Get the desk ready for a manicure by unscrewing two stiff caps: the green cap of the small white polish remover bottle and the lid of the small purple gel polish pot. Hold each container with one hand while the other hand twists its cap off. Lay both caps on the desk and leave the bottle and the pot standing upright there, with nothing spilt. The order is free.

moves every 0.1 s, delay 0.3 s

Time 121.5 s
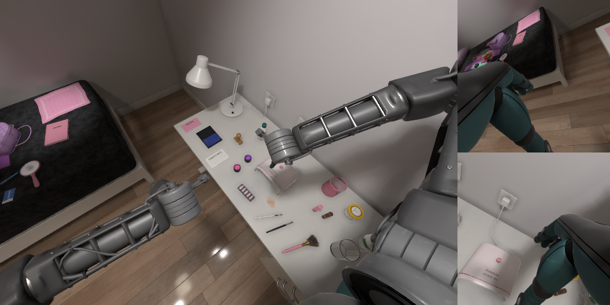C559 R553637327497600504584500554096t515488623i521606624m504606625r487607622e610544310 L454641291501600500584499446096t515512623i521394624m504394625r487393622e405579220

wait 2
R500501499499501501500
R499503497498503503500e502501499
R499506496497506506500e505501497
R498508494495508508500e507503496
R496509492493511511500e510505494
R493510490492513513500e513506493
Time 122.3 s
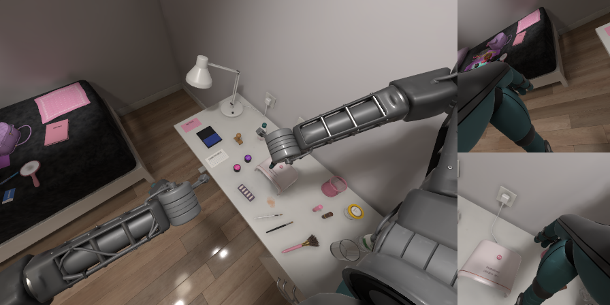C559 R552638326494600503586504552096t515488623i521606624m504606625r487607622e611545310 L454641291501600500584499446096t515512623i521394624m504394625r487393622e405579220

R490510489491515515500e512507493
R486510487490518517500e513509493
R481509487489521520500e516511491
R476507487487524522500e515514491
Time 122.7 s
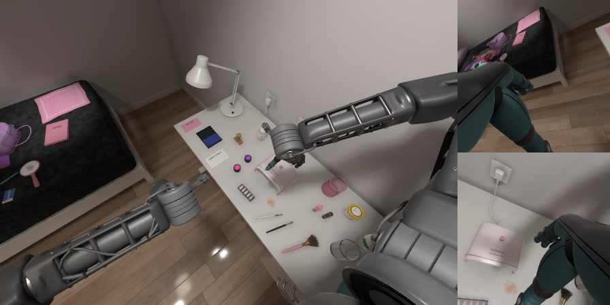C559 R550641323479598496590521538096t515488623i521606624m504606625r487607622e615546308 L454641291501600500584499446096t515512623i521394624m504394625r487393622e405579220

R470503488486526524500e517516490
R464499491485528526500e517518490
R459494495483531528500e513523491
R455489499481533529500
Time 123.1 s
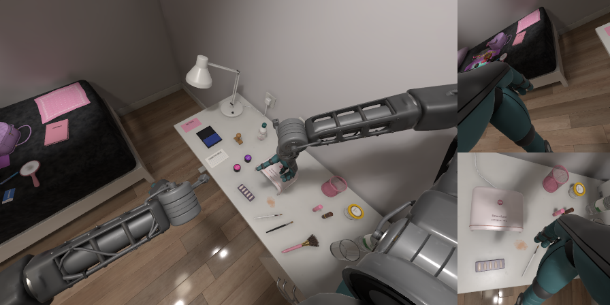C559 R539645317446584492584554499096t515488623i521606624m504606625r487607622e621551304 L454641291501600500584499446096t515512623i521394624m504394625r487393622e405579220

R453483505479535529500
R453478512477536529500
R454475519475537529500
R457474525473538529500e501533498 Le500499500
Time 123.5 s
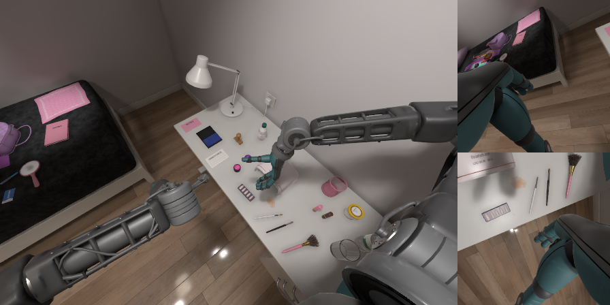C559 R520640316416553508543575450096t515488623i521606624m504606625r487607622e627560300 L454641291501600500584499446096t515512623i521394624m504394625r487393622e405579220

R461474530470539528500e497532500
R464476535468538526500e491532504
R469483536466537524500e487532506
R472490536464536523500e482530509
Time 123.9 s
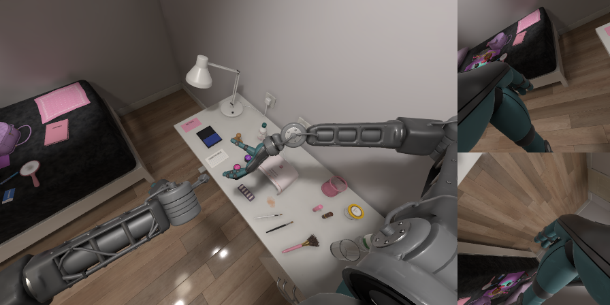C559 R501628326413525543475552419096t515488623i521606624m504606625r487607622e629573299 L454641291501600500584499446096t515512623i521394624m504394625r487393622e405579220

R475498534462534520500e478529511
R476507532460534517500e472527514
R475512525460532514500e469524515
R475516517461529511500e466519516
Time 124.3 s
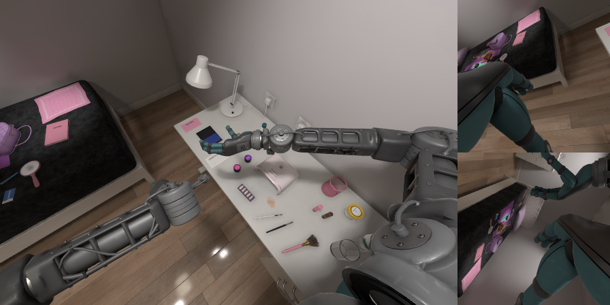C559 R489622343436528571425494434096t515488623i521606624m504606625r487607622e623586301 L454641291501600500584499446096t515512623i521394624m504394625r487393622e405579220

R474518509462527509500e464513518
R473516503464525508500e462509518
R472513497465523506500e460504518
R472509493467522505500e459498518
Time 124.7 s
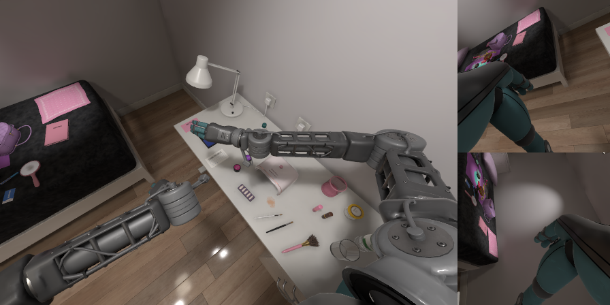C559 R479629353461561569412454491096t515488623i521606624m504606625r487607622e611596308 L454641291501600500584499446096t515512623i521394624m504394625r487393622e405579220

R473504490470521503500e459493517
R475501487473520502500e459488516
R477498485476520500500e460485514
R480495484480519499500e461483512
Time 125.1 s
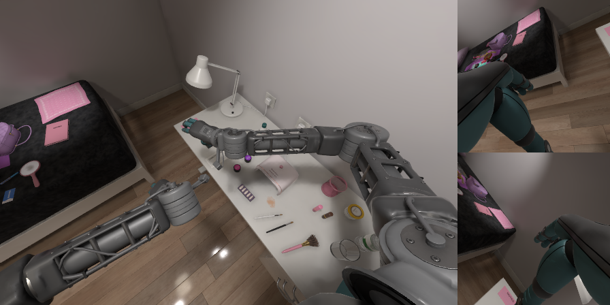C559 R468635350473587542423455544096t515488623i521606624m504606625r487607622e594598316 L454641291501600500584499446096t515512623i521394624m504394625r487393622e405578220

R484493483483518498500e464480510
R488492484485518496500e467478508
R491491485488517495500e467479505
R494490486491516495500e472477504
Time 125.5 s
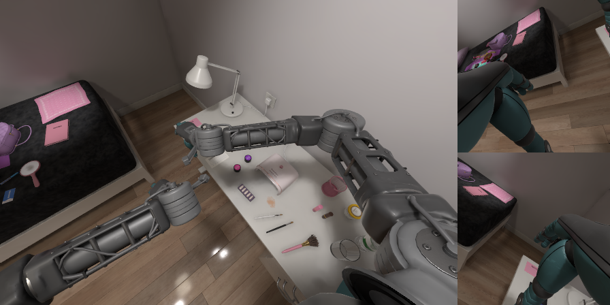C559 R460635344480596519439472574096t515488623i521606624m504606625r487607622e576592322 L454641291501600500584499446096t515512623i521394624m504394625r487393622e405578220

R497490487493515495500e474478502
R499489490495514495500e478479501
R500490491496513495500e480480500
R501491492498511495500e482483499
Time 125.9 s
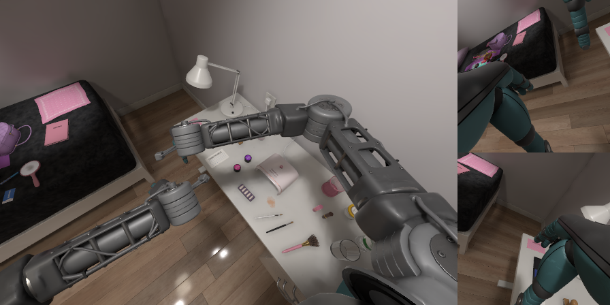C559 R456630336489599504462492592096t515488623i521606624m504606625r487607622e563583324 L454641291501600500584499446096t515512623i521394624m504394625r487393622e405578220

R501490493499509496500e486483499
R502492495499508497500e490486499
R502494497500506497500e492489499
R501495497500504498500
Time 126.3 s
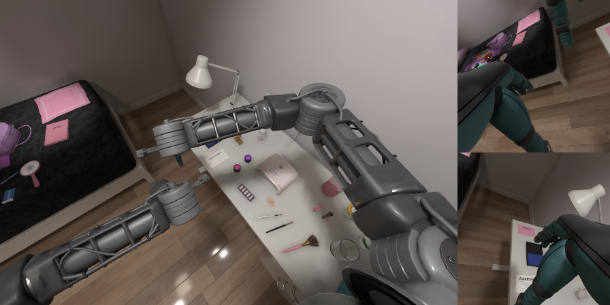C559 R456626332496600500479499598096t515488623i521606624m504606625r487607622e554575324 L454641291501600500584499446096t515512623i521394624m504394625r487393622e405579220

R501497498500503498500
hold
R500500501500500500500
hold
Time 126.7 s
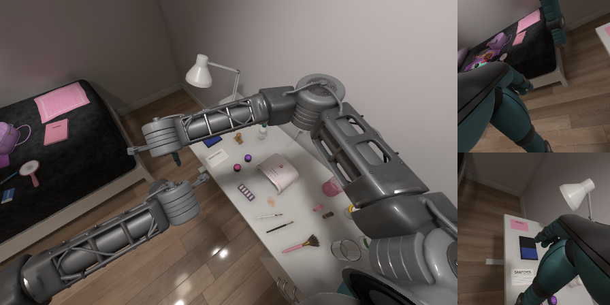C559 R457623330500600500488500599096t515488623i521606624m504606625r487607622e550569324 L454640291501600500584499446096t515512623i521394624m504394625r487393622e405578220

R500500500
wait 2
Ri501500500m501500500r500484501
Ri502500500r500456492
Rm502500500r502437465
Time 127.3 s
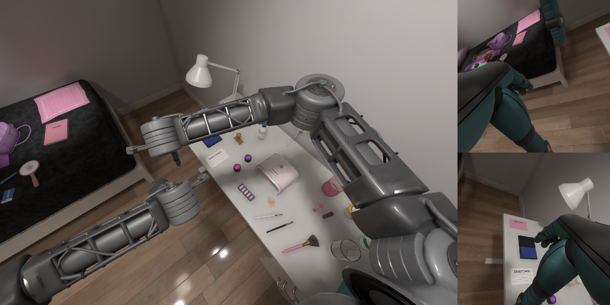C559 R457622330500600500488500599096t515488623i521606624m504606625r487607622e550568324 L454640291501600500584499446096t515512623i521394624m504394625r487393622e405578220

Ri502500500r503451448
Rr503477456
Rr501496478
Rr500499493
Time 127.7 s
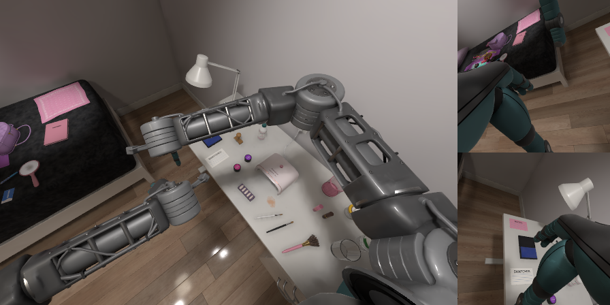C559 R457622330500600500488500599096t515488623i523605624m505606625r488563613e550568324 L454640291501600500584499446096t515512623i521394624m504394625r487393622e405578220

Rr500500496
Li499500500m500504500
Rr500501498 Li498500500m500524497r500516501
Li496500500m501551480r500544492
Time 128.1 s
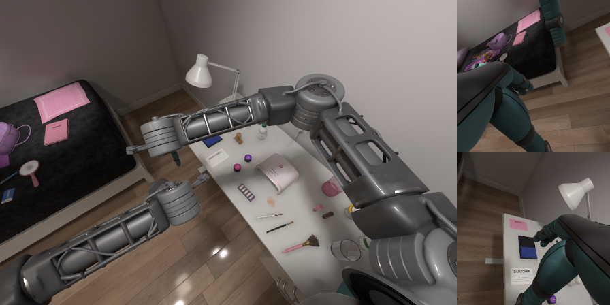C559 R457622330500600500488500599096t515488623i524605624m506606625r490539569e550568324 L454640291501600500584499446096t515512623i521394624m504394625r487393622e405578220

Li495500500m502556456r502563465
Lm502536456r503549448
Lm501514472r503523456
Lr501504478
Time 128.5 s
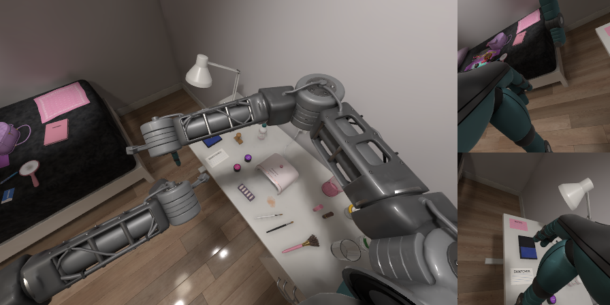C559 R457622330500600500488500599096t515488623i524605624m506606625r490540566e550568324 L454640291501600500584499446090t515512623i519394624m504419621r487411622e405578220

Lm500501495r500501493
Lr500500496
B500498495
B500495485
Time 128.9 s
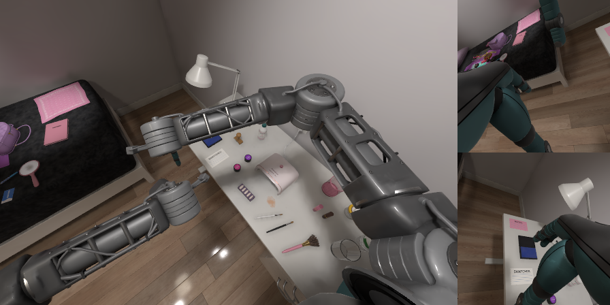C559 R457622330500600500488500599096t515488623i524605624m506606625r490540566e550568324 L454640291501600500584499446071t515512623i515396624m506457578r490460570e405578220

B500490472
B500485460
B501481449
B502478440
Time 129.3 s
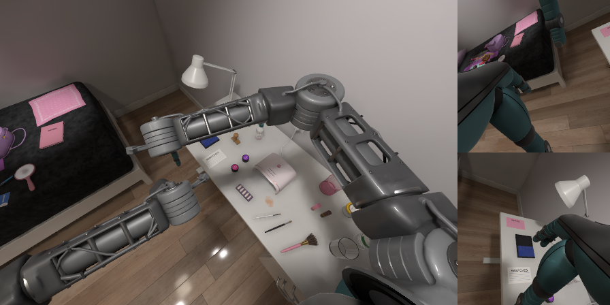C559 R457622330500600500488500599096t515488623i524605624m506606625r490540566e550568324 L454640290501600500584499446071t515512623i515396624m506456575r490460566e405578220

B503476433
B504474427
B506472424
B508472423
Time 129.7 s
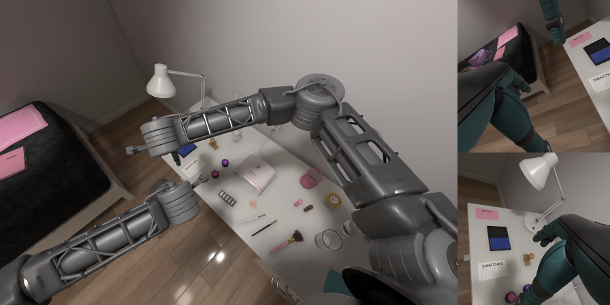C559 R457622330500600500488500599096t515488623i524605624m506606625r490540566e546569324 L454640291501600500584499446071t515512623i515396624m506456575r490460566e404578216

B509473423
B510475426
B511477432
B511480440
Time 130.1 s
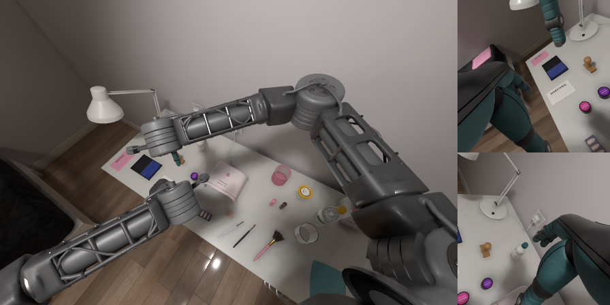C559 R457622330500600500488500599096t515488623i524605624m506606625r490540566e550569324 L454640291501600500584499446071t515512623i515396624m506456575r490460566e405578220

B510484448
B508488459
B506492471
B504496483
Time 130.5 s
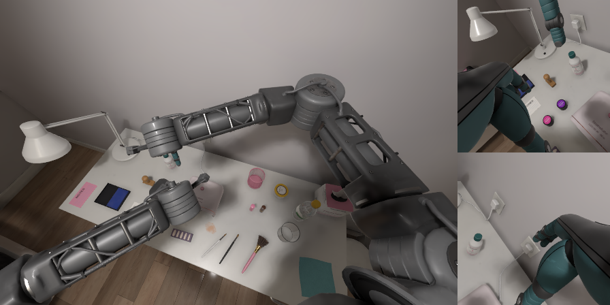C559 R457622330500600500488500599096t515488623i524605624m506606625r490540566e547569323 L454640291501600500584499446071t515512623i515396624m506456575r490460566e405578217

hold
hold
hold
hold
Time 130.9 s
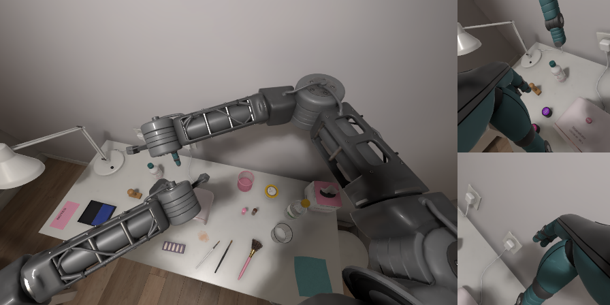C559 R457622330500600500488500599096t515488623i524605624m506606625r490540566e550569324 L454640291501600500584499446071t515512623i515396624m506456575r490460566e405578220

hold
hold
hold
R500503500 L500502500
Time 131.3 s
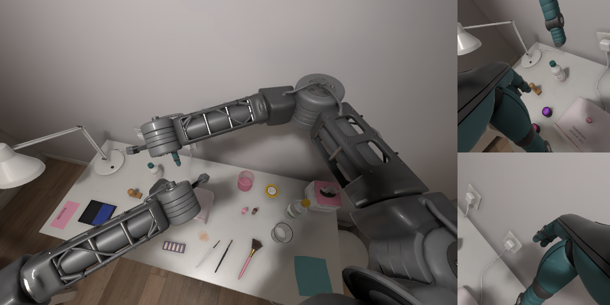C559 R457622330500600500488500599096t515488623i524605624m506606625r490540566e550569324 L454640291501600500584499446071t515512623i515396624m506456575r490460566e405578220

R500508500e500508500 L500508500e500508500
R500514500e500515500 L500515500e500515500
R500520500e500520500 L500521500e500520500
R500524500e500522500 L500524500e500522500
R500527500e500524500 L500526500e500524500
R500525499e500524500 L501525500e500524500
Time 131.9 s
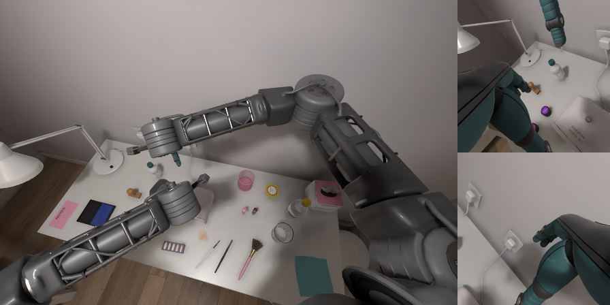C559 R457623330500600500488500599096t515488623i524605624m506606625r490540566e550570324 L454640291501600501584499446071t515512623i515396624m506456575r490460566e405579220

R500522500e500522500 L500522500e500523500
R500520500e500522500 L500520500e500522500
R500522500e500522500 L500522500e500522500
R500522500e500522500 L500522500e500521500
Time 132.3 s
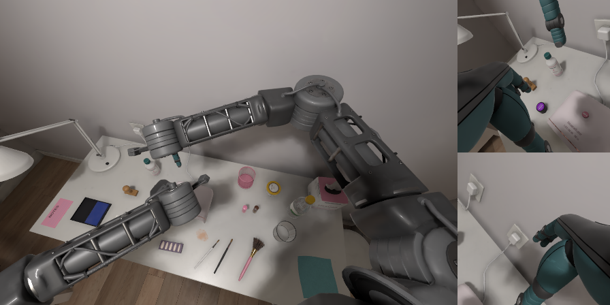C559 R457624330500600500488500599096t515488623i524605624m506606625r490540566e550571324 L454642291501600500584499446071t515512623i515396624m506456575r490460566e405580220

R500521500e500521500 L500521500e500521500
R500520500e500521500 L500520500e500521500
R500520500e500521500 L500520500e500521500
R500520500e500521500 L500520500e500520500
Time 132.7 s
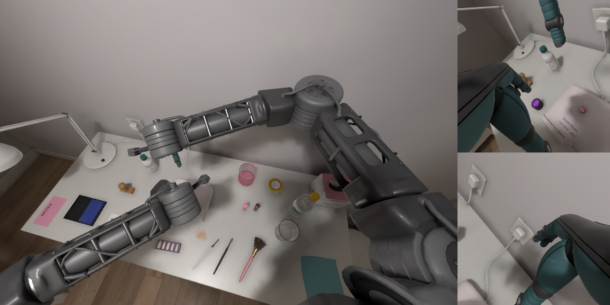C559 R457624330500600500488500599096t515488623i524605624m506606625r490540566e550569324 L454642291501600500584499446071t515512623i515396624m506456575r490460566e405579220

R500520500e500520500 L500520500e500520500
R500518500e500518500 L500518500e500519500
R500513500e500516500 L500513500e499516500
R500506500 L500506500
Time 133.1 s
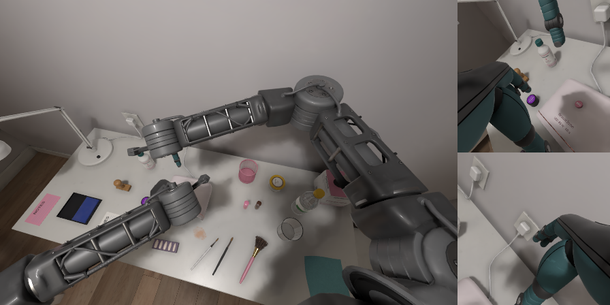C559 R457624330500600500488500599096t515488623i524605624m506606625r490540566e550571324 L454642291501600500584499446071t515512623i515396624m506456575r490460566e405580220

hold
hold
hold
hold
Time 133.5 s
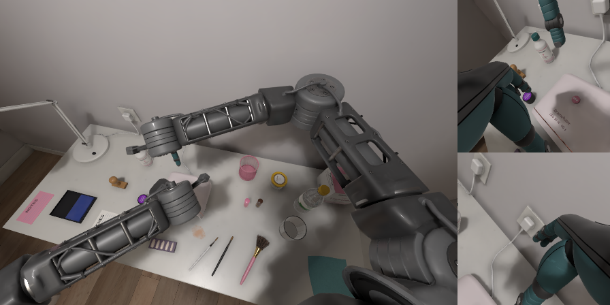C559 R457622330500600500488500599096t515488623i524605624m506606625r490540566e550568324 L454640291501600500584499446071t515512623i515396624m506456575r490460566e405578220

R493505496500496500500t500502501i500497501m500498500 L499501497504498498500t500498501i500502501
R484509490500491500500t500512501i500485501m500488500 L497502494509495495500t500488501i500512501
R471515481500484500500t500511501 L495504489516492491500
R461520474500478500500t500514501i500489500m500488500 L494505485523489488500t500487501i500512500
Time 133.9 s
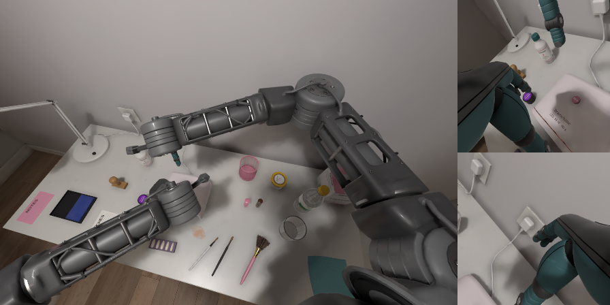C559 R457622330500600500488500599096t515488623i524605624m506606625r490540566e550568324 L454640291501600500584499446071t515512623i515396624m506456575r490460566e405578220

R454525469500473501500t500504501i500501500m500498500e472510490 L494506481528486487500i500509500
R450528467499471501500t500518500i499493500m500491499r500500498e469512487 L494507479531485487500t500495499i500504500
R450530467500471501500t500503500i500498500m500498500r499500500e467516484 L495508480533484489500t500496500i499500500
R450532468500471501500t501518499i499490500m500490499r500500498e468517482 L495509480535484491500t500491500i500510499m500500498r500500499e501542459
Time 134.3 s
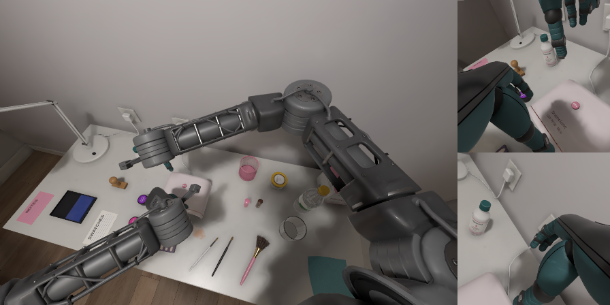C559 R448627325500600500471500596080t515498624i524591626m506596625r490540566e543572322 L453641288510598519589500454054t515502626i515408626m506456575r490460566e399583210

R455539471500473501500t500495499i500501499m500499500r500500501e469520480 L497510481536484493500t500498500i500502500m500500499e510554458
R462544475500478501500e472523478 L497510482534484494500t500498500e519556458
R475541482500485501500i501504500m500503501e480522481 L498507486528487497500m500500501e521545467
R486534491500491501500e489518487 L498505491521491499500i500499500r500500501e524540469
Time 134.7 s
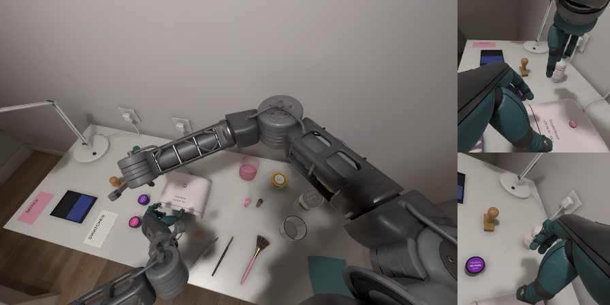C559 R427639311500600500434500575063t515510625i523587626m506589625r490540565e529578315 L451643281516576563597500475045t515495625i515413626m506456575r490460566e396597192

R491530496500495501500t500498500e493516489 L499504495517493500500e530542463
R494525496499497501500 L498505494513494500500e533538462
R496520496499498500500 L498504494510495500500e532530467
R498511499 L498502497506497500500e521518480
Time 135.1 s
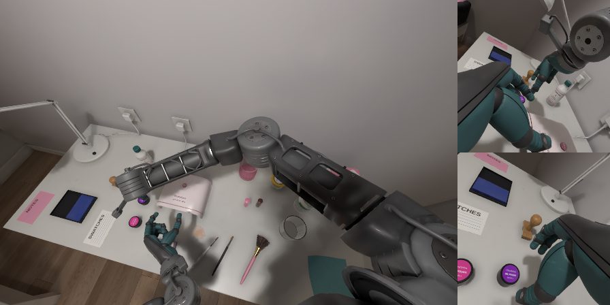C559 R413656302501600500416500554067t515507624i524588625m506588625r490540566e520586307 L450645275505540591600500495040t515491625i515416626m506456574r490460565e404617177

R499503501
hold
hold
hold
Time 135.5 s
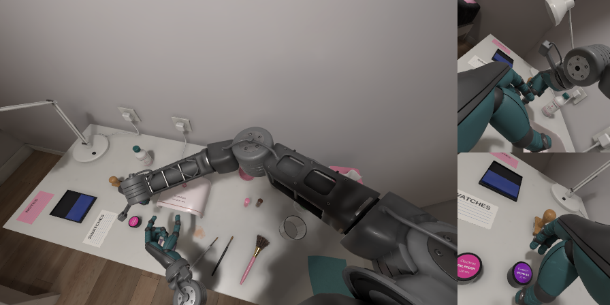C559 R410666301501600500413501550069t515505624i524588626m506589626r490540566e517591304 L449646273498524597600500503040t515491625i515416626m506456574r490460566e416629163

hold
R499507502t500506500i500496500m500495500 L500500500
R499515503
R500519501i500496500m500495500
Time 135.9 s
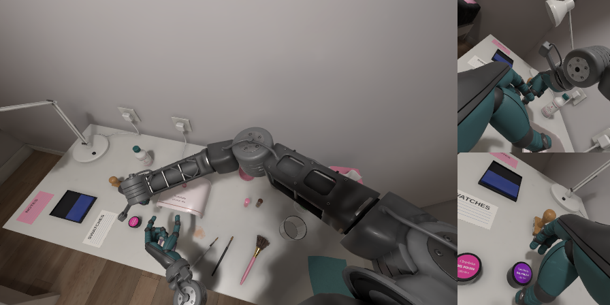C559 R410666301500600500413500550069t515505624i524588626m506589626r490540566e517591304 L449646273497523597600500503040t515491625i515416626m506456574r490460566e416629163

R500519500t500504500
R500515501t501514499i499493500m500493499r500500498
R500511500t500504500i500498500m500497499r501500500
R500505500t500497500m501500500r500500501
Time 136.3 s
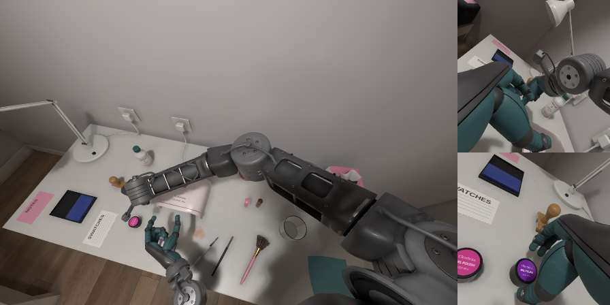C559 R410672302500600500413500550059t515511624i524584626m506584626r490540566e517593302 L449646273497523597600500503040t515491625i515416626m506456574r490460566e416629163

Rr500500501
Rm500502500
hold
Rt500506500i500495500m500495500
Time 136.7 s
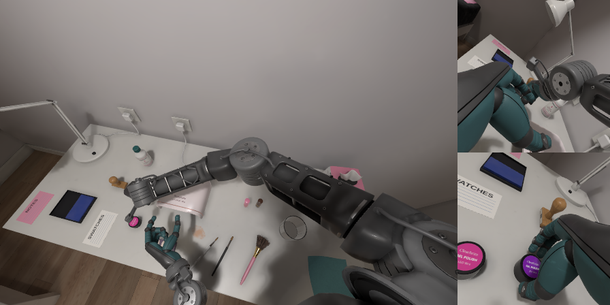C559 R410676302500600500413500550049t515516624i524581626m506580625r491540566e516596300 L449646273497523597600500503040t515491625i515416626m506456574r490460566e416629163

hold
Ri500495500
Rt500504500i500494500m500495500
Rt500504500i500494500m500495500
Ri500494500m500495500
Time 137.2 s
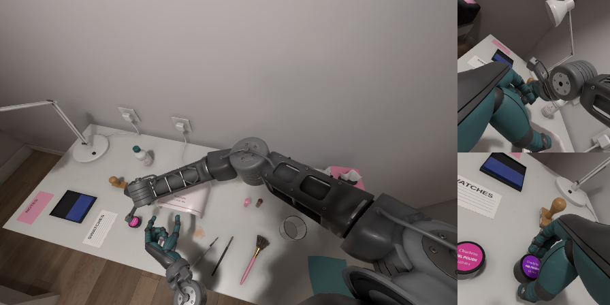C559 R410676302500600500413500550051t515514624i524580626m506580625r490540566e516596300 L449646273497523597600500503040t515491625i515416626m506456574r490460566e416629163

Rt500504500i500494500m500495500
Rt500499500i500499500m500495500
Rt500507499i499496499m500497499
Rt501523495i498489497m499491497r500500498
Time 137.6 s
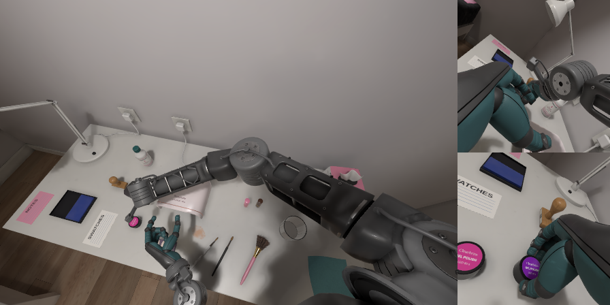C559 R410676302500600500413500550039t515519624i524572626m507573625r490540566e516596300 L449646273497523597600500503040t515491625i515416626m506456574r490460566e416629163

Rt503537488i498482495m499485494r500500497
Rt502529491i498486496m499488495
R500498500t503530491i498483496m500485495r500500497
R500491500r500500497
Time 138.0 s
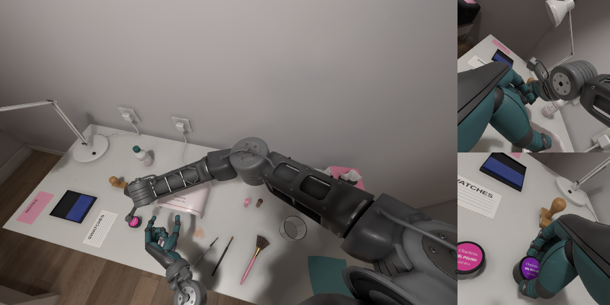C559 R410676302500600500413500550036t515520624i524570625m506570625r490540566e516596300 L449646273497523597600500503040t515491625i515416626m506456574r490460566e416629163

R500481500t503530490i498482495e502488507
R499466501500502500500t503532489m499484494r500500497e501480510
R500454501500504500500t503533489e504476513
R503447500500508500500r500501497e504474513
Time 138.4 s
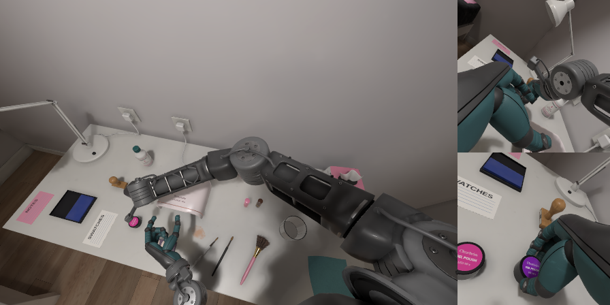C559 R410675302500600500413500550033t515522624i524570626m506570625r490540562e516596301 L449646273497523597600500503040t515491625i515416626m506456574r490460566e416629163

R508447497500513500500t503534488i497481494e503474511
R517457494500522500500t504538486i497480494m500482493r500501498e502478508
R525470490500531499500t504540484i497478493m500481492r500501498
R531483488500536499500
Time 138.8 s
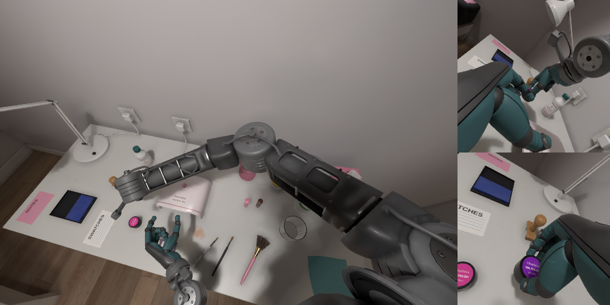C559 R410656302500600500417500555033t515522624i524569626m505570625r490541559e518586306 L449646273497523597600500503040t515491625i515416626m506456574r490460566e416629163

R534490486500539499500r500501499
R536495486500540499500e493504494
R536498485500540499500e492507492
R536500485500540499500e492510491
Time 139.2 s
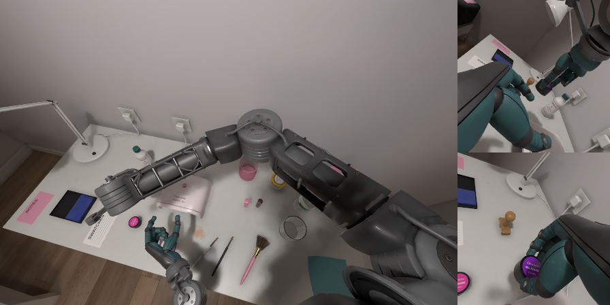C559 R420642298499600500446500584033t515522624i524569626m505570625r490542556e519580308 L449646273497523597600500503040t515491625i515416626m506456574r490460566e416629163

R535501485500540498500e492503492
R532501488500536498500e492493495
R527500490500529499500e493489497
R519501492500521499500e495489498
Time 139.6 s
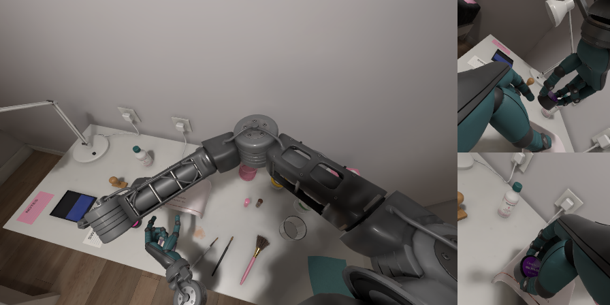C559 R436641292499600500502500600033t515522624i524569626m505570625r490543556e517583306 L449646273497523597600500503040t515491625i515416626m506456574r490460566e416629163

R512501495500514499500e497490499
R506501498500507499500e498495499
Re500498500
hold
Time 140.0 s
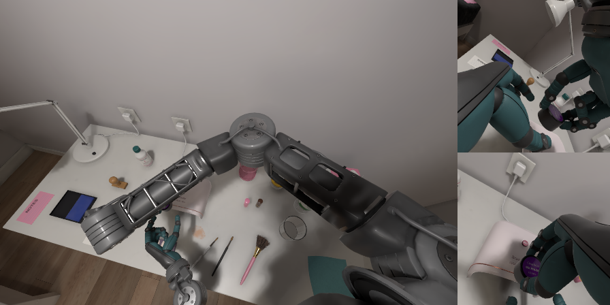C559 R446641287499600500541500591033t515522624i524569626m505570625r490543556e515579305 L449646273497523597600500503040t515491625i515416626m506456574r490460566e416629163

Rt503539485
L500501501t500497500i500504500
L500504508
L500507516e509508509
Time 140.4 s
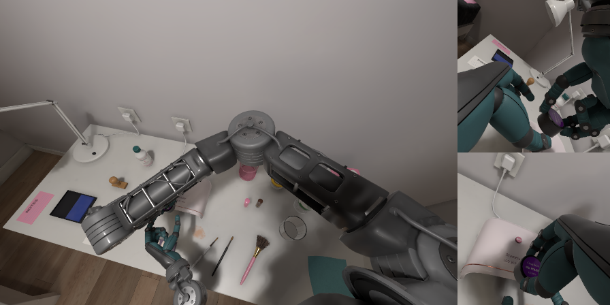C559 R449641287500600500549500587033t515522624i524569626m505570625r490543556e514577305 L449646273497523597600500503040t515491625i515416626m506456574r490460566e416629163

L500506522t500497500e514512510
L499504523i500505499m500500499r500500499e516513509
L499501519t500487498i501515498m500500497r500500498e514510507
L499500512t500496499i500504499m500500499r500500499e510507504
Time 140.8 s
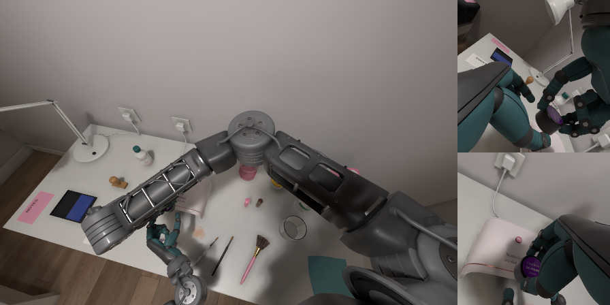C559 R449641287500600500549500587033t515522624i524569626m505570625r490543556e514577305 L449647277497523597600500503036t515489625i515419626m506456574r490460566e418631165

L500500505t500502500i500495501m500500501r500500501e506503502
Li499490501r500500501
L500500500i500494501
Li500498500
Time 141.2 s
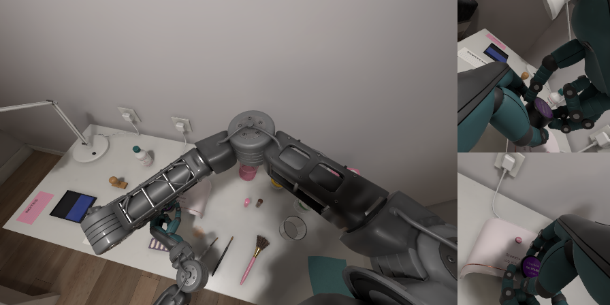C559 R449641287500600500549500587033t515522624i524569626m505570625r490543556e514577305 L449648285497523597600500503024t515481624i516428624m506456572r490460565e423635167

Lt500493500i500505500
Lt500494500
Li500505500
Lt500495500i500505500
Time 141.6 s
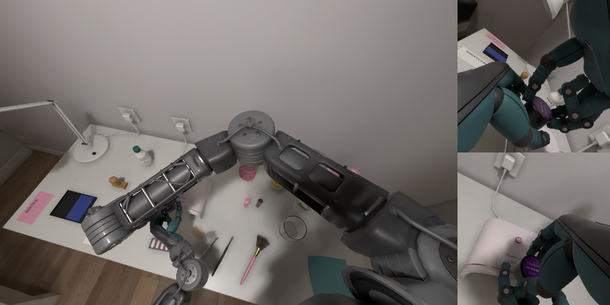C559 R449641287500600500549500587033t515522624i524569626m505570625r490543556e514578305 L449648285497523597600500503034t515487625i515419626m506456574r490460566e424636167

Li500506500
Lt500496500
Lt500501500i500506500
Lt500493499i500507499
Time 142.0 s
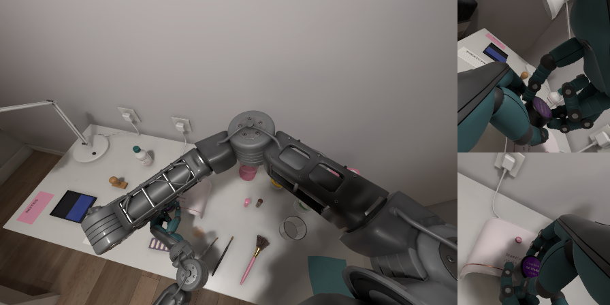C559 R449641287500600500549500587033t515522624i524569626m505570625r490543556e514577305 L449648285497523597600500503025t515481625i515425626m506456574r490460566e424636167

Lt502477494i503522494m500500498r500499498
Lt503462486i505534486m500500497r500500497
Lt504458483i506537483m500500497
Lt504459483i505538483m500500497r500500497
R500499500500499500500 Lm500500497r500500497
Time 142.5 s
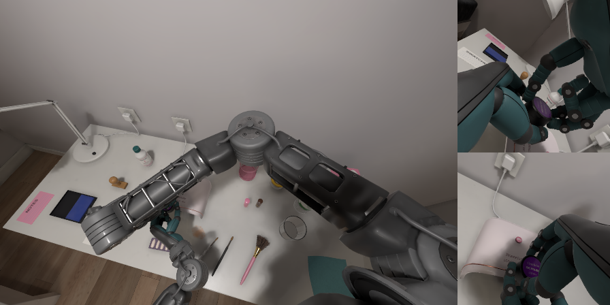C559 R449641287500600500549500587033t514522624i524569626m505570625r490543556e514577305 L449648285497523597600500503021t515479625i515430626m506456574r490460566e424636167

R500499500500495500500e501492502 Lm500500497
R500499500500490500500e501483503 L499501500500501500500i506538482m500500497r500500497e503502494
R500500500500486500500 L499501500500503500500e504502491
R500499500500483500500 L500501500500504500500m500500497r500499497e502501491
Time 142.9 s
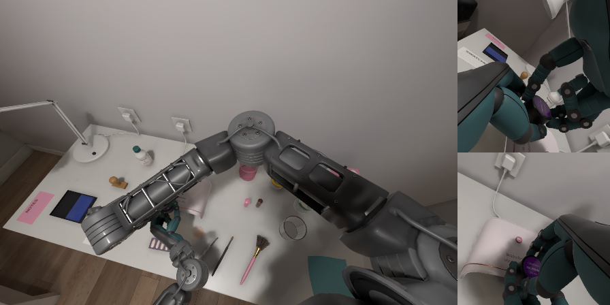C559 R449641287500600500549500587032t514522624i524568626m505570625r490543556e514577305 L449648285497523597600500503018t515476624i516431625m506456570r490460562e424636167

R500499500499479500500t500539484 L500500499500504500500e500499491
R500498501500476500500 L499500500500505500500m500500497r500499498e499499490
R500499501500473501500 L500501500500506500500e498498489
R500499500500469501500t496539484i498478492m501484493 L500501499500506500500
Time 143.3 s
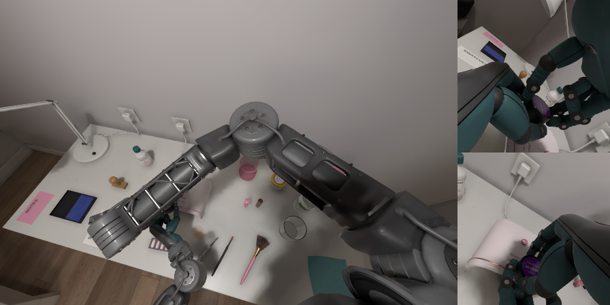C559 R449641286500600500532500595032t518522624i523569626m505568625r490543556e515572307 L449648285500523597600500500017t516476624i515431625m506456566r490459559e425636165

R500498501500466500500 L499500499500507500500m500499499r499499499e496495489
R500498501500463500500 L499500499500508500500
R500499501500461501500 L498501499500508500500e495495487
R501499502500458501500 L498501499500508500500
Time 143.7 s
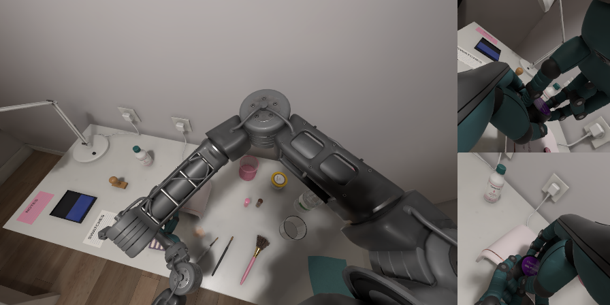C559 R449641286500600500493500600031t519522624i524569626m505568625r490543556e521568311 L449648285507523597600500493017t516475624i515432625m506456563r490458557e425636162

R501499502500456501500 L498501499500508500500e495494488
R500498502500456501500 L497500499500508500500
R501499501500455501500e531490511 L497500499500509500500e494493489
R501499502500456501500i496479493m500481492 L497500499500509500500
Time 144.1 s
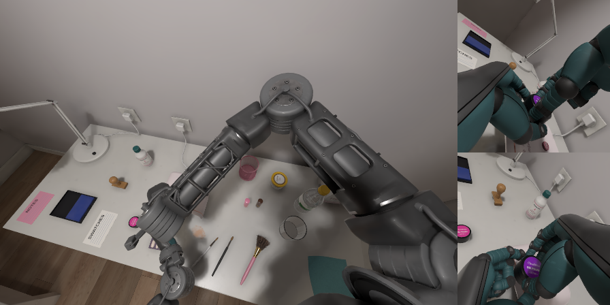C559 R448641286500600500447500585031t513523624i525568625m506570625r490543556e533563318 L449648285516523596599500483017t516476624i515432625m506455563r489458556e423634157

R501500502500459500500 L498501499500508500500e495494491
R500500501500463500500 L497500499500507500500
R500499502500467501500 L497500499500507500500e496495493
R500499502500471501500 L498500499500506500500t501462484r500499500
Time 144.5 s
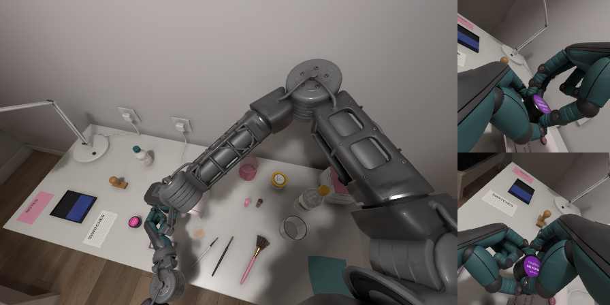C559 R449641286500600500404500527031t515524624i525569625m506570626r490543556e545559322 L449648285529523593595500470017t516475624i515432625m506455563r489458556e421631153

R500499502500475500500 L498500499500505500500
R499499502500476500500t502537485m499480491e506522505 L498500499500505500500e497496496
R499499502500473500500e510545508 L498500499500505500500e498497495
R500500502500470500500e508554505 L499501499499506500500e497496495
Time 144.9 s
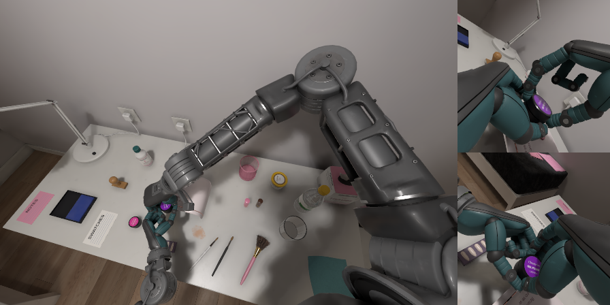C559 R449641286500600500402500483031t514524624i524569626m506571626r490543556e547553322 L449648285537522590592500462017t517476624i515432625m506455563r489458556e419630151

R500499502500467500500e498550499 L499501499499506501500
R500499503500462500500 L498501499500507501500
R500499503500458500500 L498501499500508500500e497495495
R499499502500456500500 L498501499500509500500
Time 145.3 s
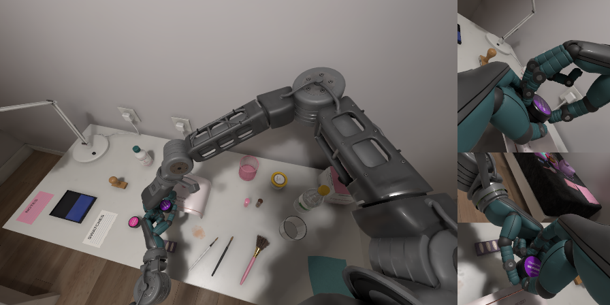C559 R448641286500600500415500447031t514524624i524569626m506571626r490543556e549568324 L449648285544522587589500455017t516475624i515431625m506455563r489457556e418628150

R499499501500455500500 L498501498500509500500e496495496
R499498501500455500500t504536486i497477492m500479491 L498501498500509500500
R500498501500455499500 L499501499499509500500e495495499
R500499501500455499500 L499501500499508500500
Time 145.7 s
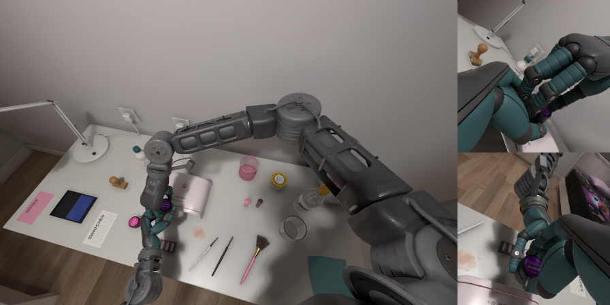C559 R449641286499600500465500406031t513524623i524569626m506571626r490543556e541580320 L449648286554522581583500444017t515475624i515431625m506455563r489457556e416627149

R500499501500455500500e461491476 L498501500500508500500
R500499500501457500500 L498501499500508500500
R500499500501461500500e472490479 L499499500500508500500
R500500500500470500500t506537486 L500500500500506500500
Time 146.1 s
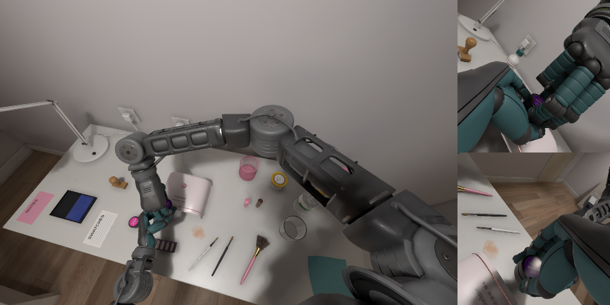C559 R449641286500600499531500405031t513523624i524569625m506571625r490543556e524581312 L449648285564522574576500435017t513475624i515431625m506455563r489457556e415625148

R500499500500480500500 L499499501500504500500
R501499499501490500500
R500497500501497500500
R500496500 L500500500
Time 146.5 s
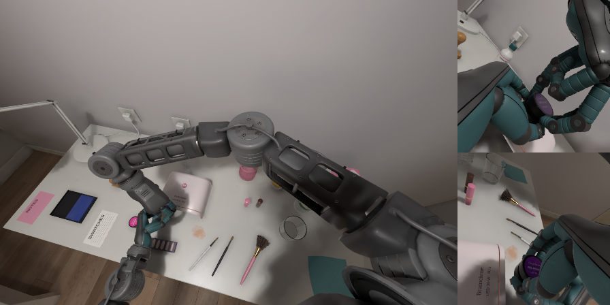C559 R448640287500600500577500436031t512523624i524568625m507571625r490543556e513577304 L449649285571522566568500427016t513475624i515431625m506455563r489457556e412622150

R500496500
R500497499t507538485
hold
R500500500 Lt506463484
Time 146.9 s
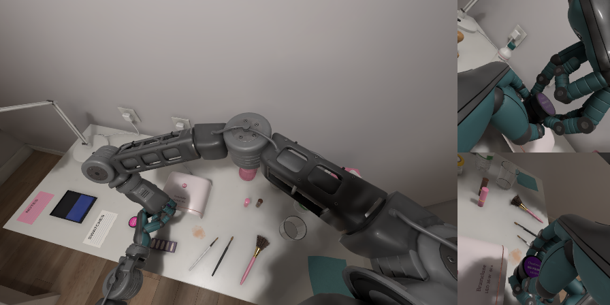C559 R449639287500600500582500443031t513523624i524568625m507570625r490543556e512577303 L449648285572522565567500426016t513475624i515431625m506455563r489457556e411622150

hold
R500499500
R501492500
R505486500500502500500
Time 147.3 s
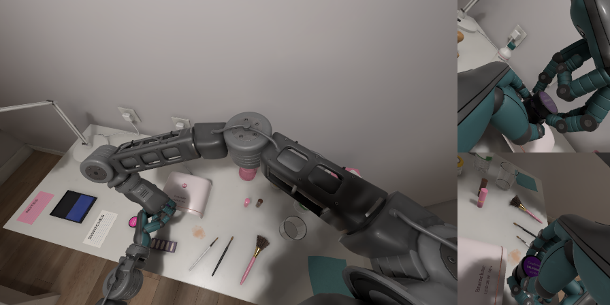C559 R449638287500600501582500443031t515523624i524568625m507570625r490543556e512576303 L449648285572522565567500426016t513475624i515431625m506455563r489457556e411622150

R519485500500509500500 L500500500
R534489500500517500500
R549496499500526500500 Lt507463485
R558506498499533500500
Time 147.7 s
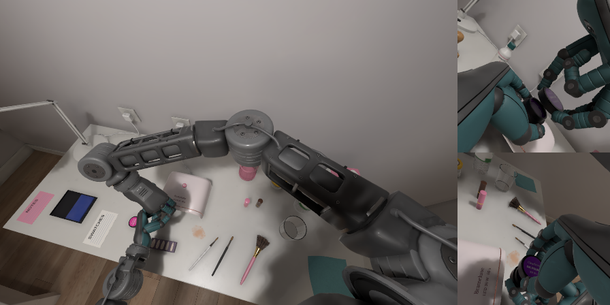C559 R449635286500600500582500442031t515523624i524568625m507570625r490543556e513575304 L449648285572522565567500426016t513475624i515431625m506455563r489457556e411622150

R558519497499537499500e580511531
R553533497499539499500e577513520
R542546497499535499500e567517510
R532554497499528500500e550520502
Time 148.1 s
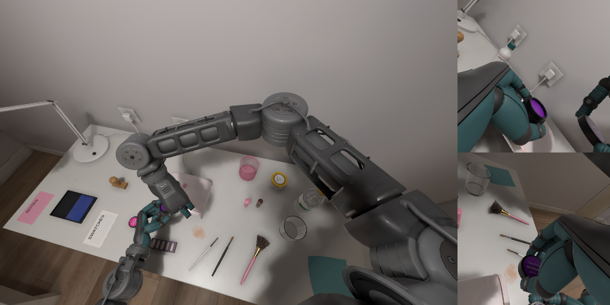C559 R468634286499600501556501417031t515523624i524568625m507570625r490543556e537576319 L449648285572522565567500426017t515475624i515432625m506455563r489457556e411622150

R519558498499517500500
R509557499500508500500
R502549499
R500538499
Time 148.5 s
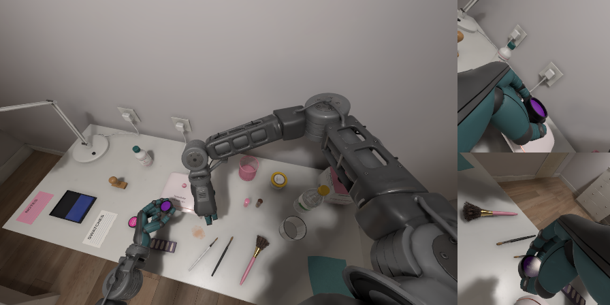C559 R485649285500600500514500401031t515523624i524568625m507570625r490543556e565583324 L449648285572522565567500426017t515475624i515432625m506455563r489457556e411622150

R500527500e493511496
R500520500e495506498
R500514500 Le502502499
R500509500
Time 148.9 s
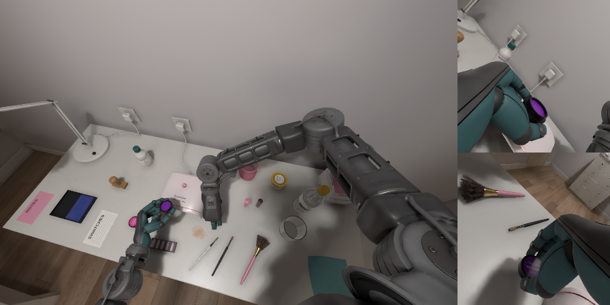C559 R489673284500600500502500400031t515523624i524568625m507570625r490543556e566593322 L449648285572522565567500426017t515475624i515432625m506455563r489457556e411622150

R500504500
hold
hold
R500502500
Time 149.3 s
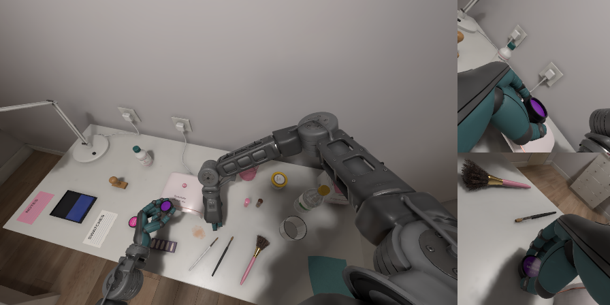C559 R489680284500600500502500400031t515523624i524568625m507570625r490543556e564595321 L449648285572522565567500426017t515475624i515432625m506455563r489457556e412622150

R500504500
R500505500 Lt503462484
R500506500
R500507500
hold
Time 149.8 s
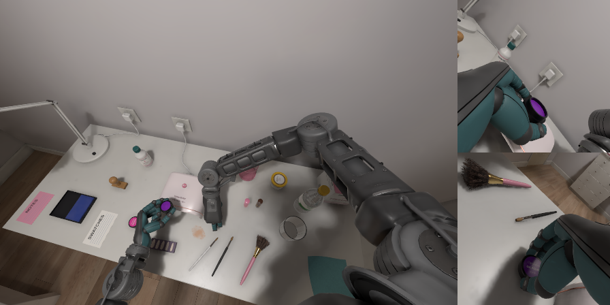C559 R489680284500600500502500400031t516523624i524568625m507570625r490543556e564596321 L449648285572522565567500426017t515475624i515432625m506455563r489457556e412622150

Ri497479493m499481492
hold
R501506500t502530490i498484495m499485494
R501504500t500511498i499495499m500495499
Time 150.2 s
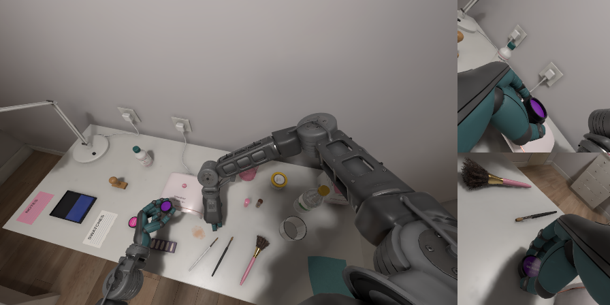C559 R489680284500600500503500400031t516523624i524568625m507570625r490543556e564596321 L449648285572522565567500426017t514475624i515431625m506455563r489457556e412622150

R501502501t500499500i500501500m500501500
R501501500t500497500i499503500m501503500
R501500500t500495500i499505500m501505500
R501492500t500488500i500514500m500514500r500498504 Lt505463485
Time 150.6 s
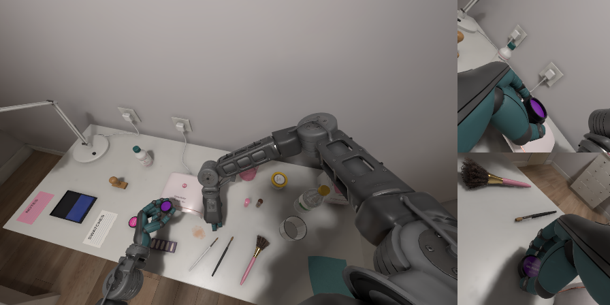C559 R489680284500600500502500400033t516522624i525569625m506570625r490543556e564596321 L449648285572522565567500426017t514475624i515431625m506455563r489457556e412622150

R500481500500501500500t499487500i499515500r500499505
R499468501500506500500t499493500i500509500m500506500r500500507
R500461501500512500500t499499500i499501500r500499506e517481506
R501466501500512500500t500502500m500498500r500499505e517482505
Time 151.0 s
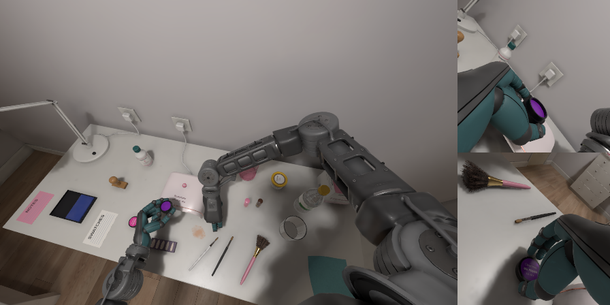C559 R489678284500600500502500400050t516514624i524578626m507580625r490541558e564595321 L449648285572522565567500426017t514475624i515431625m506455563r489457556e412622150

R500477500499510500500i500498500e512488503
R499488499t500501500e506495501
Rr500500501
hold
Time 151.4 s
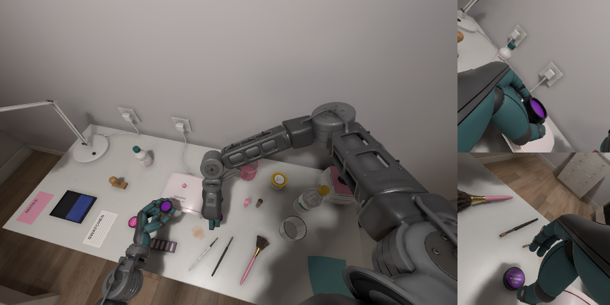C559 R489664284500600501488501401058t515510624i523583626m507583625r490540565e571588323 L449648285572522565567500426017t514475624i515431625m506455563r489457556e412622150

hold
hold
Rt500498501i499503501m499495498
Rt500491501i497511501m499482489
Rt500483500i494517500m499468472
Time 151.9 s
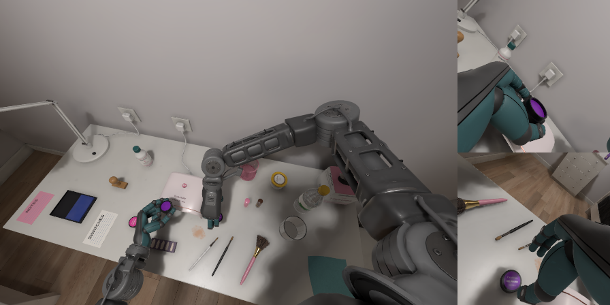C559 R489662284500600500485500401057t515511624i524582625m506582625r490540566e572587324 L449648285572522565567500426017t514475624i515431625m506455563r489457556e412622150

Rt500480498i494518498m500467460 Lt506463485
Rt500485498i494513497m502480462
hold
hold
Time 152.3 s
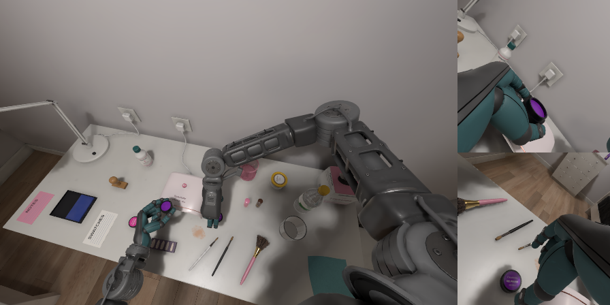C559 R489662284500600500485500401063t515499625i520597626m504556606r490540566e572587324 L449648285572522565567500426017t514475624i515431625m506455563r489457556e412622150

Rm500500496
R500499501500501500500t500505502i500495502m500500498
R500492501500505500500t500512502i500488502
R500483500500510500500
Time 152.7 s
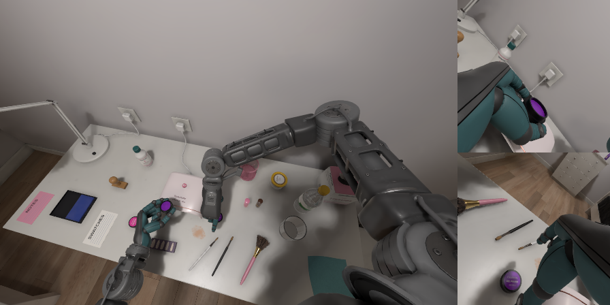C559 R489662284500600500485500401072t515488623i515606624m506544576r490540566e572587324 L449648285572522565567500426017t515475624i515432625m506455563r489457556e412622150

R500470500500519499500t500512500i500488500
R499459501500527499500i500490500
R496455501501535500500i500490500e529476499
R493459501501541500500t500503498i500490500e527475498
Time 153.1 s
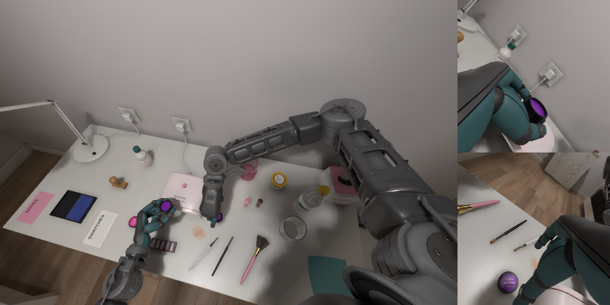C559 R489658284500600500477500403059t515496625i515595626m506544574r490540566e575585324 L449648285572522565567500426017t515475624i515432625m506455563r489457556e412622150

R490469500499541500500t500510500i500496500e520479498
R488479499499539500500t500510500i500496500e511485499
R487485499499538500500t501511500i501490499m500500499r500500499e503495499
R486488500499537500500t500503500i500498500m499500500r500499500e496502500
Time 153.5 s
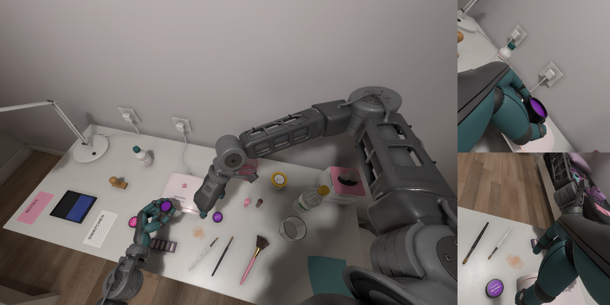C559 R487639285500600501428501431043t515505624i515581626m506544574r490540566e586576323 L449648285572522565567500426017t515475624i515432625m506455563r489457556e412622150

R485490501500537500500t500507499i500492499m500500499r500500499
R484491501500539500500t499499500i499504500m500500501r500500501
R483493500500541500500t500499500
R481494500500543500500m500500501
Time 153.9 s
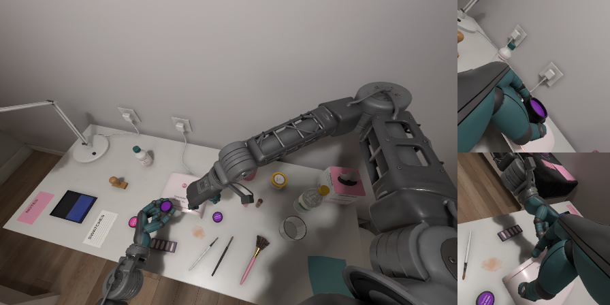C559 R481633285500600500402500478029t515516624i516576625m506544574r490540566e588573323 L449649285572522565567500426017t515475624i515432625m506455563r489457556e412622150

R479494500500546500500e444506503
R478495501500548500500t500499500e436506499
R477496501500549500500e432509493
R477498500500549499500e430510486
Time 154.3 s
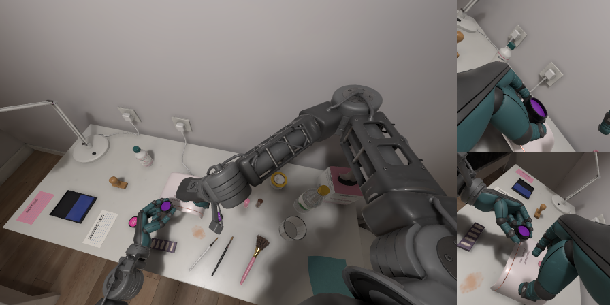C559 R475630285500600500405500531030t515516624i515578625m506544574r490540566e576576325 L449649285572522565567500426017t515475624i515432625m506455563r489457556e412622150

R476501499500548498500e431495482
R474504499500548498500e433475478
R472506501501548499500e435462472
R472508501501545499500e445465469 Le498499500
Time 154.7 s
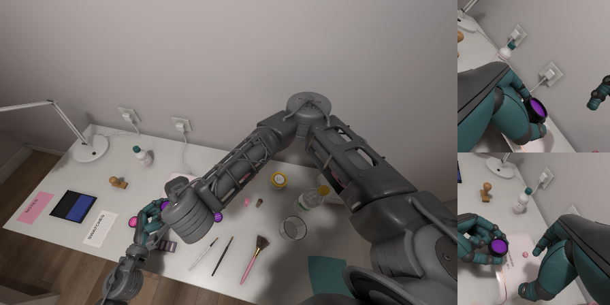C559 R465628285499600499448500586031t515515624i515578625m506544574r490540566e549579323 L449648285572522565567500426017t515475624i515432625m506455563r489457556e412622150

R476508500501538499500e457474470
R481506500500530500500e468481474
R487504501500520500500e480489482
R493503501500511500500e489498490
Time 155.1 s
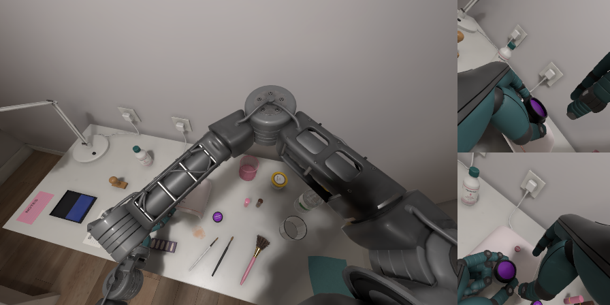C559 R452630285500600500522500598031t515515624i515578625m506544574r490540566e522567312 L449648285572522565567500426017t515475624i515432625m506455563r489457556e412622150

R497502500500505500500
hold
hold
hold
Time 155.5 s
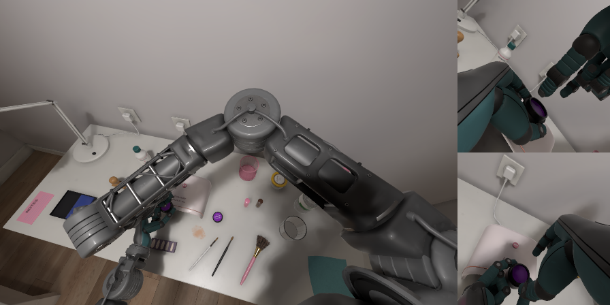C559 R448632286500600500546500589031t515515624i515578625m506544574r490540566e512562304 L449648285572522565567500426017t515475624i515432625m506455563r489457556e411622150

R501508500
R501516501
R500520500e499516500
R500520500e500521500
R500516500e500518500 Lt503463485i507538482
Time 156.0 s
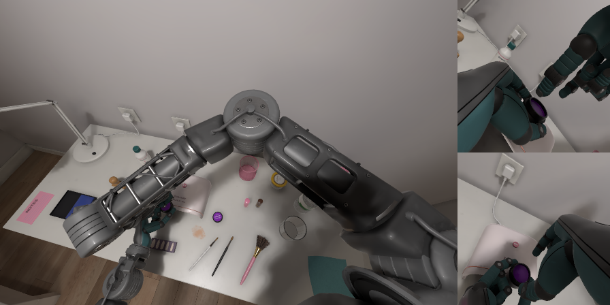C559 R447633285500600500548500588031t515515624i515578625m506544574r490540566e512563303 L449648285572522565567500426017t515475624i515432625m506455563r489457556e411622150

R500511500
R500506500
hold
hold
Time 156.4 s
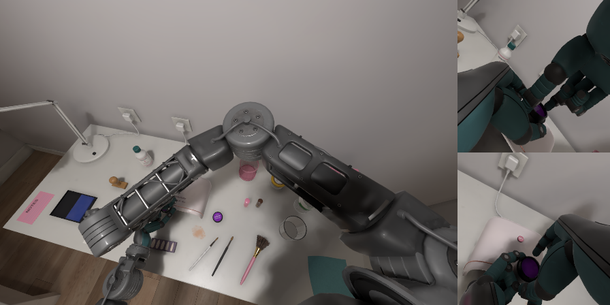C559 R448641286500600500548500588031t515515624i515578625m506544574r490540566e512570303 L449648285572522565567500426017t515475624i515432625m506455563r489457556e411622150

hold
Rt501505500i500495500 Lt507463485
hold
Ri500495500
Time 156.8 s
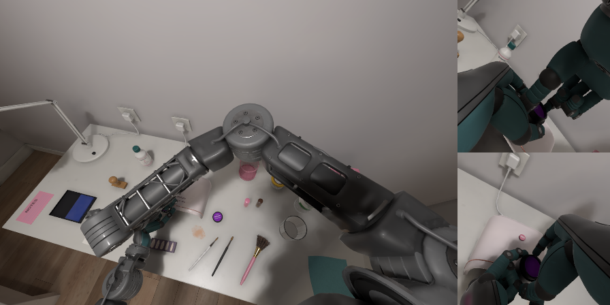C559 R448642286500600500547500588032t514515624i515578625m506544574r490540566e512571303 L449648285572522565567500426017t513475624i516431625m506455563r489457556e411622150

Rt501505500i501500500
Ri500501500
Rt501500500i500499500
Rt501504499i500494499m500500499r500500499
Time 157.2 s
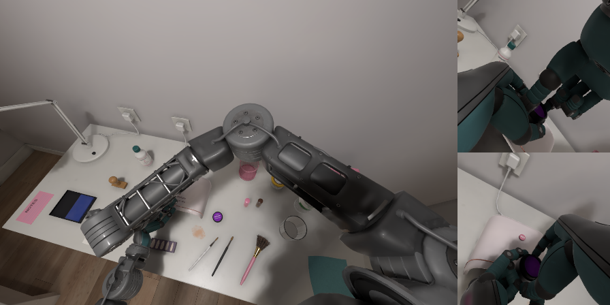C559 R448642286500600500547500588028t514517624i515575625m506544574r490540566e512571303 L449648285573522565567500426017t514475624i516431625m506455563r489457556e411622150

Rt502509499i501489499m500500497r500500497
Rt502512498i501488498
Rm500500497r500500497
Rt502510499i501488498m500500497r500500497
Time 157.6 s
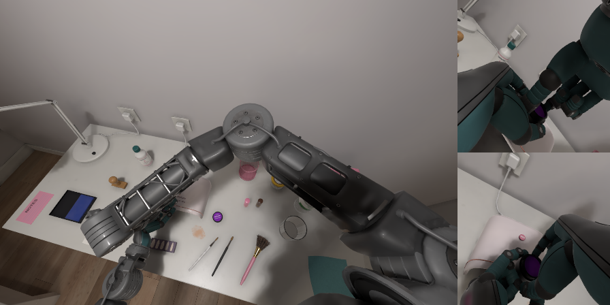C559 R448642286500600500547500588027t514518624i515575625m506544574r490540566e512571303 L449648285573522565567500426017t514475624i516432625m506455563r489457556e411622150

Rm500500497r500500497 Lt507463485
Rm500500497r500500497
Rm500500497r500500497
hold
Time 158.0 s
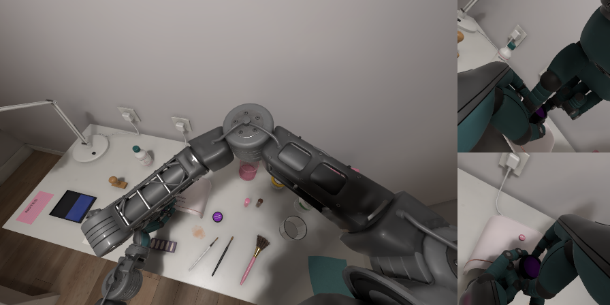C559 R448642286500600500547500588022t513521624i515573625m506544570r490540563e512571303 L449648285573522565567500426017t514475624i516432625m506455563r489457556e411622150

Rt503510498m500500497r500501497
hold
Rm500500497 Lt503480495i502521494
Rm500501498r500501499 L500500500t499500500i500501500e503501499
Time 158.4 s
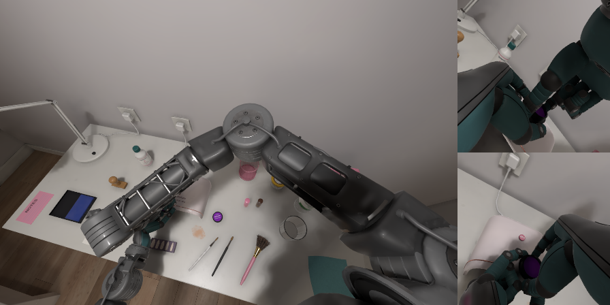C559 R448642286500600500547500588022t513521624i515573625m506544567r490540559e512571303 L449648285573522565567500426017t515475624i516432625m506455563r489457556e411622150

L499500499t500502500i500498500e504501498
Lt500503500i501496500e503501498
Rm500501499r500501499 L499500499t501510500i501490500m500500502r500501502
L499500499t501520500i500480500m500503505r500501505
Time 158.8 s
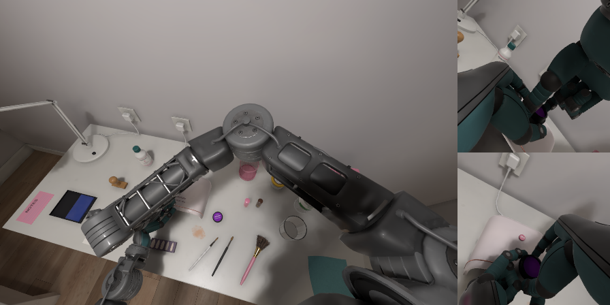C559 R448643286500600500547500588022t513521624i515573625m506544563r490542557e512571303 L449648285573522565567500426019t514477624i515430625m506455563r489457556e412622150

L498500498t500515500i499486500m500501507
Lt500508500m500502509r500501505
L499500499i499500500m500499511r501501505
L498500499m500499510r501501504
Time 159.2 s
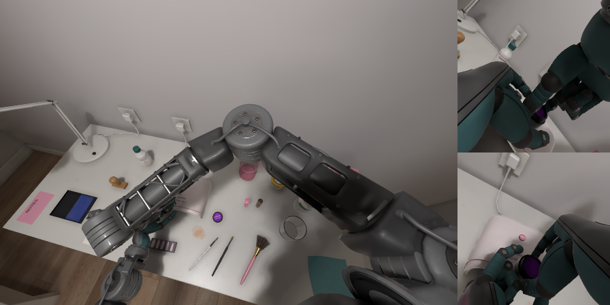C559 R448643286500600500547500588023t514521624i515572625m506545563r490543556e512571303 L448648284573522565567500426033t515486624i516420626m506456564r489458558e412622149

L497500498m500499504r500501503
Rt500510498 L497500497m500499501r500501502
L494501494m500500498
L489501490m500500497
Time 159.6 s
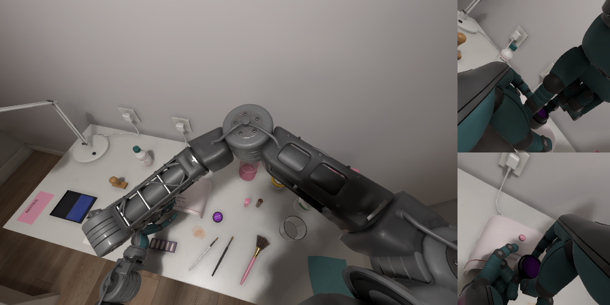C559 R448643286500600500547500588023t515521624i515572625m506545562r490543555e512571303 L447648284572522565567500426045t515494624i515413626m506457577r490459565e412622148

R498498500500498500500 L483500484
R494496502500496500500e500503500 L476500478
R489496505500493500500e499506499 L479499477500496501500
R483499508500488500500e500508499 L491498481499488502500
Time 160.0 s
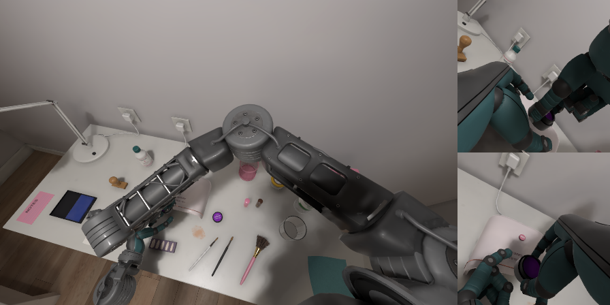C559 R448643286500600500547500588023t514521624i515572625m506545562r490543555e512571303 L445648281572522565567500426045t515494624i515413626m506456576r490460566e412621145

R476500510500482501500e499510498 L507498485497479502500e534514475
R469501513500478501500e499513497 L518498487495471503500e552529478
R465502515500475501500e499515497 L524497488494465503500e570539486
R462502517500473501500t499511498e500518497 L526495490494463502500e587542498
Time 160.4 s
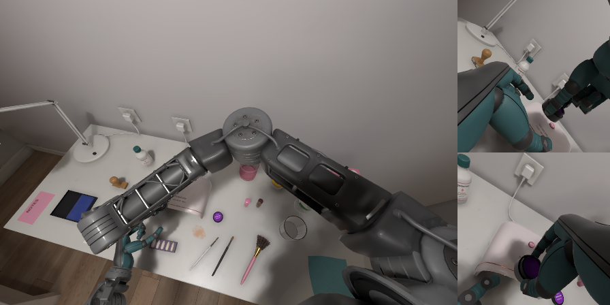C559 R442642288500600500534500594023t514521624i515572625m506545562r490543555e512573303 L437648272564525573575500434045t515494624i515413626m506456575r490460566e416619135

R462504517501472501500e501521496 L527495492494463501500e597539511
R463508517501473501500e500521495 L527495493493464501500e598529522
R466514515500475501500e500522493 L525495495494468500500e581519528
R471520513500478501500e500519493 L520495497496475499500e550512529
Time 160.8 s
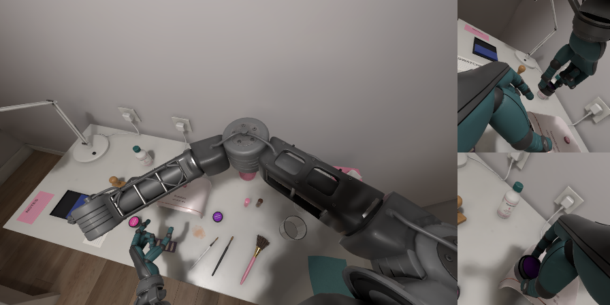C559 R426643295501600499497501600023t513521624i515572625m506545562r490543555e511580302 L446647268521534592598500478045t515494624i515413626m506456575r490460566e444633128

R477526509500482501500 L514496499497482500500e525508525
R485531505500487502500 L509497499498488500500e511506518
R492536502500491502500e503523492 L506499500499493500500e505504511
R498542500500494501500e503528489 L504500500e501502505
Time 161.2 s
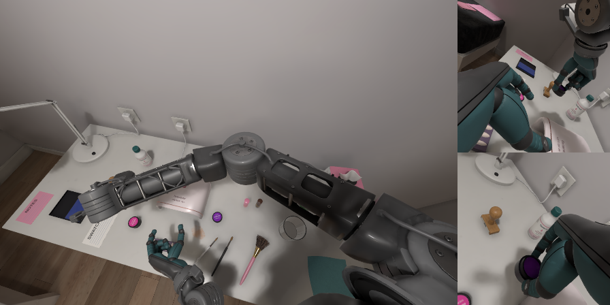C559 R413649301501600500463501593023t512521624i515572625m506545562r490543555e510588298 L453645265481541589598500521045t515494624i515413626m506456575r490460566e476642138

R500540499500496500500 L501499500
R500533499500497501500
R500526500500498501500t502510499
R500520500
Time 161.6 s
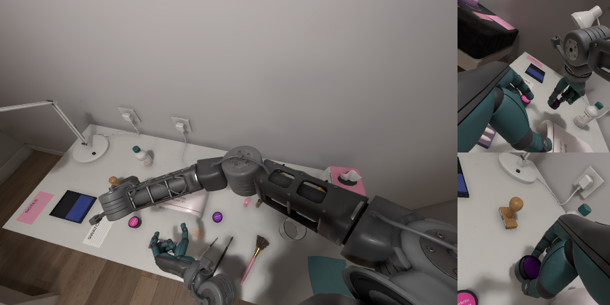C559 R410663302500600500453500588023t512521624i515572625m506545562r490543555e510597294 L455645265473542586596500529045t515494624i515413626m506456575r490460566e480644144

R500515500
R499510500e501510493
R500506501
R501503500
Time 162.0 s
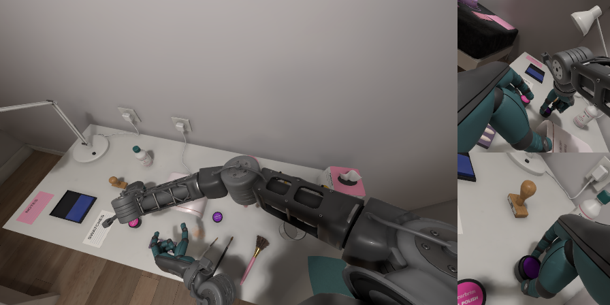C559 R410675302500600500450500586023t513520624i515572625m506545562r490543555e510602290 L455645265473542587596500529045t515494624i515413626m506456575r490460566e479644144

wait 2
Li500499500
Lt500503500i501495500m500500509r500501504
Lt500510500i503488500m498488532r500501521
Lt500515499i505484499m498467546r498477548
Lt500515498i505490499m498446539r496442551
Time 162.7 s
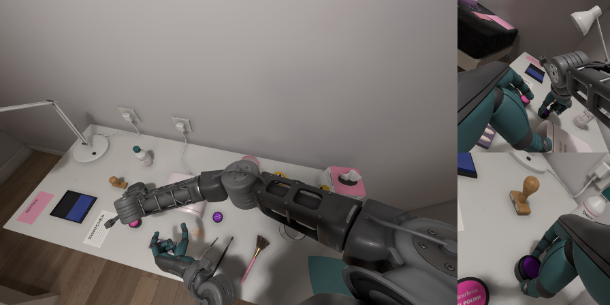C559 R410678302500600500450500586024t513520624i515572625m506545562r490543555e511605288 L455645265473542587596500529045t515494624i515413626m506456575r490460566e480644144

Lt500509499i504493499m500450521r497439533
Li502497499m500471504r500458509
Lm500485500r501480498
Li500499500r501490499
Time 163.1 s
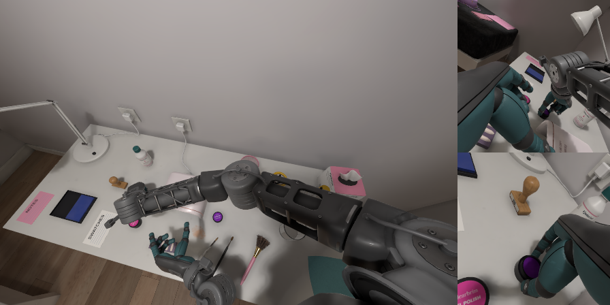C559 R410678302500600500450500586024t513520624i515572625m506545562r490543555e511605288 L455645265473542587596500529072t515505624i519398625m504438614r489454602e480644144

Lr500494499
hold
Rt501507499i501493499 Lt500491501i500512501m500508500r500508500
Rt500502500i500498500 Lm500512500r500512500
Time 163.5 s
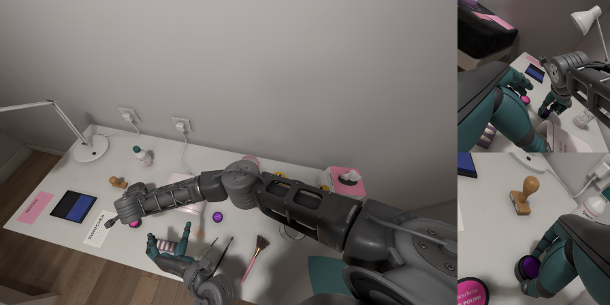C559 R410678302500600500450500586024t513520624i515572625m506545562r490543555e511605288 L455645265473542587596500529096t515512623i521394624m504396625r488397622e480644144

Rt500498500i500502500 Lt500492501i500507501m500512500r500511500
Rt500496500i500503500 Lt500495500i500503500m500505500r500504500
Rt500493500i500506500m500500501r500500501 Lt500494501i500504501m500501500r500502500
Rt501490500i500511500m500499505r500499505 Lt500499500i500500499m500501500
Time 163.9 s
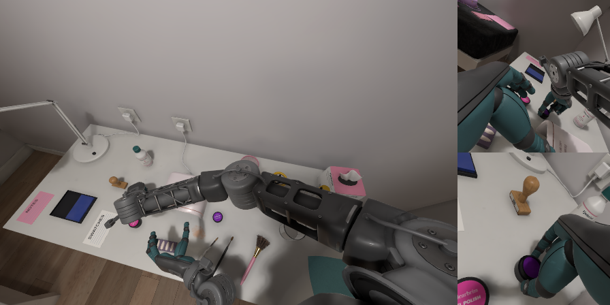C559 R410678302500600500450500586024t513520625i515573626m506545562r490543555e511605288 L455645265473542587596500529085t515504624i521405625m504403625r488403622e480644144

Rt501493500i500508500m500499506r500499506 Lt500492501i500502500m500503500
Rm500500506r500499505 Lt500501500i500499500m500501500
Rt501500500m500500506r500499505
Rm500499505r500499504 Lt500503499
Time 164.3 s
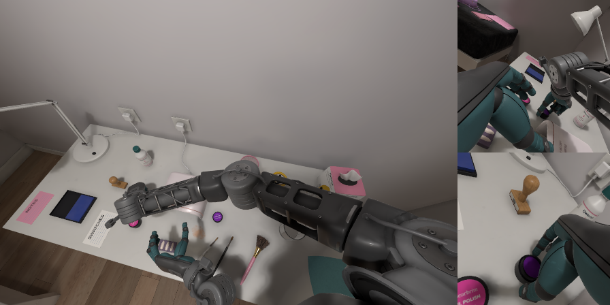C559 R410678302500600500450500586036t514512625i515581626m506545565r490542558e511605288 L455645265473542587596500529078t515499625i521407626m504406625r488406622e480644144

R500498500m500499504r500499504
R500490500
R500479500500501500500 L498500502
R499463501500503500500m500500501 L493500509500501499500e486504509
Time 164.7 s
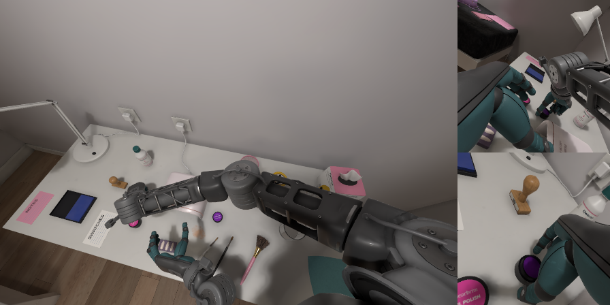C559 R410678302500600500450500586039t515510625i515583625m506544572r490541564e511605289 L455645265473542587596500529078t515499625i521406626m504407625r488406622e480644144

R500451501500505500500 L486500518499503499500e470508518
R505444504500509500500 L475499530498505500500e458510529
R514443506500513499500 L467499539498506500500e462508534
R525445509500517499500 L462499546498507499500e469505537
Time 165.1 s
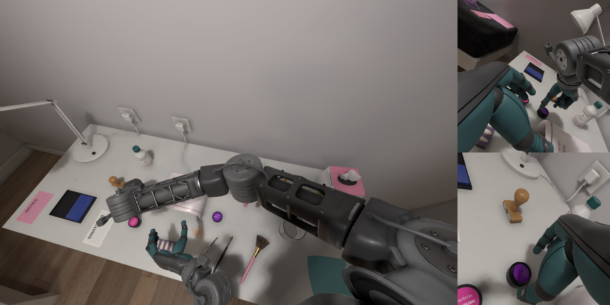C559 R410669302500600500452500587038t515510625i515583625m506544574r490540566e511602292 L454645266474543587596500529078t515499624i521406626m504407625r488406622e477645145

R535449512500520499500 L459500549497508499500e472503539
R542453515500522499500 L458500551497509500500e465499541
R544456516500523499500e519484522 L458501551497509500500e462494541
R545458515500524499500e519471523 L457504551497508500500e462489540
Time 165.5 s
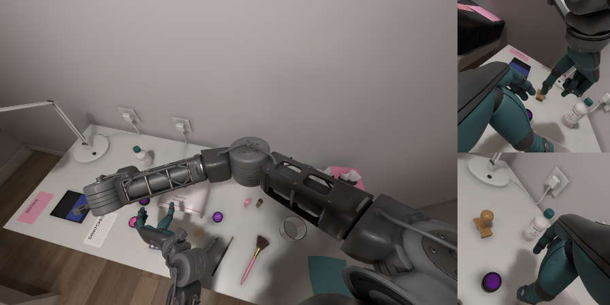C559 R416646304500600500468500595038t515510625i515583625m506544574r490540566e514594300 L441645282482545587598500521078t515499624i521406626m504407625r488406622e462648159

R547459515500524499500e520458524 L458508550497508499500e463485538
R548460517500525499500e522452523 L459513549497508499500e468484537
R548460517499525499500e525445519 L462518547498508500500e476484535
R549461516499524499500e527438515 L467521540498506500500e483485532
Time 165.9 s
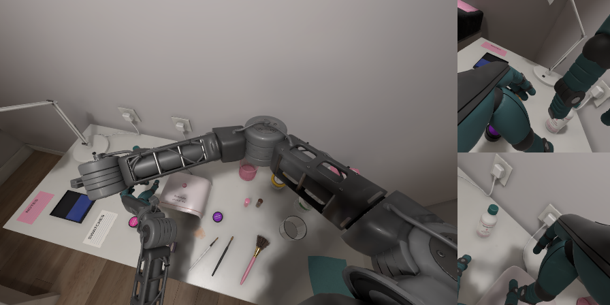C559 R437624310499600501505500600038t515510625i515583625m506544574r490540566e522586310 L421646307494549587600500507078t515499624i521406626m504407625r488406622e447646177

R547462516500523498500e528438509 L474519532498505500500e487485527
R542467514499521498500e526448503 L483515522498504500500e486486519
R533473511499518499500e522460500 L490510513e486488511
R523482508499512499500e516474499 L495506505
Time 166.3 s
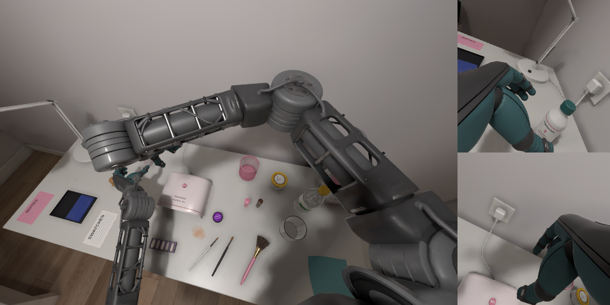C559 R458607317499600501539500592038t515510625i515583625m506544574r490540566e533563318 L406653325503552585600500497078t515499624i521406626m504407625r488406622e436639192

R514489505500507499500e509483498
R507495502500504500500
hold
hold
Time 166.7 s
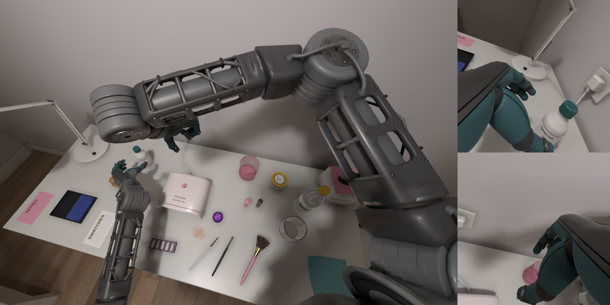C559 R471596321500600500559500581038t515510625i515583625m506544574r490540566e543545319 L402657331505553585600500494078t515499624i521406626m504407625r488406622e431634198

hold
Rt500499500i500502500m500500502
Rt500493501i502509501m499502516
Rt500485500i505513501m498515536
Rt500481499i506518499m499547547
Rt500484497i506512498m501559534
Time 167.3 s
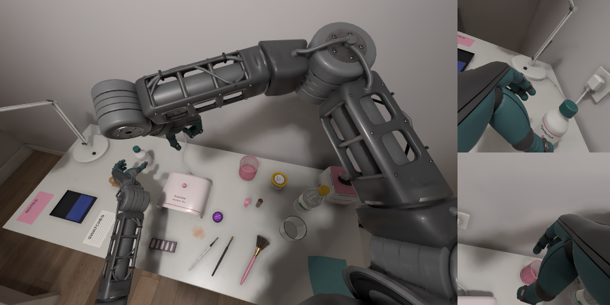C559 R472596321499600500561500580038t515510625i515583625m506544574r490540566e544543318 L402657330505553585600500494078t515499624i521406626m504407625r488406622e431634198

Rt500491498i504509498m502543515
Ri503504499m502524501
hold
hold
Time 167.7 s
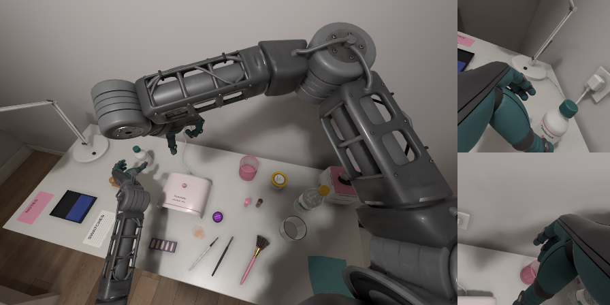C559 R472596321500600500561500580086t515491624i521602625m505582624r490540566e544543319 L402657330505553584600500494078t515499624i521406626m504407625r488406622e431634198

L499505505t500495500i500502500m500503500r500503500
L498510512t500494500i500503500m500505500r500505500
L499513521t500494500
R500500501 L500514527i500503500m500504500r500505500
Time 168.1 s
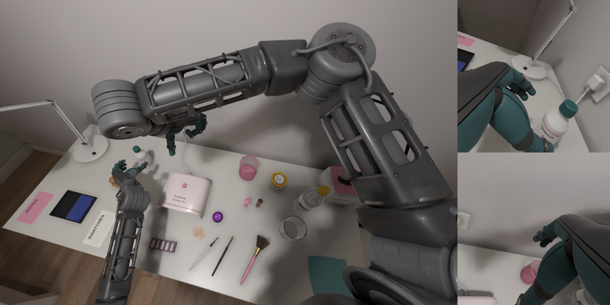C559 R472596321500600500561500580096t515488623i524606624m506605625r490540566e544543319 L402657330505553584600500494078t515499624i521406626m504407625r488406622e431634198

L501511526i500503500
L502508521m500502500
L501505514500500500500i500503500
L501503509t500495500i500501500m500501500
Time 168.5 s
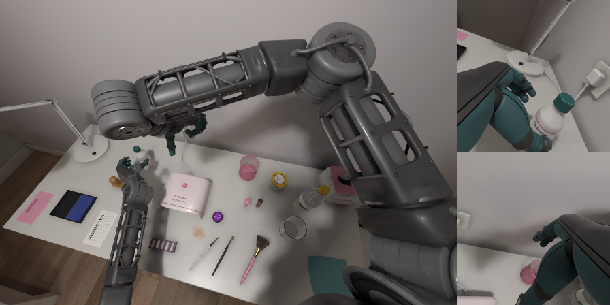C559 R472596321500600500561500580096t515488623i524606624m507606625r490540566e544543319 L402662339505553585600500494068t515493624i521409626m504412625r488411622e434632207

Lt500500501i500502500
L500500501t500501500
Lt500502500
hold
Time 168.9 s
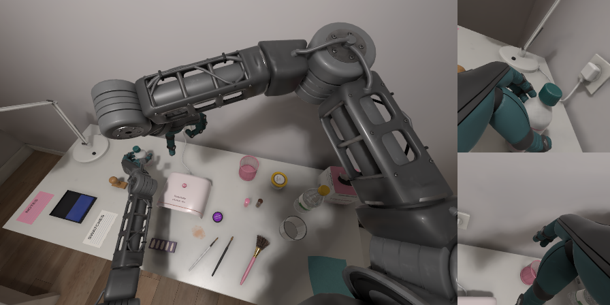C559 R471596321500600500561500580096t515488623i524606624m507606625r490540566e544543319 L402665345505553585600500494064t515492624i521413626m504414625r488413622e437628215

Rt500510501i500495501m500494500 Lt500495500i500503500m500505500r500505500
Rt500516501i500488501m500488500
Rt500515501i500486501m500488500 Lt500495500i500503500m500505500r500505500
Rt500512500i500488500m500488500 Lt500496500i500504500m500505500r500505500
Rt500506500i500489500m500488500 Lt500496500m500505500r500505500
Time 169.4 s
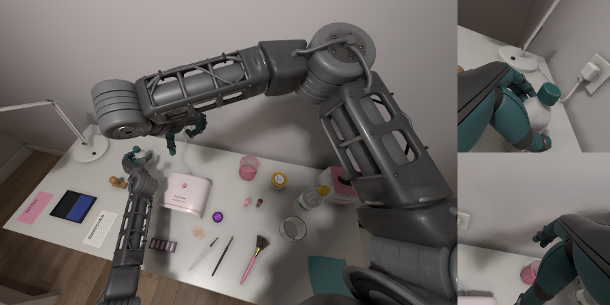C559 R471596321500600500561500580096t515490623i524605625m507605625r490540566e544543319 L402665346505553585600500494062t515492624i521414626m504415626r488414622e438628215

Rt500506500i500496500m500495500 Lt500496500i500504500m500505500r500505500
Ri500496500m500495500 Lt500496500i500505500m500505500r500505500
Rt500505500i500499500m500499500 Lt500496500i500505500m500505500r500505500
Rt501515499i499494500m500493499r500500498 Lt500501500i500506500m500501500r500505500
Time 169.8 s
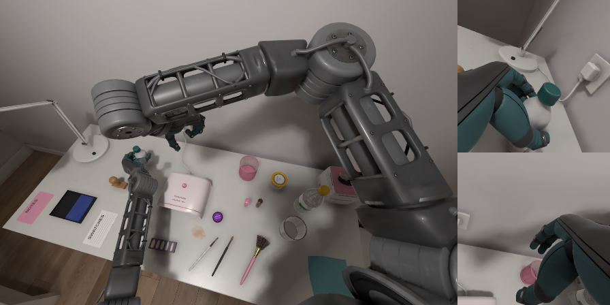C559 R472596321500600500561500580065t515507624i524586626m506587625r490540566e544543319 L402665346505553585600500494050t515485624i521419626m504422626r488422622e438628215

Rt500505500i500498500m500497500r500499500 Li500506500r500505500
Rt500497500m500499500r500500501 Li500507500r500505500
Rr500500501 Li500507500r500505500
Lt500497500i500502500m500501500r500501500
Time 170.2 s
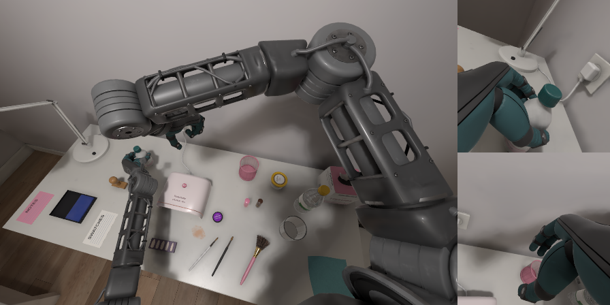C559 R472596321500600500561500580051t515517624i523583626m506583625r490540565e544543319 L402665346505553585600500494045t515485625i521426626m504425626r488428622e438628215

Rt500497500 Lt501481497i500508497m500506498r500502499
Lt502465491i499515495m500510497r500504499
Lt503457486i499523492m500512496r500506498
L500499500
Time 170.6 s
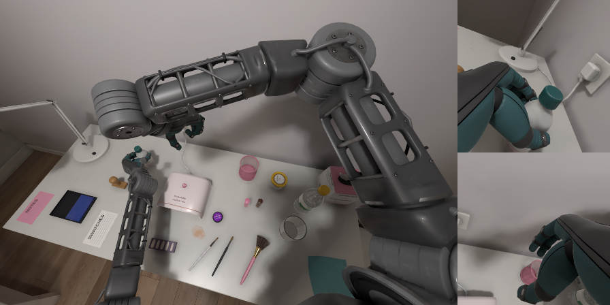C559 R472596321500600500561500580057t515511624i524583626m506583625r490540566e544543319 L402665346505553585600500494044t515487625i521430626m504425626r488431622e438628215

L500493500t503460486i499526491m500513496r500507498
L500483500
L499468501t502462486e489497496
L499457500e486495496
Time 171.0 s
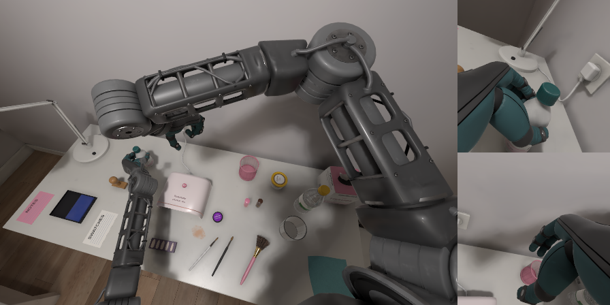C559 R471596321500600500561500580058t515510624i524583626m506583625r490540566e544543319 L402665346505553585600500494036t516480624i521430625m504428625r487431621e438628215

L499453500e488494497
L502456498e491495498
L511465491500499500500e495502493
L521476482500498500500e499508487
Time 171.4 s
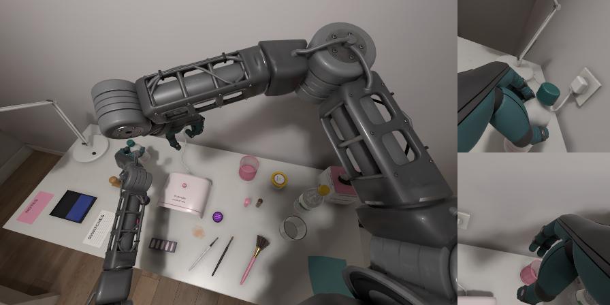C559 R471596321499600500561500580058t515510624i524583626m506583625r490540566e544543319 L402650346505553585600500494036t516480624i519431625m503429625r487432621e434627214

L533487472500497500500e496511480
L542492466500495500500t501462486e500514477
L545497462500495500500e509519477
R499500499 L548500461500495500500e516520477
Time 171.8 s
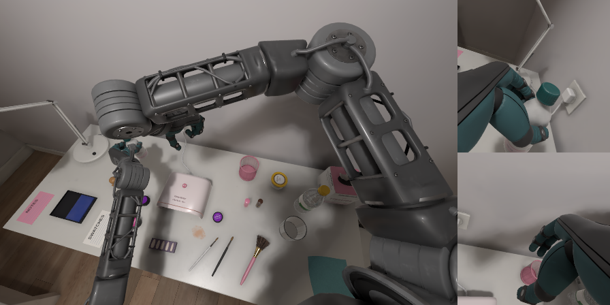C559 R471596321499600500561500580058t515510624i524583626m506583625r490540566e544543318 L406638342504553585600500496035t516480624i519431625m503429625r487432621e432628211

R495504494e493495496 L547502461500494500500e519519478
R489509487e485489491 L547502461500494500500t500462486e520517480
R481516478e475484484 L546502462500495500500e521515482
R474521471e466484478 L544503464500495500500e521514483
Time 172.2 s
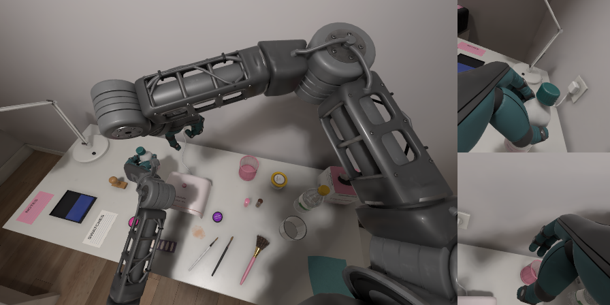C559 R471596321500600500561500580058t515510624i524583626m506583625r490540566e544543318 L428636324497553584600500504035t516480624i519431625m503429625r487432621e434635201

R472522468e464494479 L537503470500496500500e518511487
R474521470e467506483 L529502477500497500500e515508490
R481516478e475509488 L520501485500498500500e511505494
R488510486 L513500490500498500500e507503496
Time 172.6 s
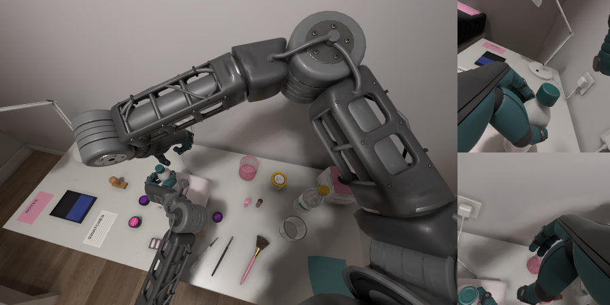C559 R462603311500600500561500579058t515510624i524583626m506583625r490540566e534538312 L446637308490553584599500511035t515480624i519431625m503429625r487432621e443641193

R494505493 L506500496
L502500499
hold
hold
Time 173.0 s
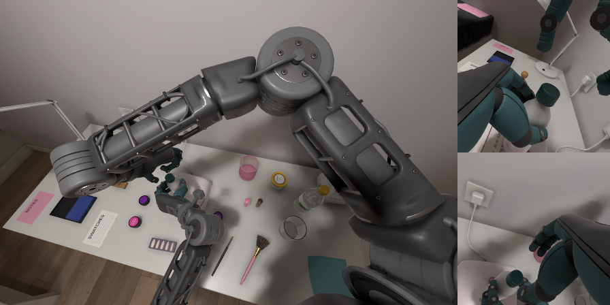C559 R455609303500600500561500579058t515510624i524583626m506583625r490540566e523540307 L454637301488553584599500514035t515480624i519431625m503429625r487432621e448644189

R500509500t500506500i500495500m500495500
R500518500
R501524499m500495500
R501524499t500504500i500495500m500495500 Lt500462486i501525492
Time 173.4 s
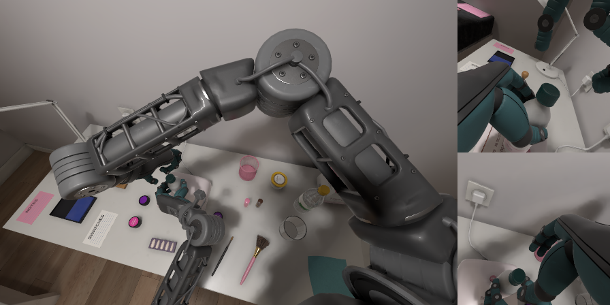C559 R454610302499600500561500579058t515510624i524583626m506583625r490540566e522540306 L454637301488553584599500515035t515480624i519431625m503429625r487432621e448644189

R500519499t500504500
R500513500t501509499i500495499m500496499r500500499
Rt500502500i500499500m500499500r499500500
Rt501511498i499494499m500494499r500500499
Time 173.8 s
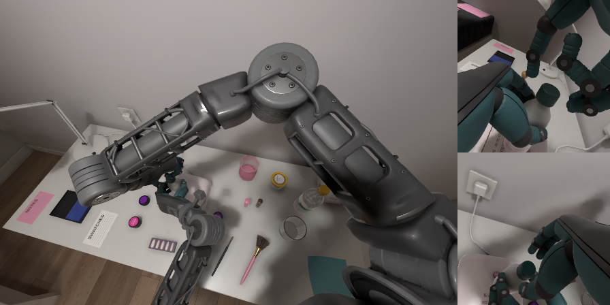C559 R455620302500600500561500580045t515517624i524577626m506576625r490540566e521545307 L454637301488553584599500515035t514480624i520431625m503429625r487432621e448644189

Rt499497501i500501501m500500501r500500501
Ri500501500 Lt503461486i500523492r501507498
Rt499501501i501496500m500496501
Rt500505500m500495500
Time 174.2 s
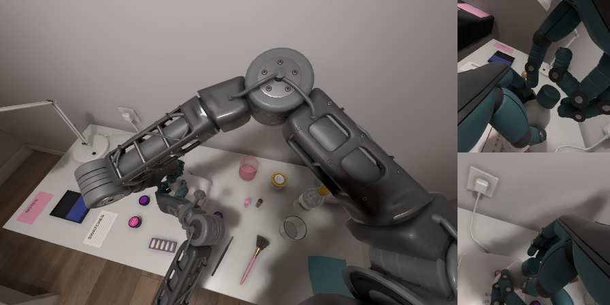C559 R455622302500600500561500579036t515522624i524573625m506573625r490540566e520547307 L454637301488553584599500515036t513481624i520432625m503429625r487431621e448644189

Ri500495500m500495500
Rt500506500i500496500m500494500
Rt500505500i500496500
Rt500505500i500495500m500499500
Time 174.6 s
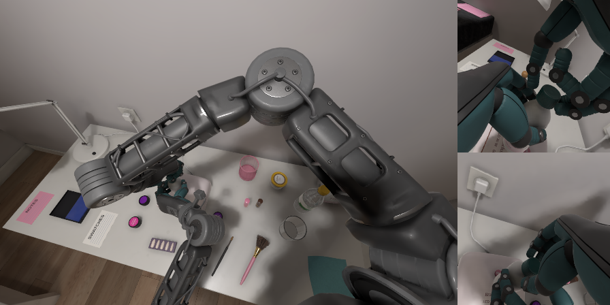C559 R455622302500600500561500579029t515525625i524568625m506569625r490540566e520547307 L454637301488553584599500515035t513481624i522432625m503429625r487431621e448644189

Rt500500499i500495500m500501499
Rt501508498i499497499m500494498r500500499 Lt504461486m501512497
Rt502522493i498490497m499486495r500500497
Rt503530489i497487495m499483494
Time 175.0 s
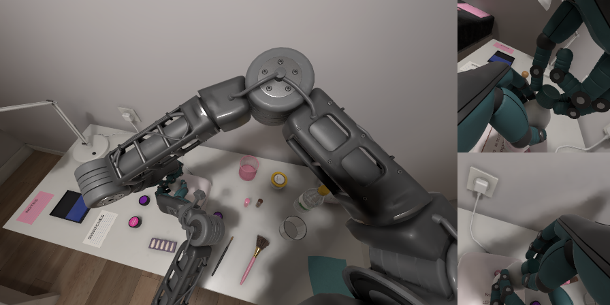C559 R455622302500600500561500579023t515529625i524565626m506567626r490540566e520547307 L454637301488553584599500515035t513481624i522432625m503429625r487431621e448644189

Rt503528489m499485494r500500497
Rt503528489i498486495m500485494r500500497
R499501500500499500500 Lt505461486
R499500500500495500500r500500497 L499500500500501500500
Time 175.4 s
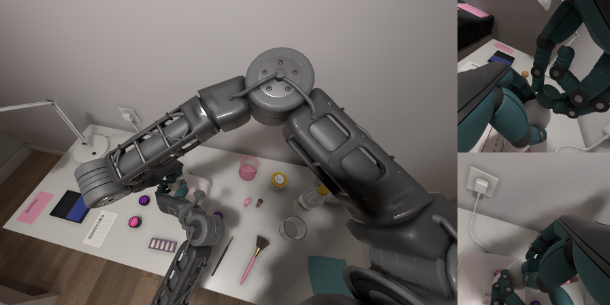C559 R455622302500600500561500579019t515531624i524564625m506565625r490540564e520547307 L454637301488553584599500515035t513481624i522432625m504429625r487431621e448644189

R500500500500490500500r500500497 L500500500500502500500
R500500500500485500500 L500499500500503500500
R500500500500482500500t501527489r500501497e508492503 L500499500500503500500
R500500500499479500500t500531487i497484495m499484493 L500499500500504500500
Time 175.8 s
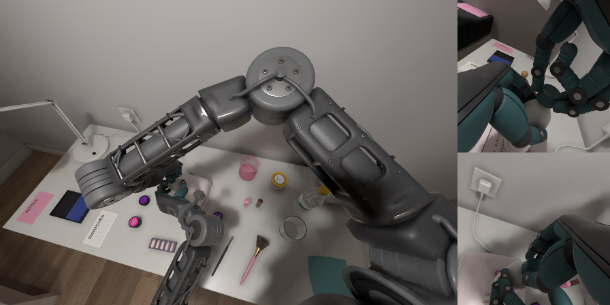C559 R454622302500600500558500581019t516531624i524564625m506565625r490540561e521547307 L454637301488553584599500514036t514481624i522432625m504429625r487431621e448644189

R500500500499477500500t499535484i497482493m499483492 L500499501500505500500
R500500500500473501500t497538481i497480492m500482491r500501499 L500500500500506500500
R499500500500470501500e519491508 L500499500500506500500
R499500500500467500500t492536482i497479492m501483492r500501499 L500499500500507500500
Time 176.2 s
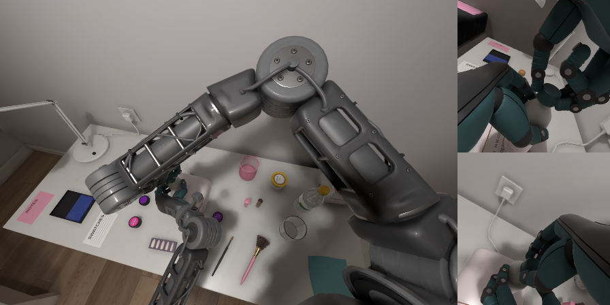C559 R455622302500600500532500595018t521531624i524564625m505563625r490541557e524544309 L454637301493553584600500509036t516481624i522432625m504429625r487432621e446644188

R499500500499464501500t489536482r500501499 L501499501501508500500
R500500499499460501500e534496514 L500500501501508500500
R501500499499458501500 L500500500500508500500
R500500500499457501500i497482492m499479490e538500513 L499499500500509501500
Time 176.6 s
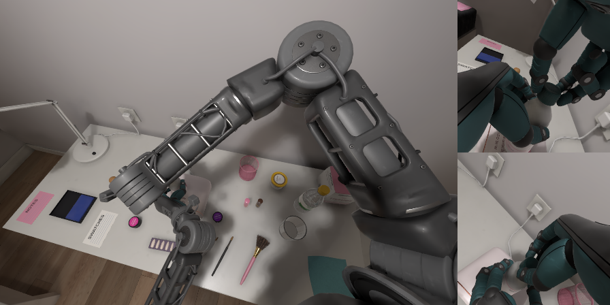C559 R455622302501600501494499600016t525532624i524565625m506562625r490542556e532540313 L454637301499554584600500502035t517481624i521431625m504430625r487433621e443643185

R500500501499456500500t505535483i497483493m498476489 L498499500500509501500
R501500501500456500500e535505510 L498499500500508500500
R501500501500457501500t513535484i497486495 L499499500500508500500
R501501502499461501500e520499503 L499499500500507500500e486494494
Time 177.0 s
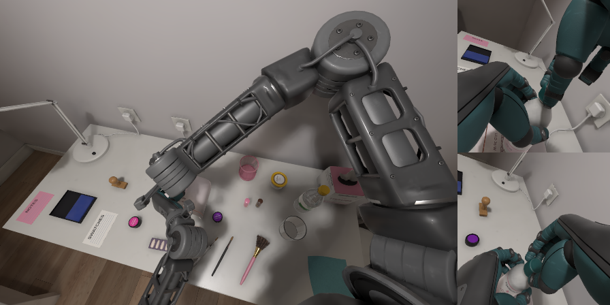C559 R454622302500600500437500578017t507533623i524562625m508567626r490543556e547540318 L454637301509553584599500489035t516481624i522432625m504430625r487433621e438642181

R500501502499466500500 L499499500500506500500t500461486r501505499
R499500502499469500500 L500499500501506500500
R499501501499471500500t508536482i497484493 L501500500501506500500
R499500501499471501500e509537511 L500499500500506500500
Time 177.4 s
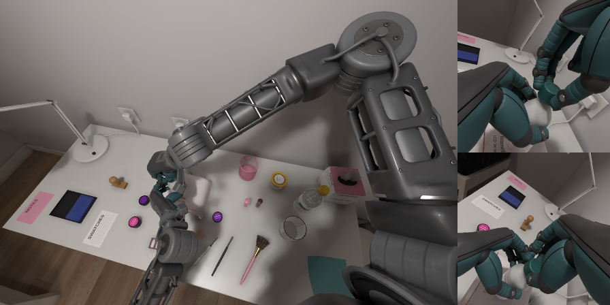C559 R455622302500600501402500520017t511532623i524562625m504566626r490543556e559541321 L454637301519554582597500477035t516481624i522431625m504429625r487433621e433640179

R498500501499470501500e507551512 L500499500500506500500
R499500502499466500500e500557509 L501500500500507500500
R500500501499461499500 L501499500500508500500
R499500501499458500500t501537482i497482493m501480490 L500499500500508500500
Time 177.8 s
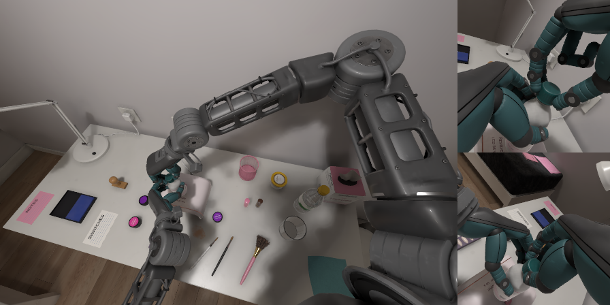C559 R455622302500600501402500481017t515531624i524562625m504565626r490543556e562548323 L454637301526553581595500470035t516481624i522431626m504429625r488432622e429638177

R499500500499456500500 L500499501500508501500
R499501499499455500500 L500499500500509501500
R499501499498455500500e461509491 L500499500501509500500
R499500499498455499500 L500499500501509500500e486490497
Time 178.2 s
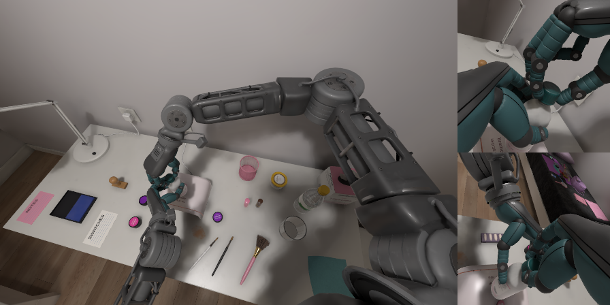C559 R455622303500600501432501427017t517532624i524563625m505564626r490543556e559566325 L454637301535553577591499459035t516481624i522431626m504429626r488432622e424636175

R500500499499455499500t499536483 L501499501500508500500
R499500499500455499500e456498482 L500499501500508500500
R500501499500455499500 L500500500500509501500
R500500498499457500500e464494482 L499499500500508501500
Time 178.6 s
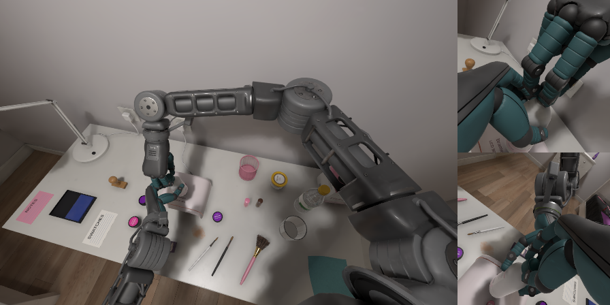C559 R455621303499600500483500401017t517532624i525563625m505564626r490543556e543570322 L454637301544553573586500448035t515481624i522431626m504429626r488432622e419632173

R500501499499461499500 L499499500500507500500m501513495r500507498
R500499500500469499500 L501498501500506500500e491491499
R500499499500478499500 L500498501500504500500
R500499499500488499500 L499500500500502500500
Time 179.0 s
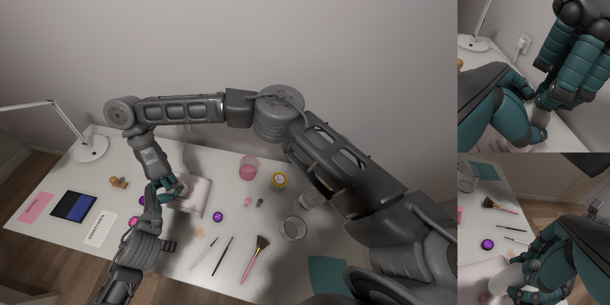C559 R455621302499600500553501415017t514532624i524562625m505566626r490543556e527568315 L455637301553553566578500438035t514481624i522432626m504429626r488432622e414627172

R501499499 L500500500
R500496499t505534485i497484494e498492499 Le500500502
R500495500t504526490i497488496m500482492e500488499
Rt505526490i497489496e498492499
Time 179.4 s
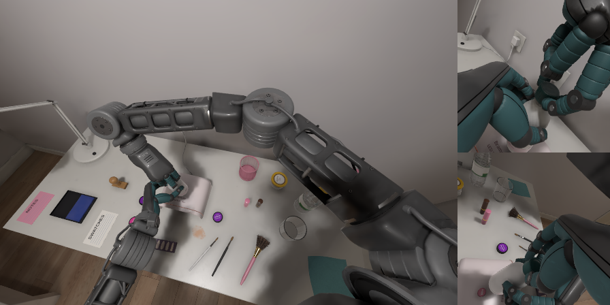C559 R455621302500600500574500433017t512532624i524562625m505566626r490543556e521568311 L455637301557553563575499433035t514481624i522432625m505429626r487432622e411625172

Lt504461486
Rm500483492
L500500500
R500499500
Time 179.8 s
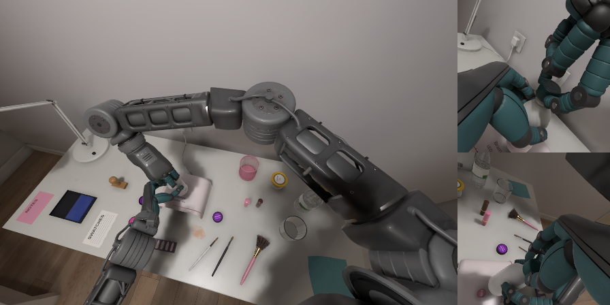C559 R455619302500600500574500433018t512531624i524562625m505566626r490543556e520564310 L455636301557553563575499434035t514481624i522432625m505429625r487432622e411625172

R500492500
R501484500
R506481500
R514484501500502500500t505527490
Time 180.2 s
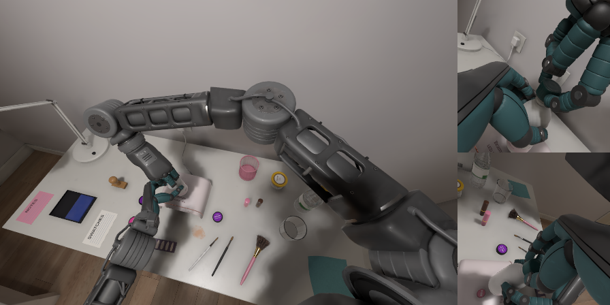C559 R455619302500600500574500433018t512531624i524562625m505566626r490543556e520564310 L455636301557553563575500434035t515481624i522432625m505429625r488432622e411625172

R528491502500504500500e531489518 L496500503500499500500
R543500502500506500500e545484523 L492500507500497500500
R555508502500508500500t505529488i497487495m500483492e556489525 L485499514500494500500
R561514502500509499500t506533486i497485494m500481491 L479499519500492500500
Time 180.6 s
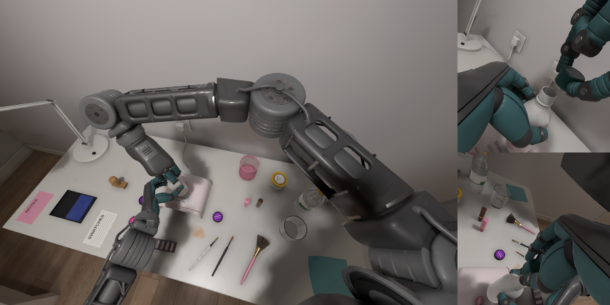C559 R457612302500600500573500432018t513531624i524562625m505566626r490543556e524561312 L455636301556553563575499434035t515481624i522432625m505429625r488432621e411625172

R558525502499509499500t506536483i497484493m500479490 L472498524500489500500
R549539501499508500500t506538482i497482493e550516512 L466499528500487500500t504457484i498527491m500515495r500505499e507503522
R535551501500507500500t505536484i497484494e533519506 L464498530500486500500e507502525
R522559500500505500500t505536483m499480490 L462498531500486501500e509502527
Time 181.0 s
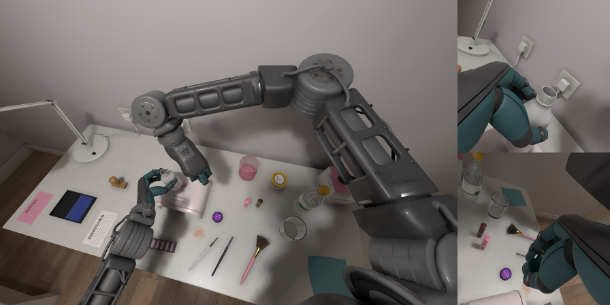C559 R479615303500600501565501424018t514531624i523562625m506565626r490543556e546557322 L448637307552553567580499440035t515481624i522432625m505429625r488432621e412626175

R511563500500503500500t506538482i497483493m498479490 L462499532500486501500e511502529
R504565499500502500500e496535499 L463500532500486500500e511499531
R501564499500502500500e491536497 L463499532500485500500e512497533
R500562499e489531495 L463501531500485500500e512495534
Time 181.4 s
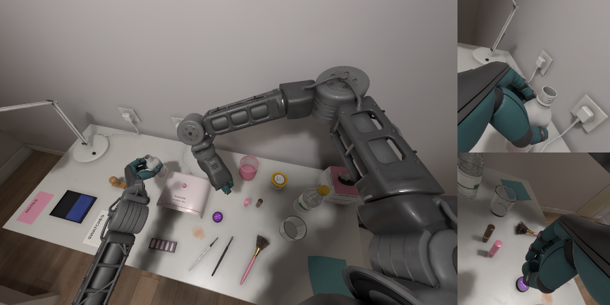C559 R496639303500600500557500418018t514530624i523562625m507565626r490543556e562566326 L430636322535553577591500459035t515481624i520432626m504429625r487432622e415627186

R500552500500501500500e489524495 L465504531500486500500e513494534
R500540500e491520495 L467506529500487500500e514492533
R500529500e494514496 L474509523500489500500e513492527
R500521500t502535483 L480512518500492500500
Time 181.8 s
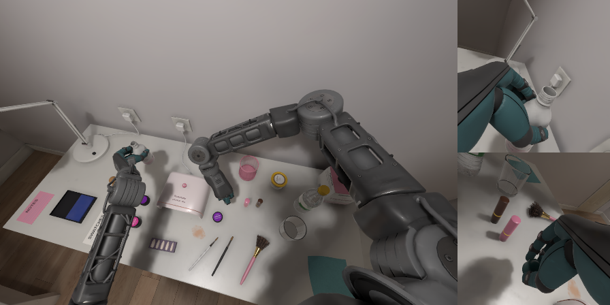C559 R496667303500600500555500416017t516531624i523562625m503564625r490543556e559580325 L414637336518553583598500479035t515481624i520432626m504430626r487433622e420626200

R500515500t501528489i498487495m502484493 L488519510500495500500
R500510500t500526490 L494523505
R500505500 L499532501
Rt501529488i498486495 L500535500
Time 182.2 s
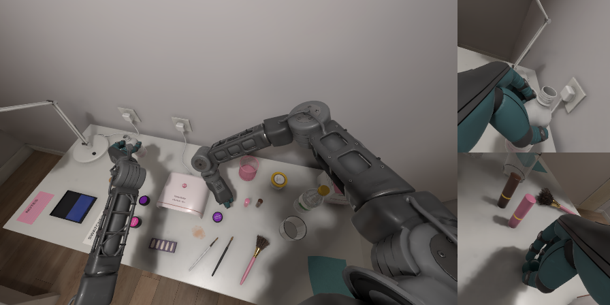C559 R496679303500600500554500416017t516531624i523562625m503564625r490543556e555587323 L403641345506553584600500493035t515481624i520432626m504430626r487433622e426623212

Rt501533486i498485495m501482492 L500534499e507504502
Rt502536483i497483493m501480490 L500528500e506502503
Rt503538482i497482493m500479490 L500521500e506502503
Rm499479490 L501517499e505502503
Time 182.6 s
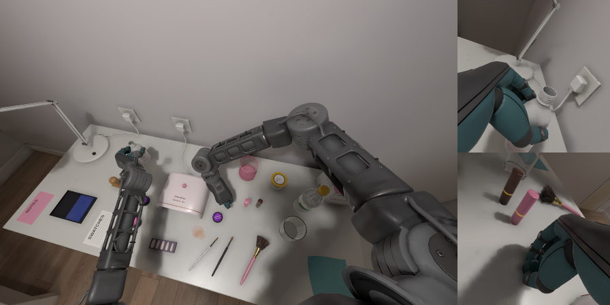C559 R496680303500600500554500416018t515531624i524562625m505564625r490543556e555588322 L402655346506553585600500494035t515481624i520432626m504430626r487433622e430625213

Rt504537482 L500512499
L500508500
L500504500
hold
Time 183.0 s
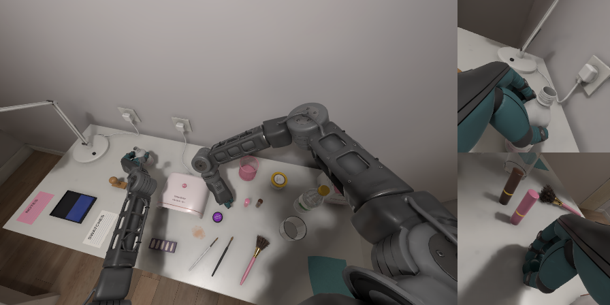C559 R496680303500600500554500416018t514531624i524562624m506565626r490543556e555588322 L402664346506553585600500494035t515481624i520432626m504430626r487433622e433625215

hold
Rt503531487i497486495m499482492 Lt502464489i500523493m500512497
Rt501512497i499495499m500493498 Lt501486498i500509498m500505499r500502500
Rt500499500i500501500m500501500 Lt500501500i500499500m500499500r500499500
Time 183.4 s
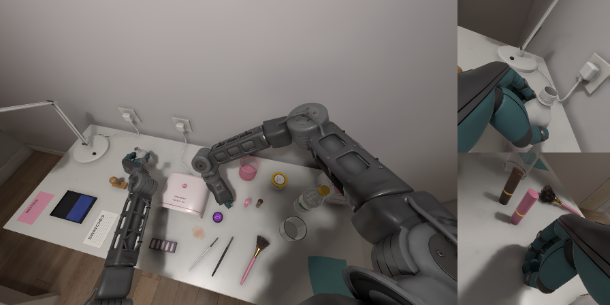C559 R496680303500600500554500416018t514531624i524562624m507565626r490543556e555588322 L402665346506553585600500493035t516481624i521432626m504430625r487433621e433625215

Rt500497500i500503500m500503500 Lt500502500i499497500m500497500r500497500
Rt500495500i500505500m500504500 Lt500503499i499495499m500495499r500495500
Rt501483500i500516500m500515500r500498504 Lt499511499i499482498m500486499r500482500
Rt501479500i499521500m499518499r500497506 Lt499516499i500477498m500481499
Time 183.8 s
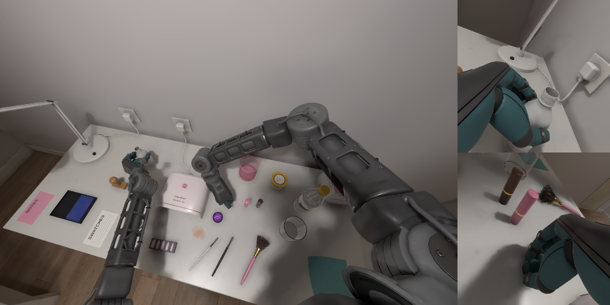C559 R496680303500600500554500416021t514529624i525563625m507567626r490543556e555588322 L402665346506553585600500493040t516484624i521431626m504428626r487432622e433625215

Rt502478500i499513500m499518499r500498508 L500500500t499511500i500484500m500487500r500485500
Rt501483499i499503500m499512499 Lt499503500i501495500r500493500
Rt501488499m500499500r500500504
Rt501498500i500499500m500499500r500500503 Li500502500
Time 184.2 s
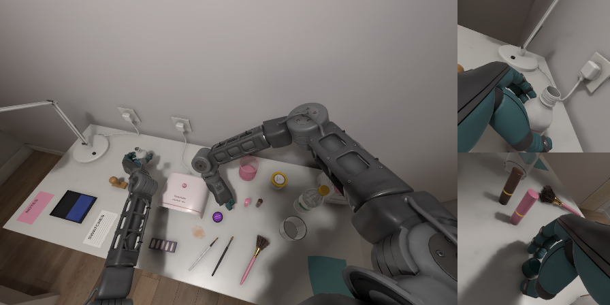C559 R496680303500600500554500416050t515517624i525581625m507582625r490540560e555588322 L402666346506553584600500494070t516497624i520411625m504412625r487415622e433626215

Rt501523499i499491500m500491500r500501500
Rt502540494i499484498m500485498r500500497
Rt503547489i498480497m500481497r500500497 Lt500499501
R501500499t502530491i499486497m500483496r500500497 L500500498
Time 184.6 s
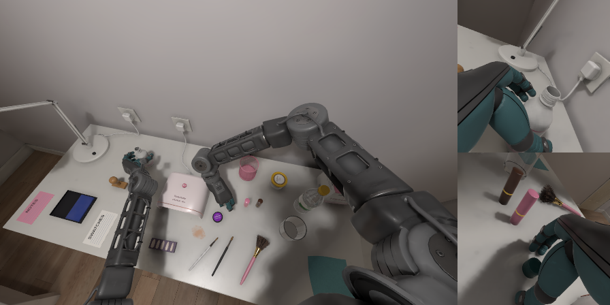C559 R496680303500600500554500416065t516505623i524582625m506586625r490540566e555588322 L402666346506553585600500494071t515497624i521410625m504410625r487411622e433626215

R500493500t498474505i501512502m500507502r500500503 L499498492
R500485500t497468505i501515502m500509502 L498496484
R500471500t497465503i501517501m500510502 L498490471
R500459500t499488500i500504500m500504501e510478506 L498484460e480512457
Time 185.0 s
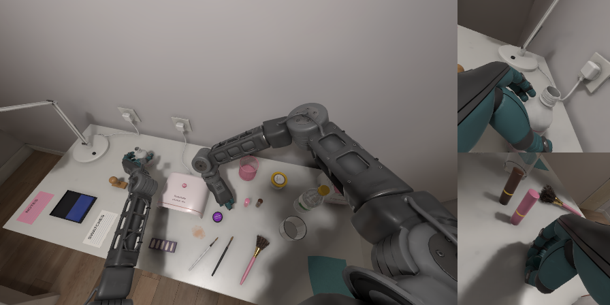C559 R496680303500600500554500416018t517538620i523569624m506573623r490541562e555588322 L402665345506553585600500493071t515496625i521411625m504410625r487411622e433626215

R499454501t500502500i500498500m500499500e510475506 L497476458e478508455
R499456501t501507500e509478504 L497471462e480503461
R500466501t501505500e507484503 L498475472e485500472
R500478500i500499500e504489502 L499484482e490499482
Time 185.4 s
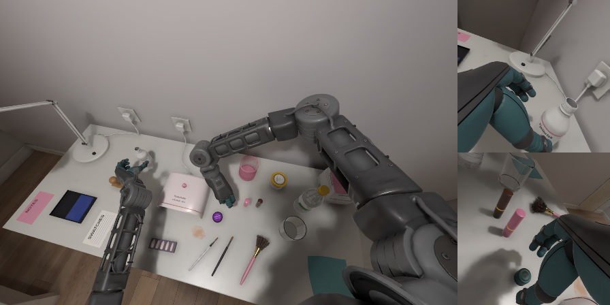C559 R496666303500600500554500416062t514506624i524584625m506582626r490541566e558583324 L401660332505553584600500494070t515496625i521411625m504410625r487411622e427630202

R500489500 L500492492e495499492
Rt500501500 L500497498
hold
hold
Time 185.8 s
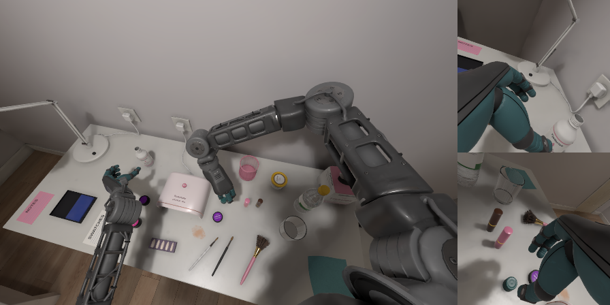C559 R496653303500600500554500416053t515512624i524581626m506580625r490541566e561575325 L400651321506553584600500494070t515496625i521411625m504410625r487411622e421631189

L500500500
hold
hold
hold
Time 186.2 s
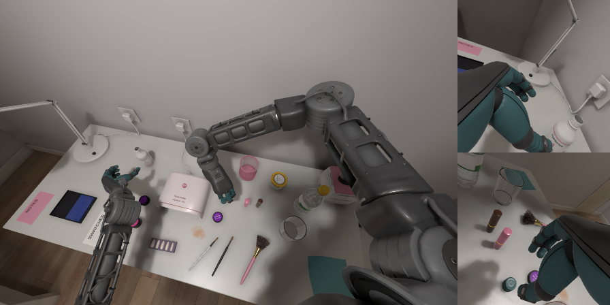C559 R496653303500600500554500416053t515513624i524581626m506580625r490541566e561574325 L401650321506553584600500493070t515496625i521411625m504410625r487411622e420631188

hold
hold
hold
hold
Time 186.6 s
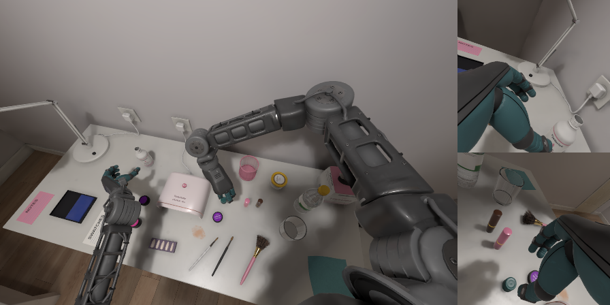C559 R496653303500600500554500416053t515513624i524581626m506580625r490541566e561574325 L401650321506553584600500493070t515496625i521411625m504410625r487411622e420631188

hold
hold
hold
hold
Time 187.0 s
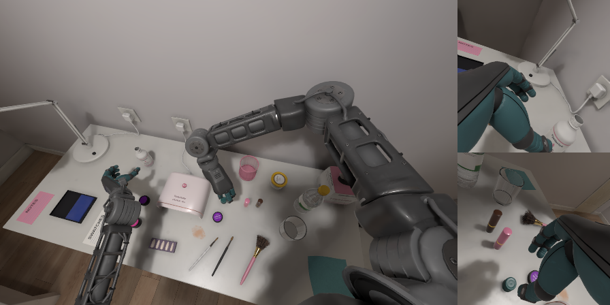C559 R496653303500600500554500416053t515513624i524581626m506580625r490541566e561574325 L401650321506553584600500493070t515496625i521411625m504410625r487411622e420631188

hold
hold
hold
hold
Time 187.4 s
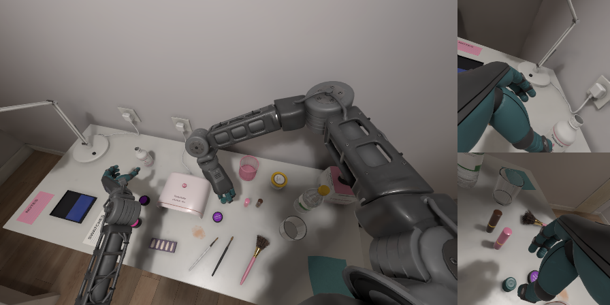C559 R496653303500600500554500416053t515513624i524581626m506580625r490541566e561574325 L401650321506553584600500493070t515496625i521411625m504410625r487411622e420631188

done
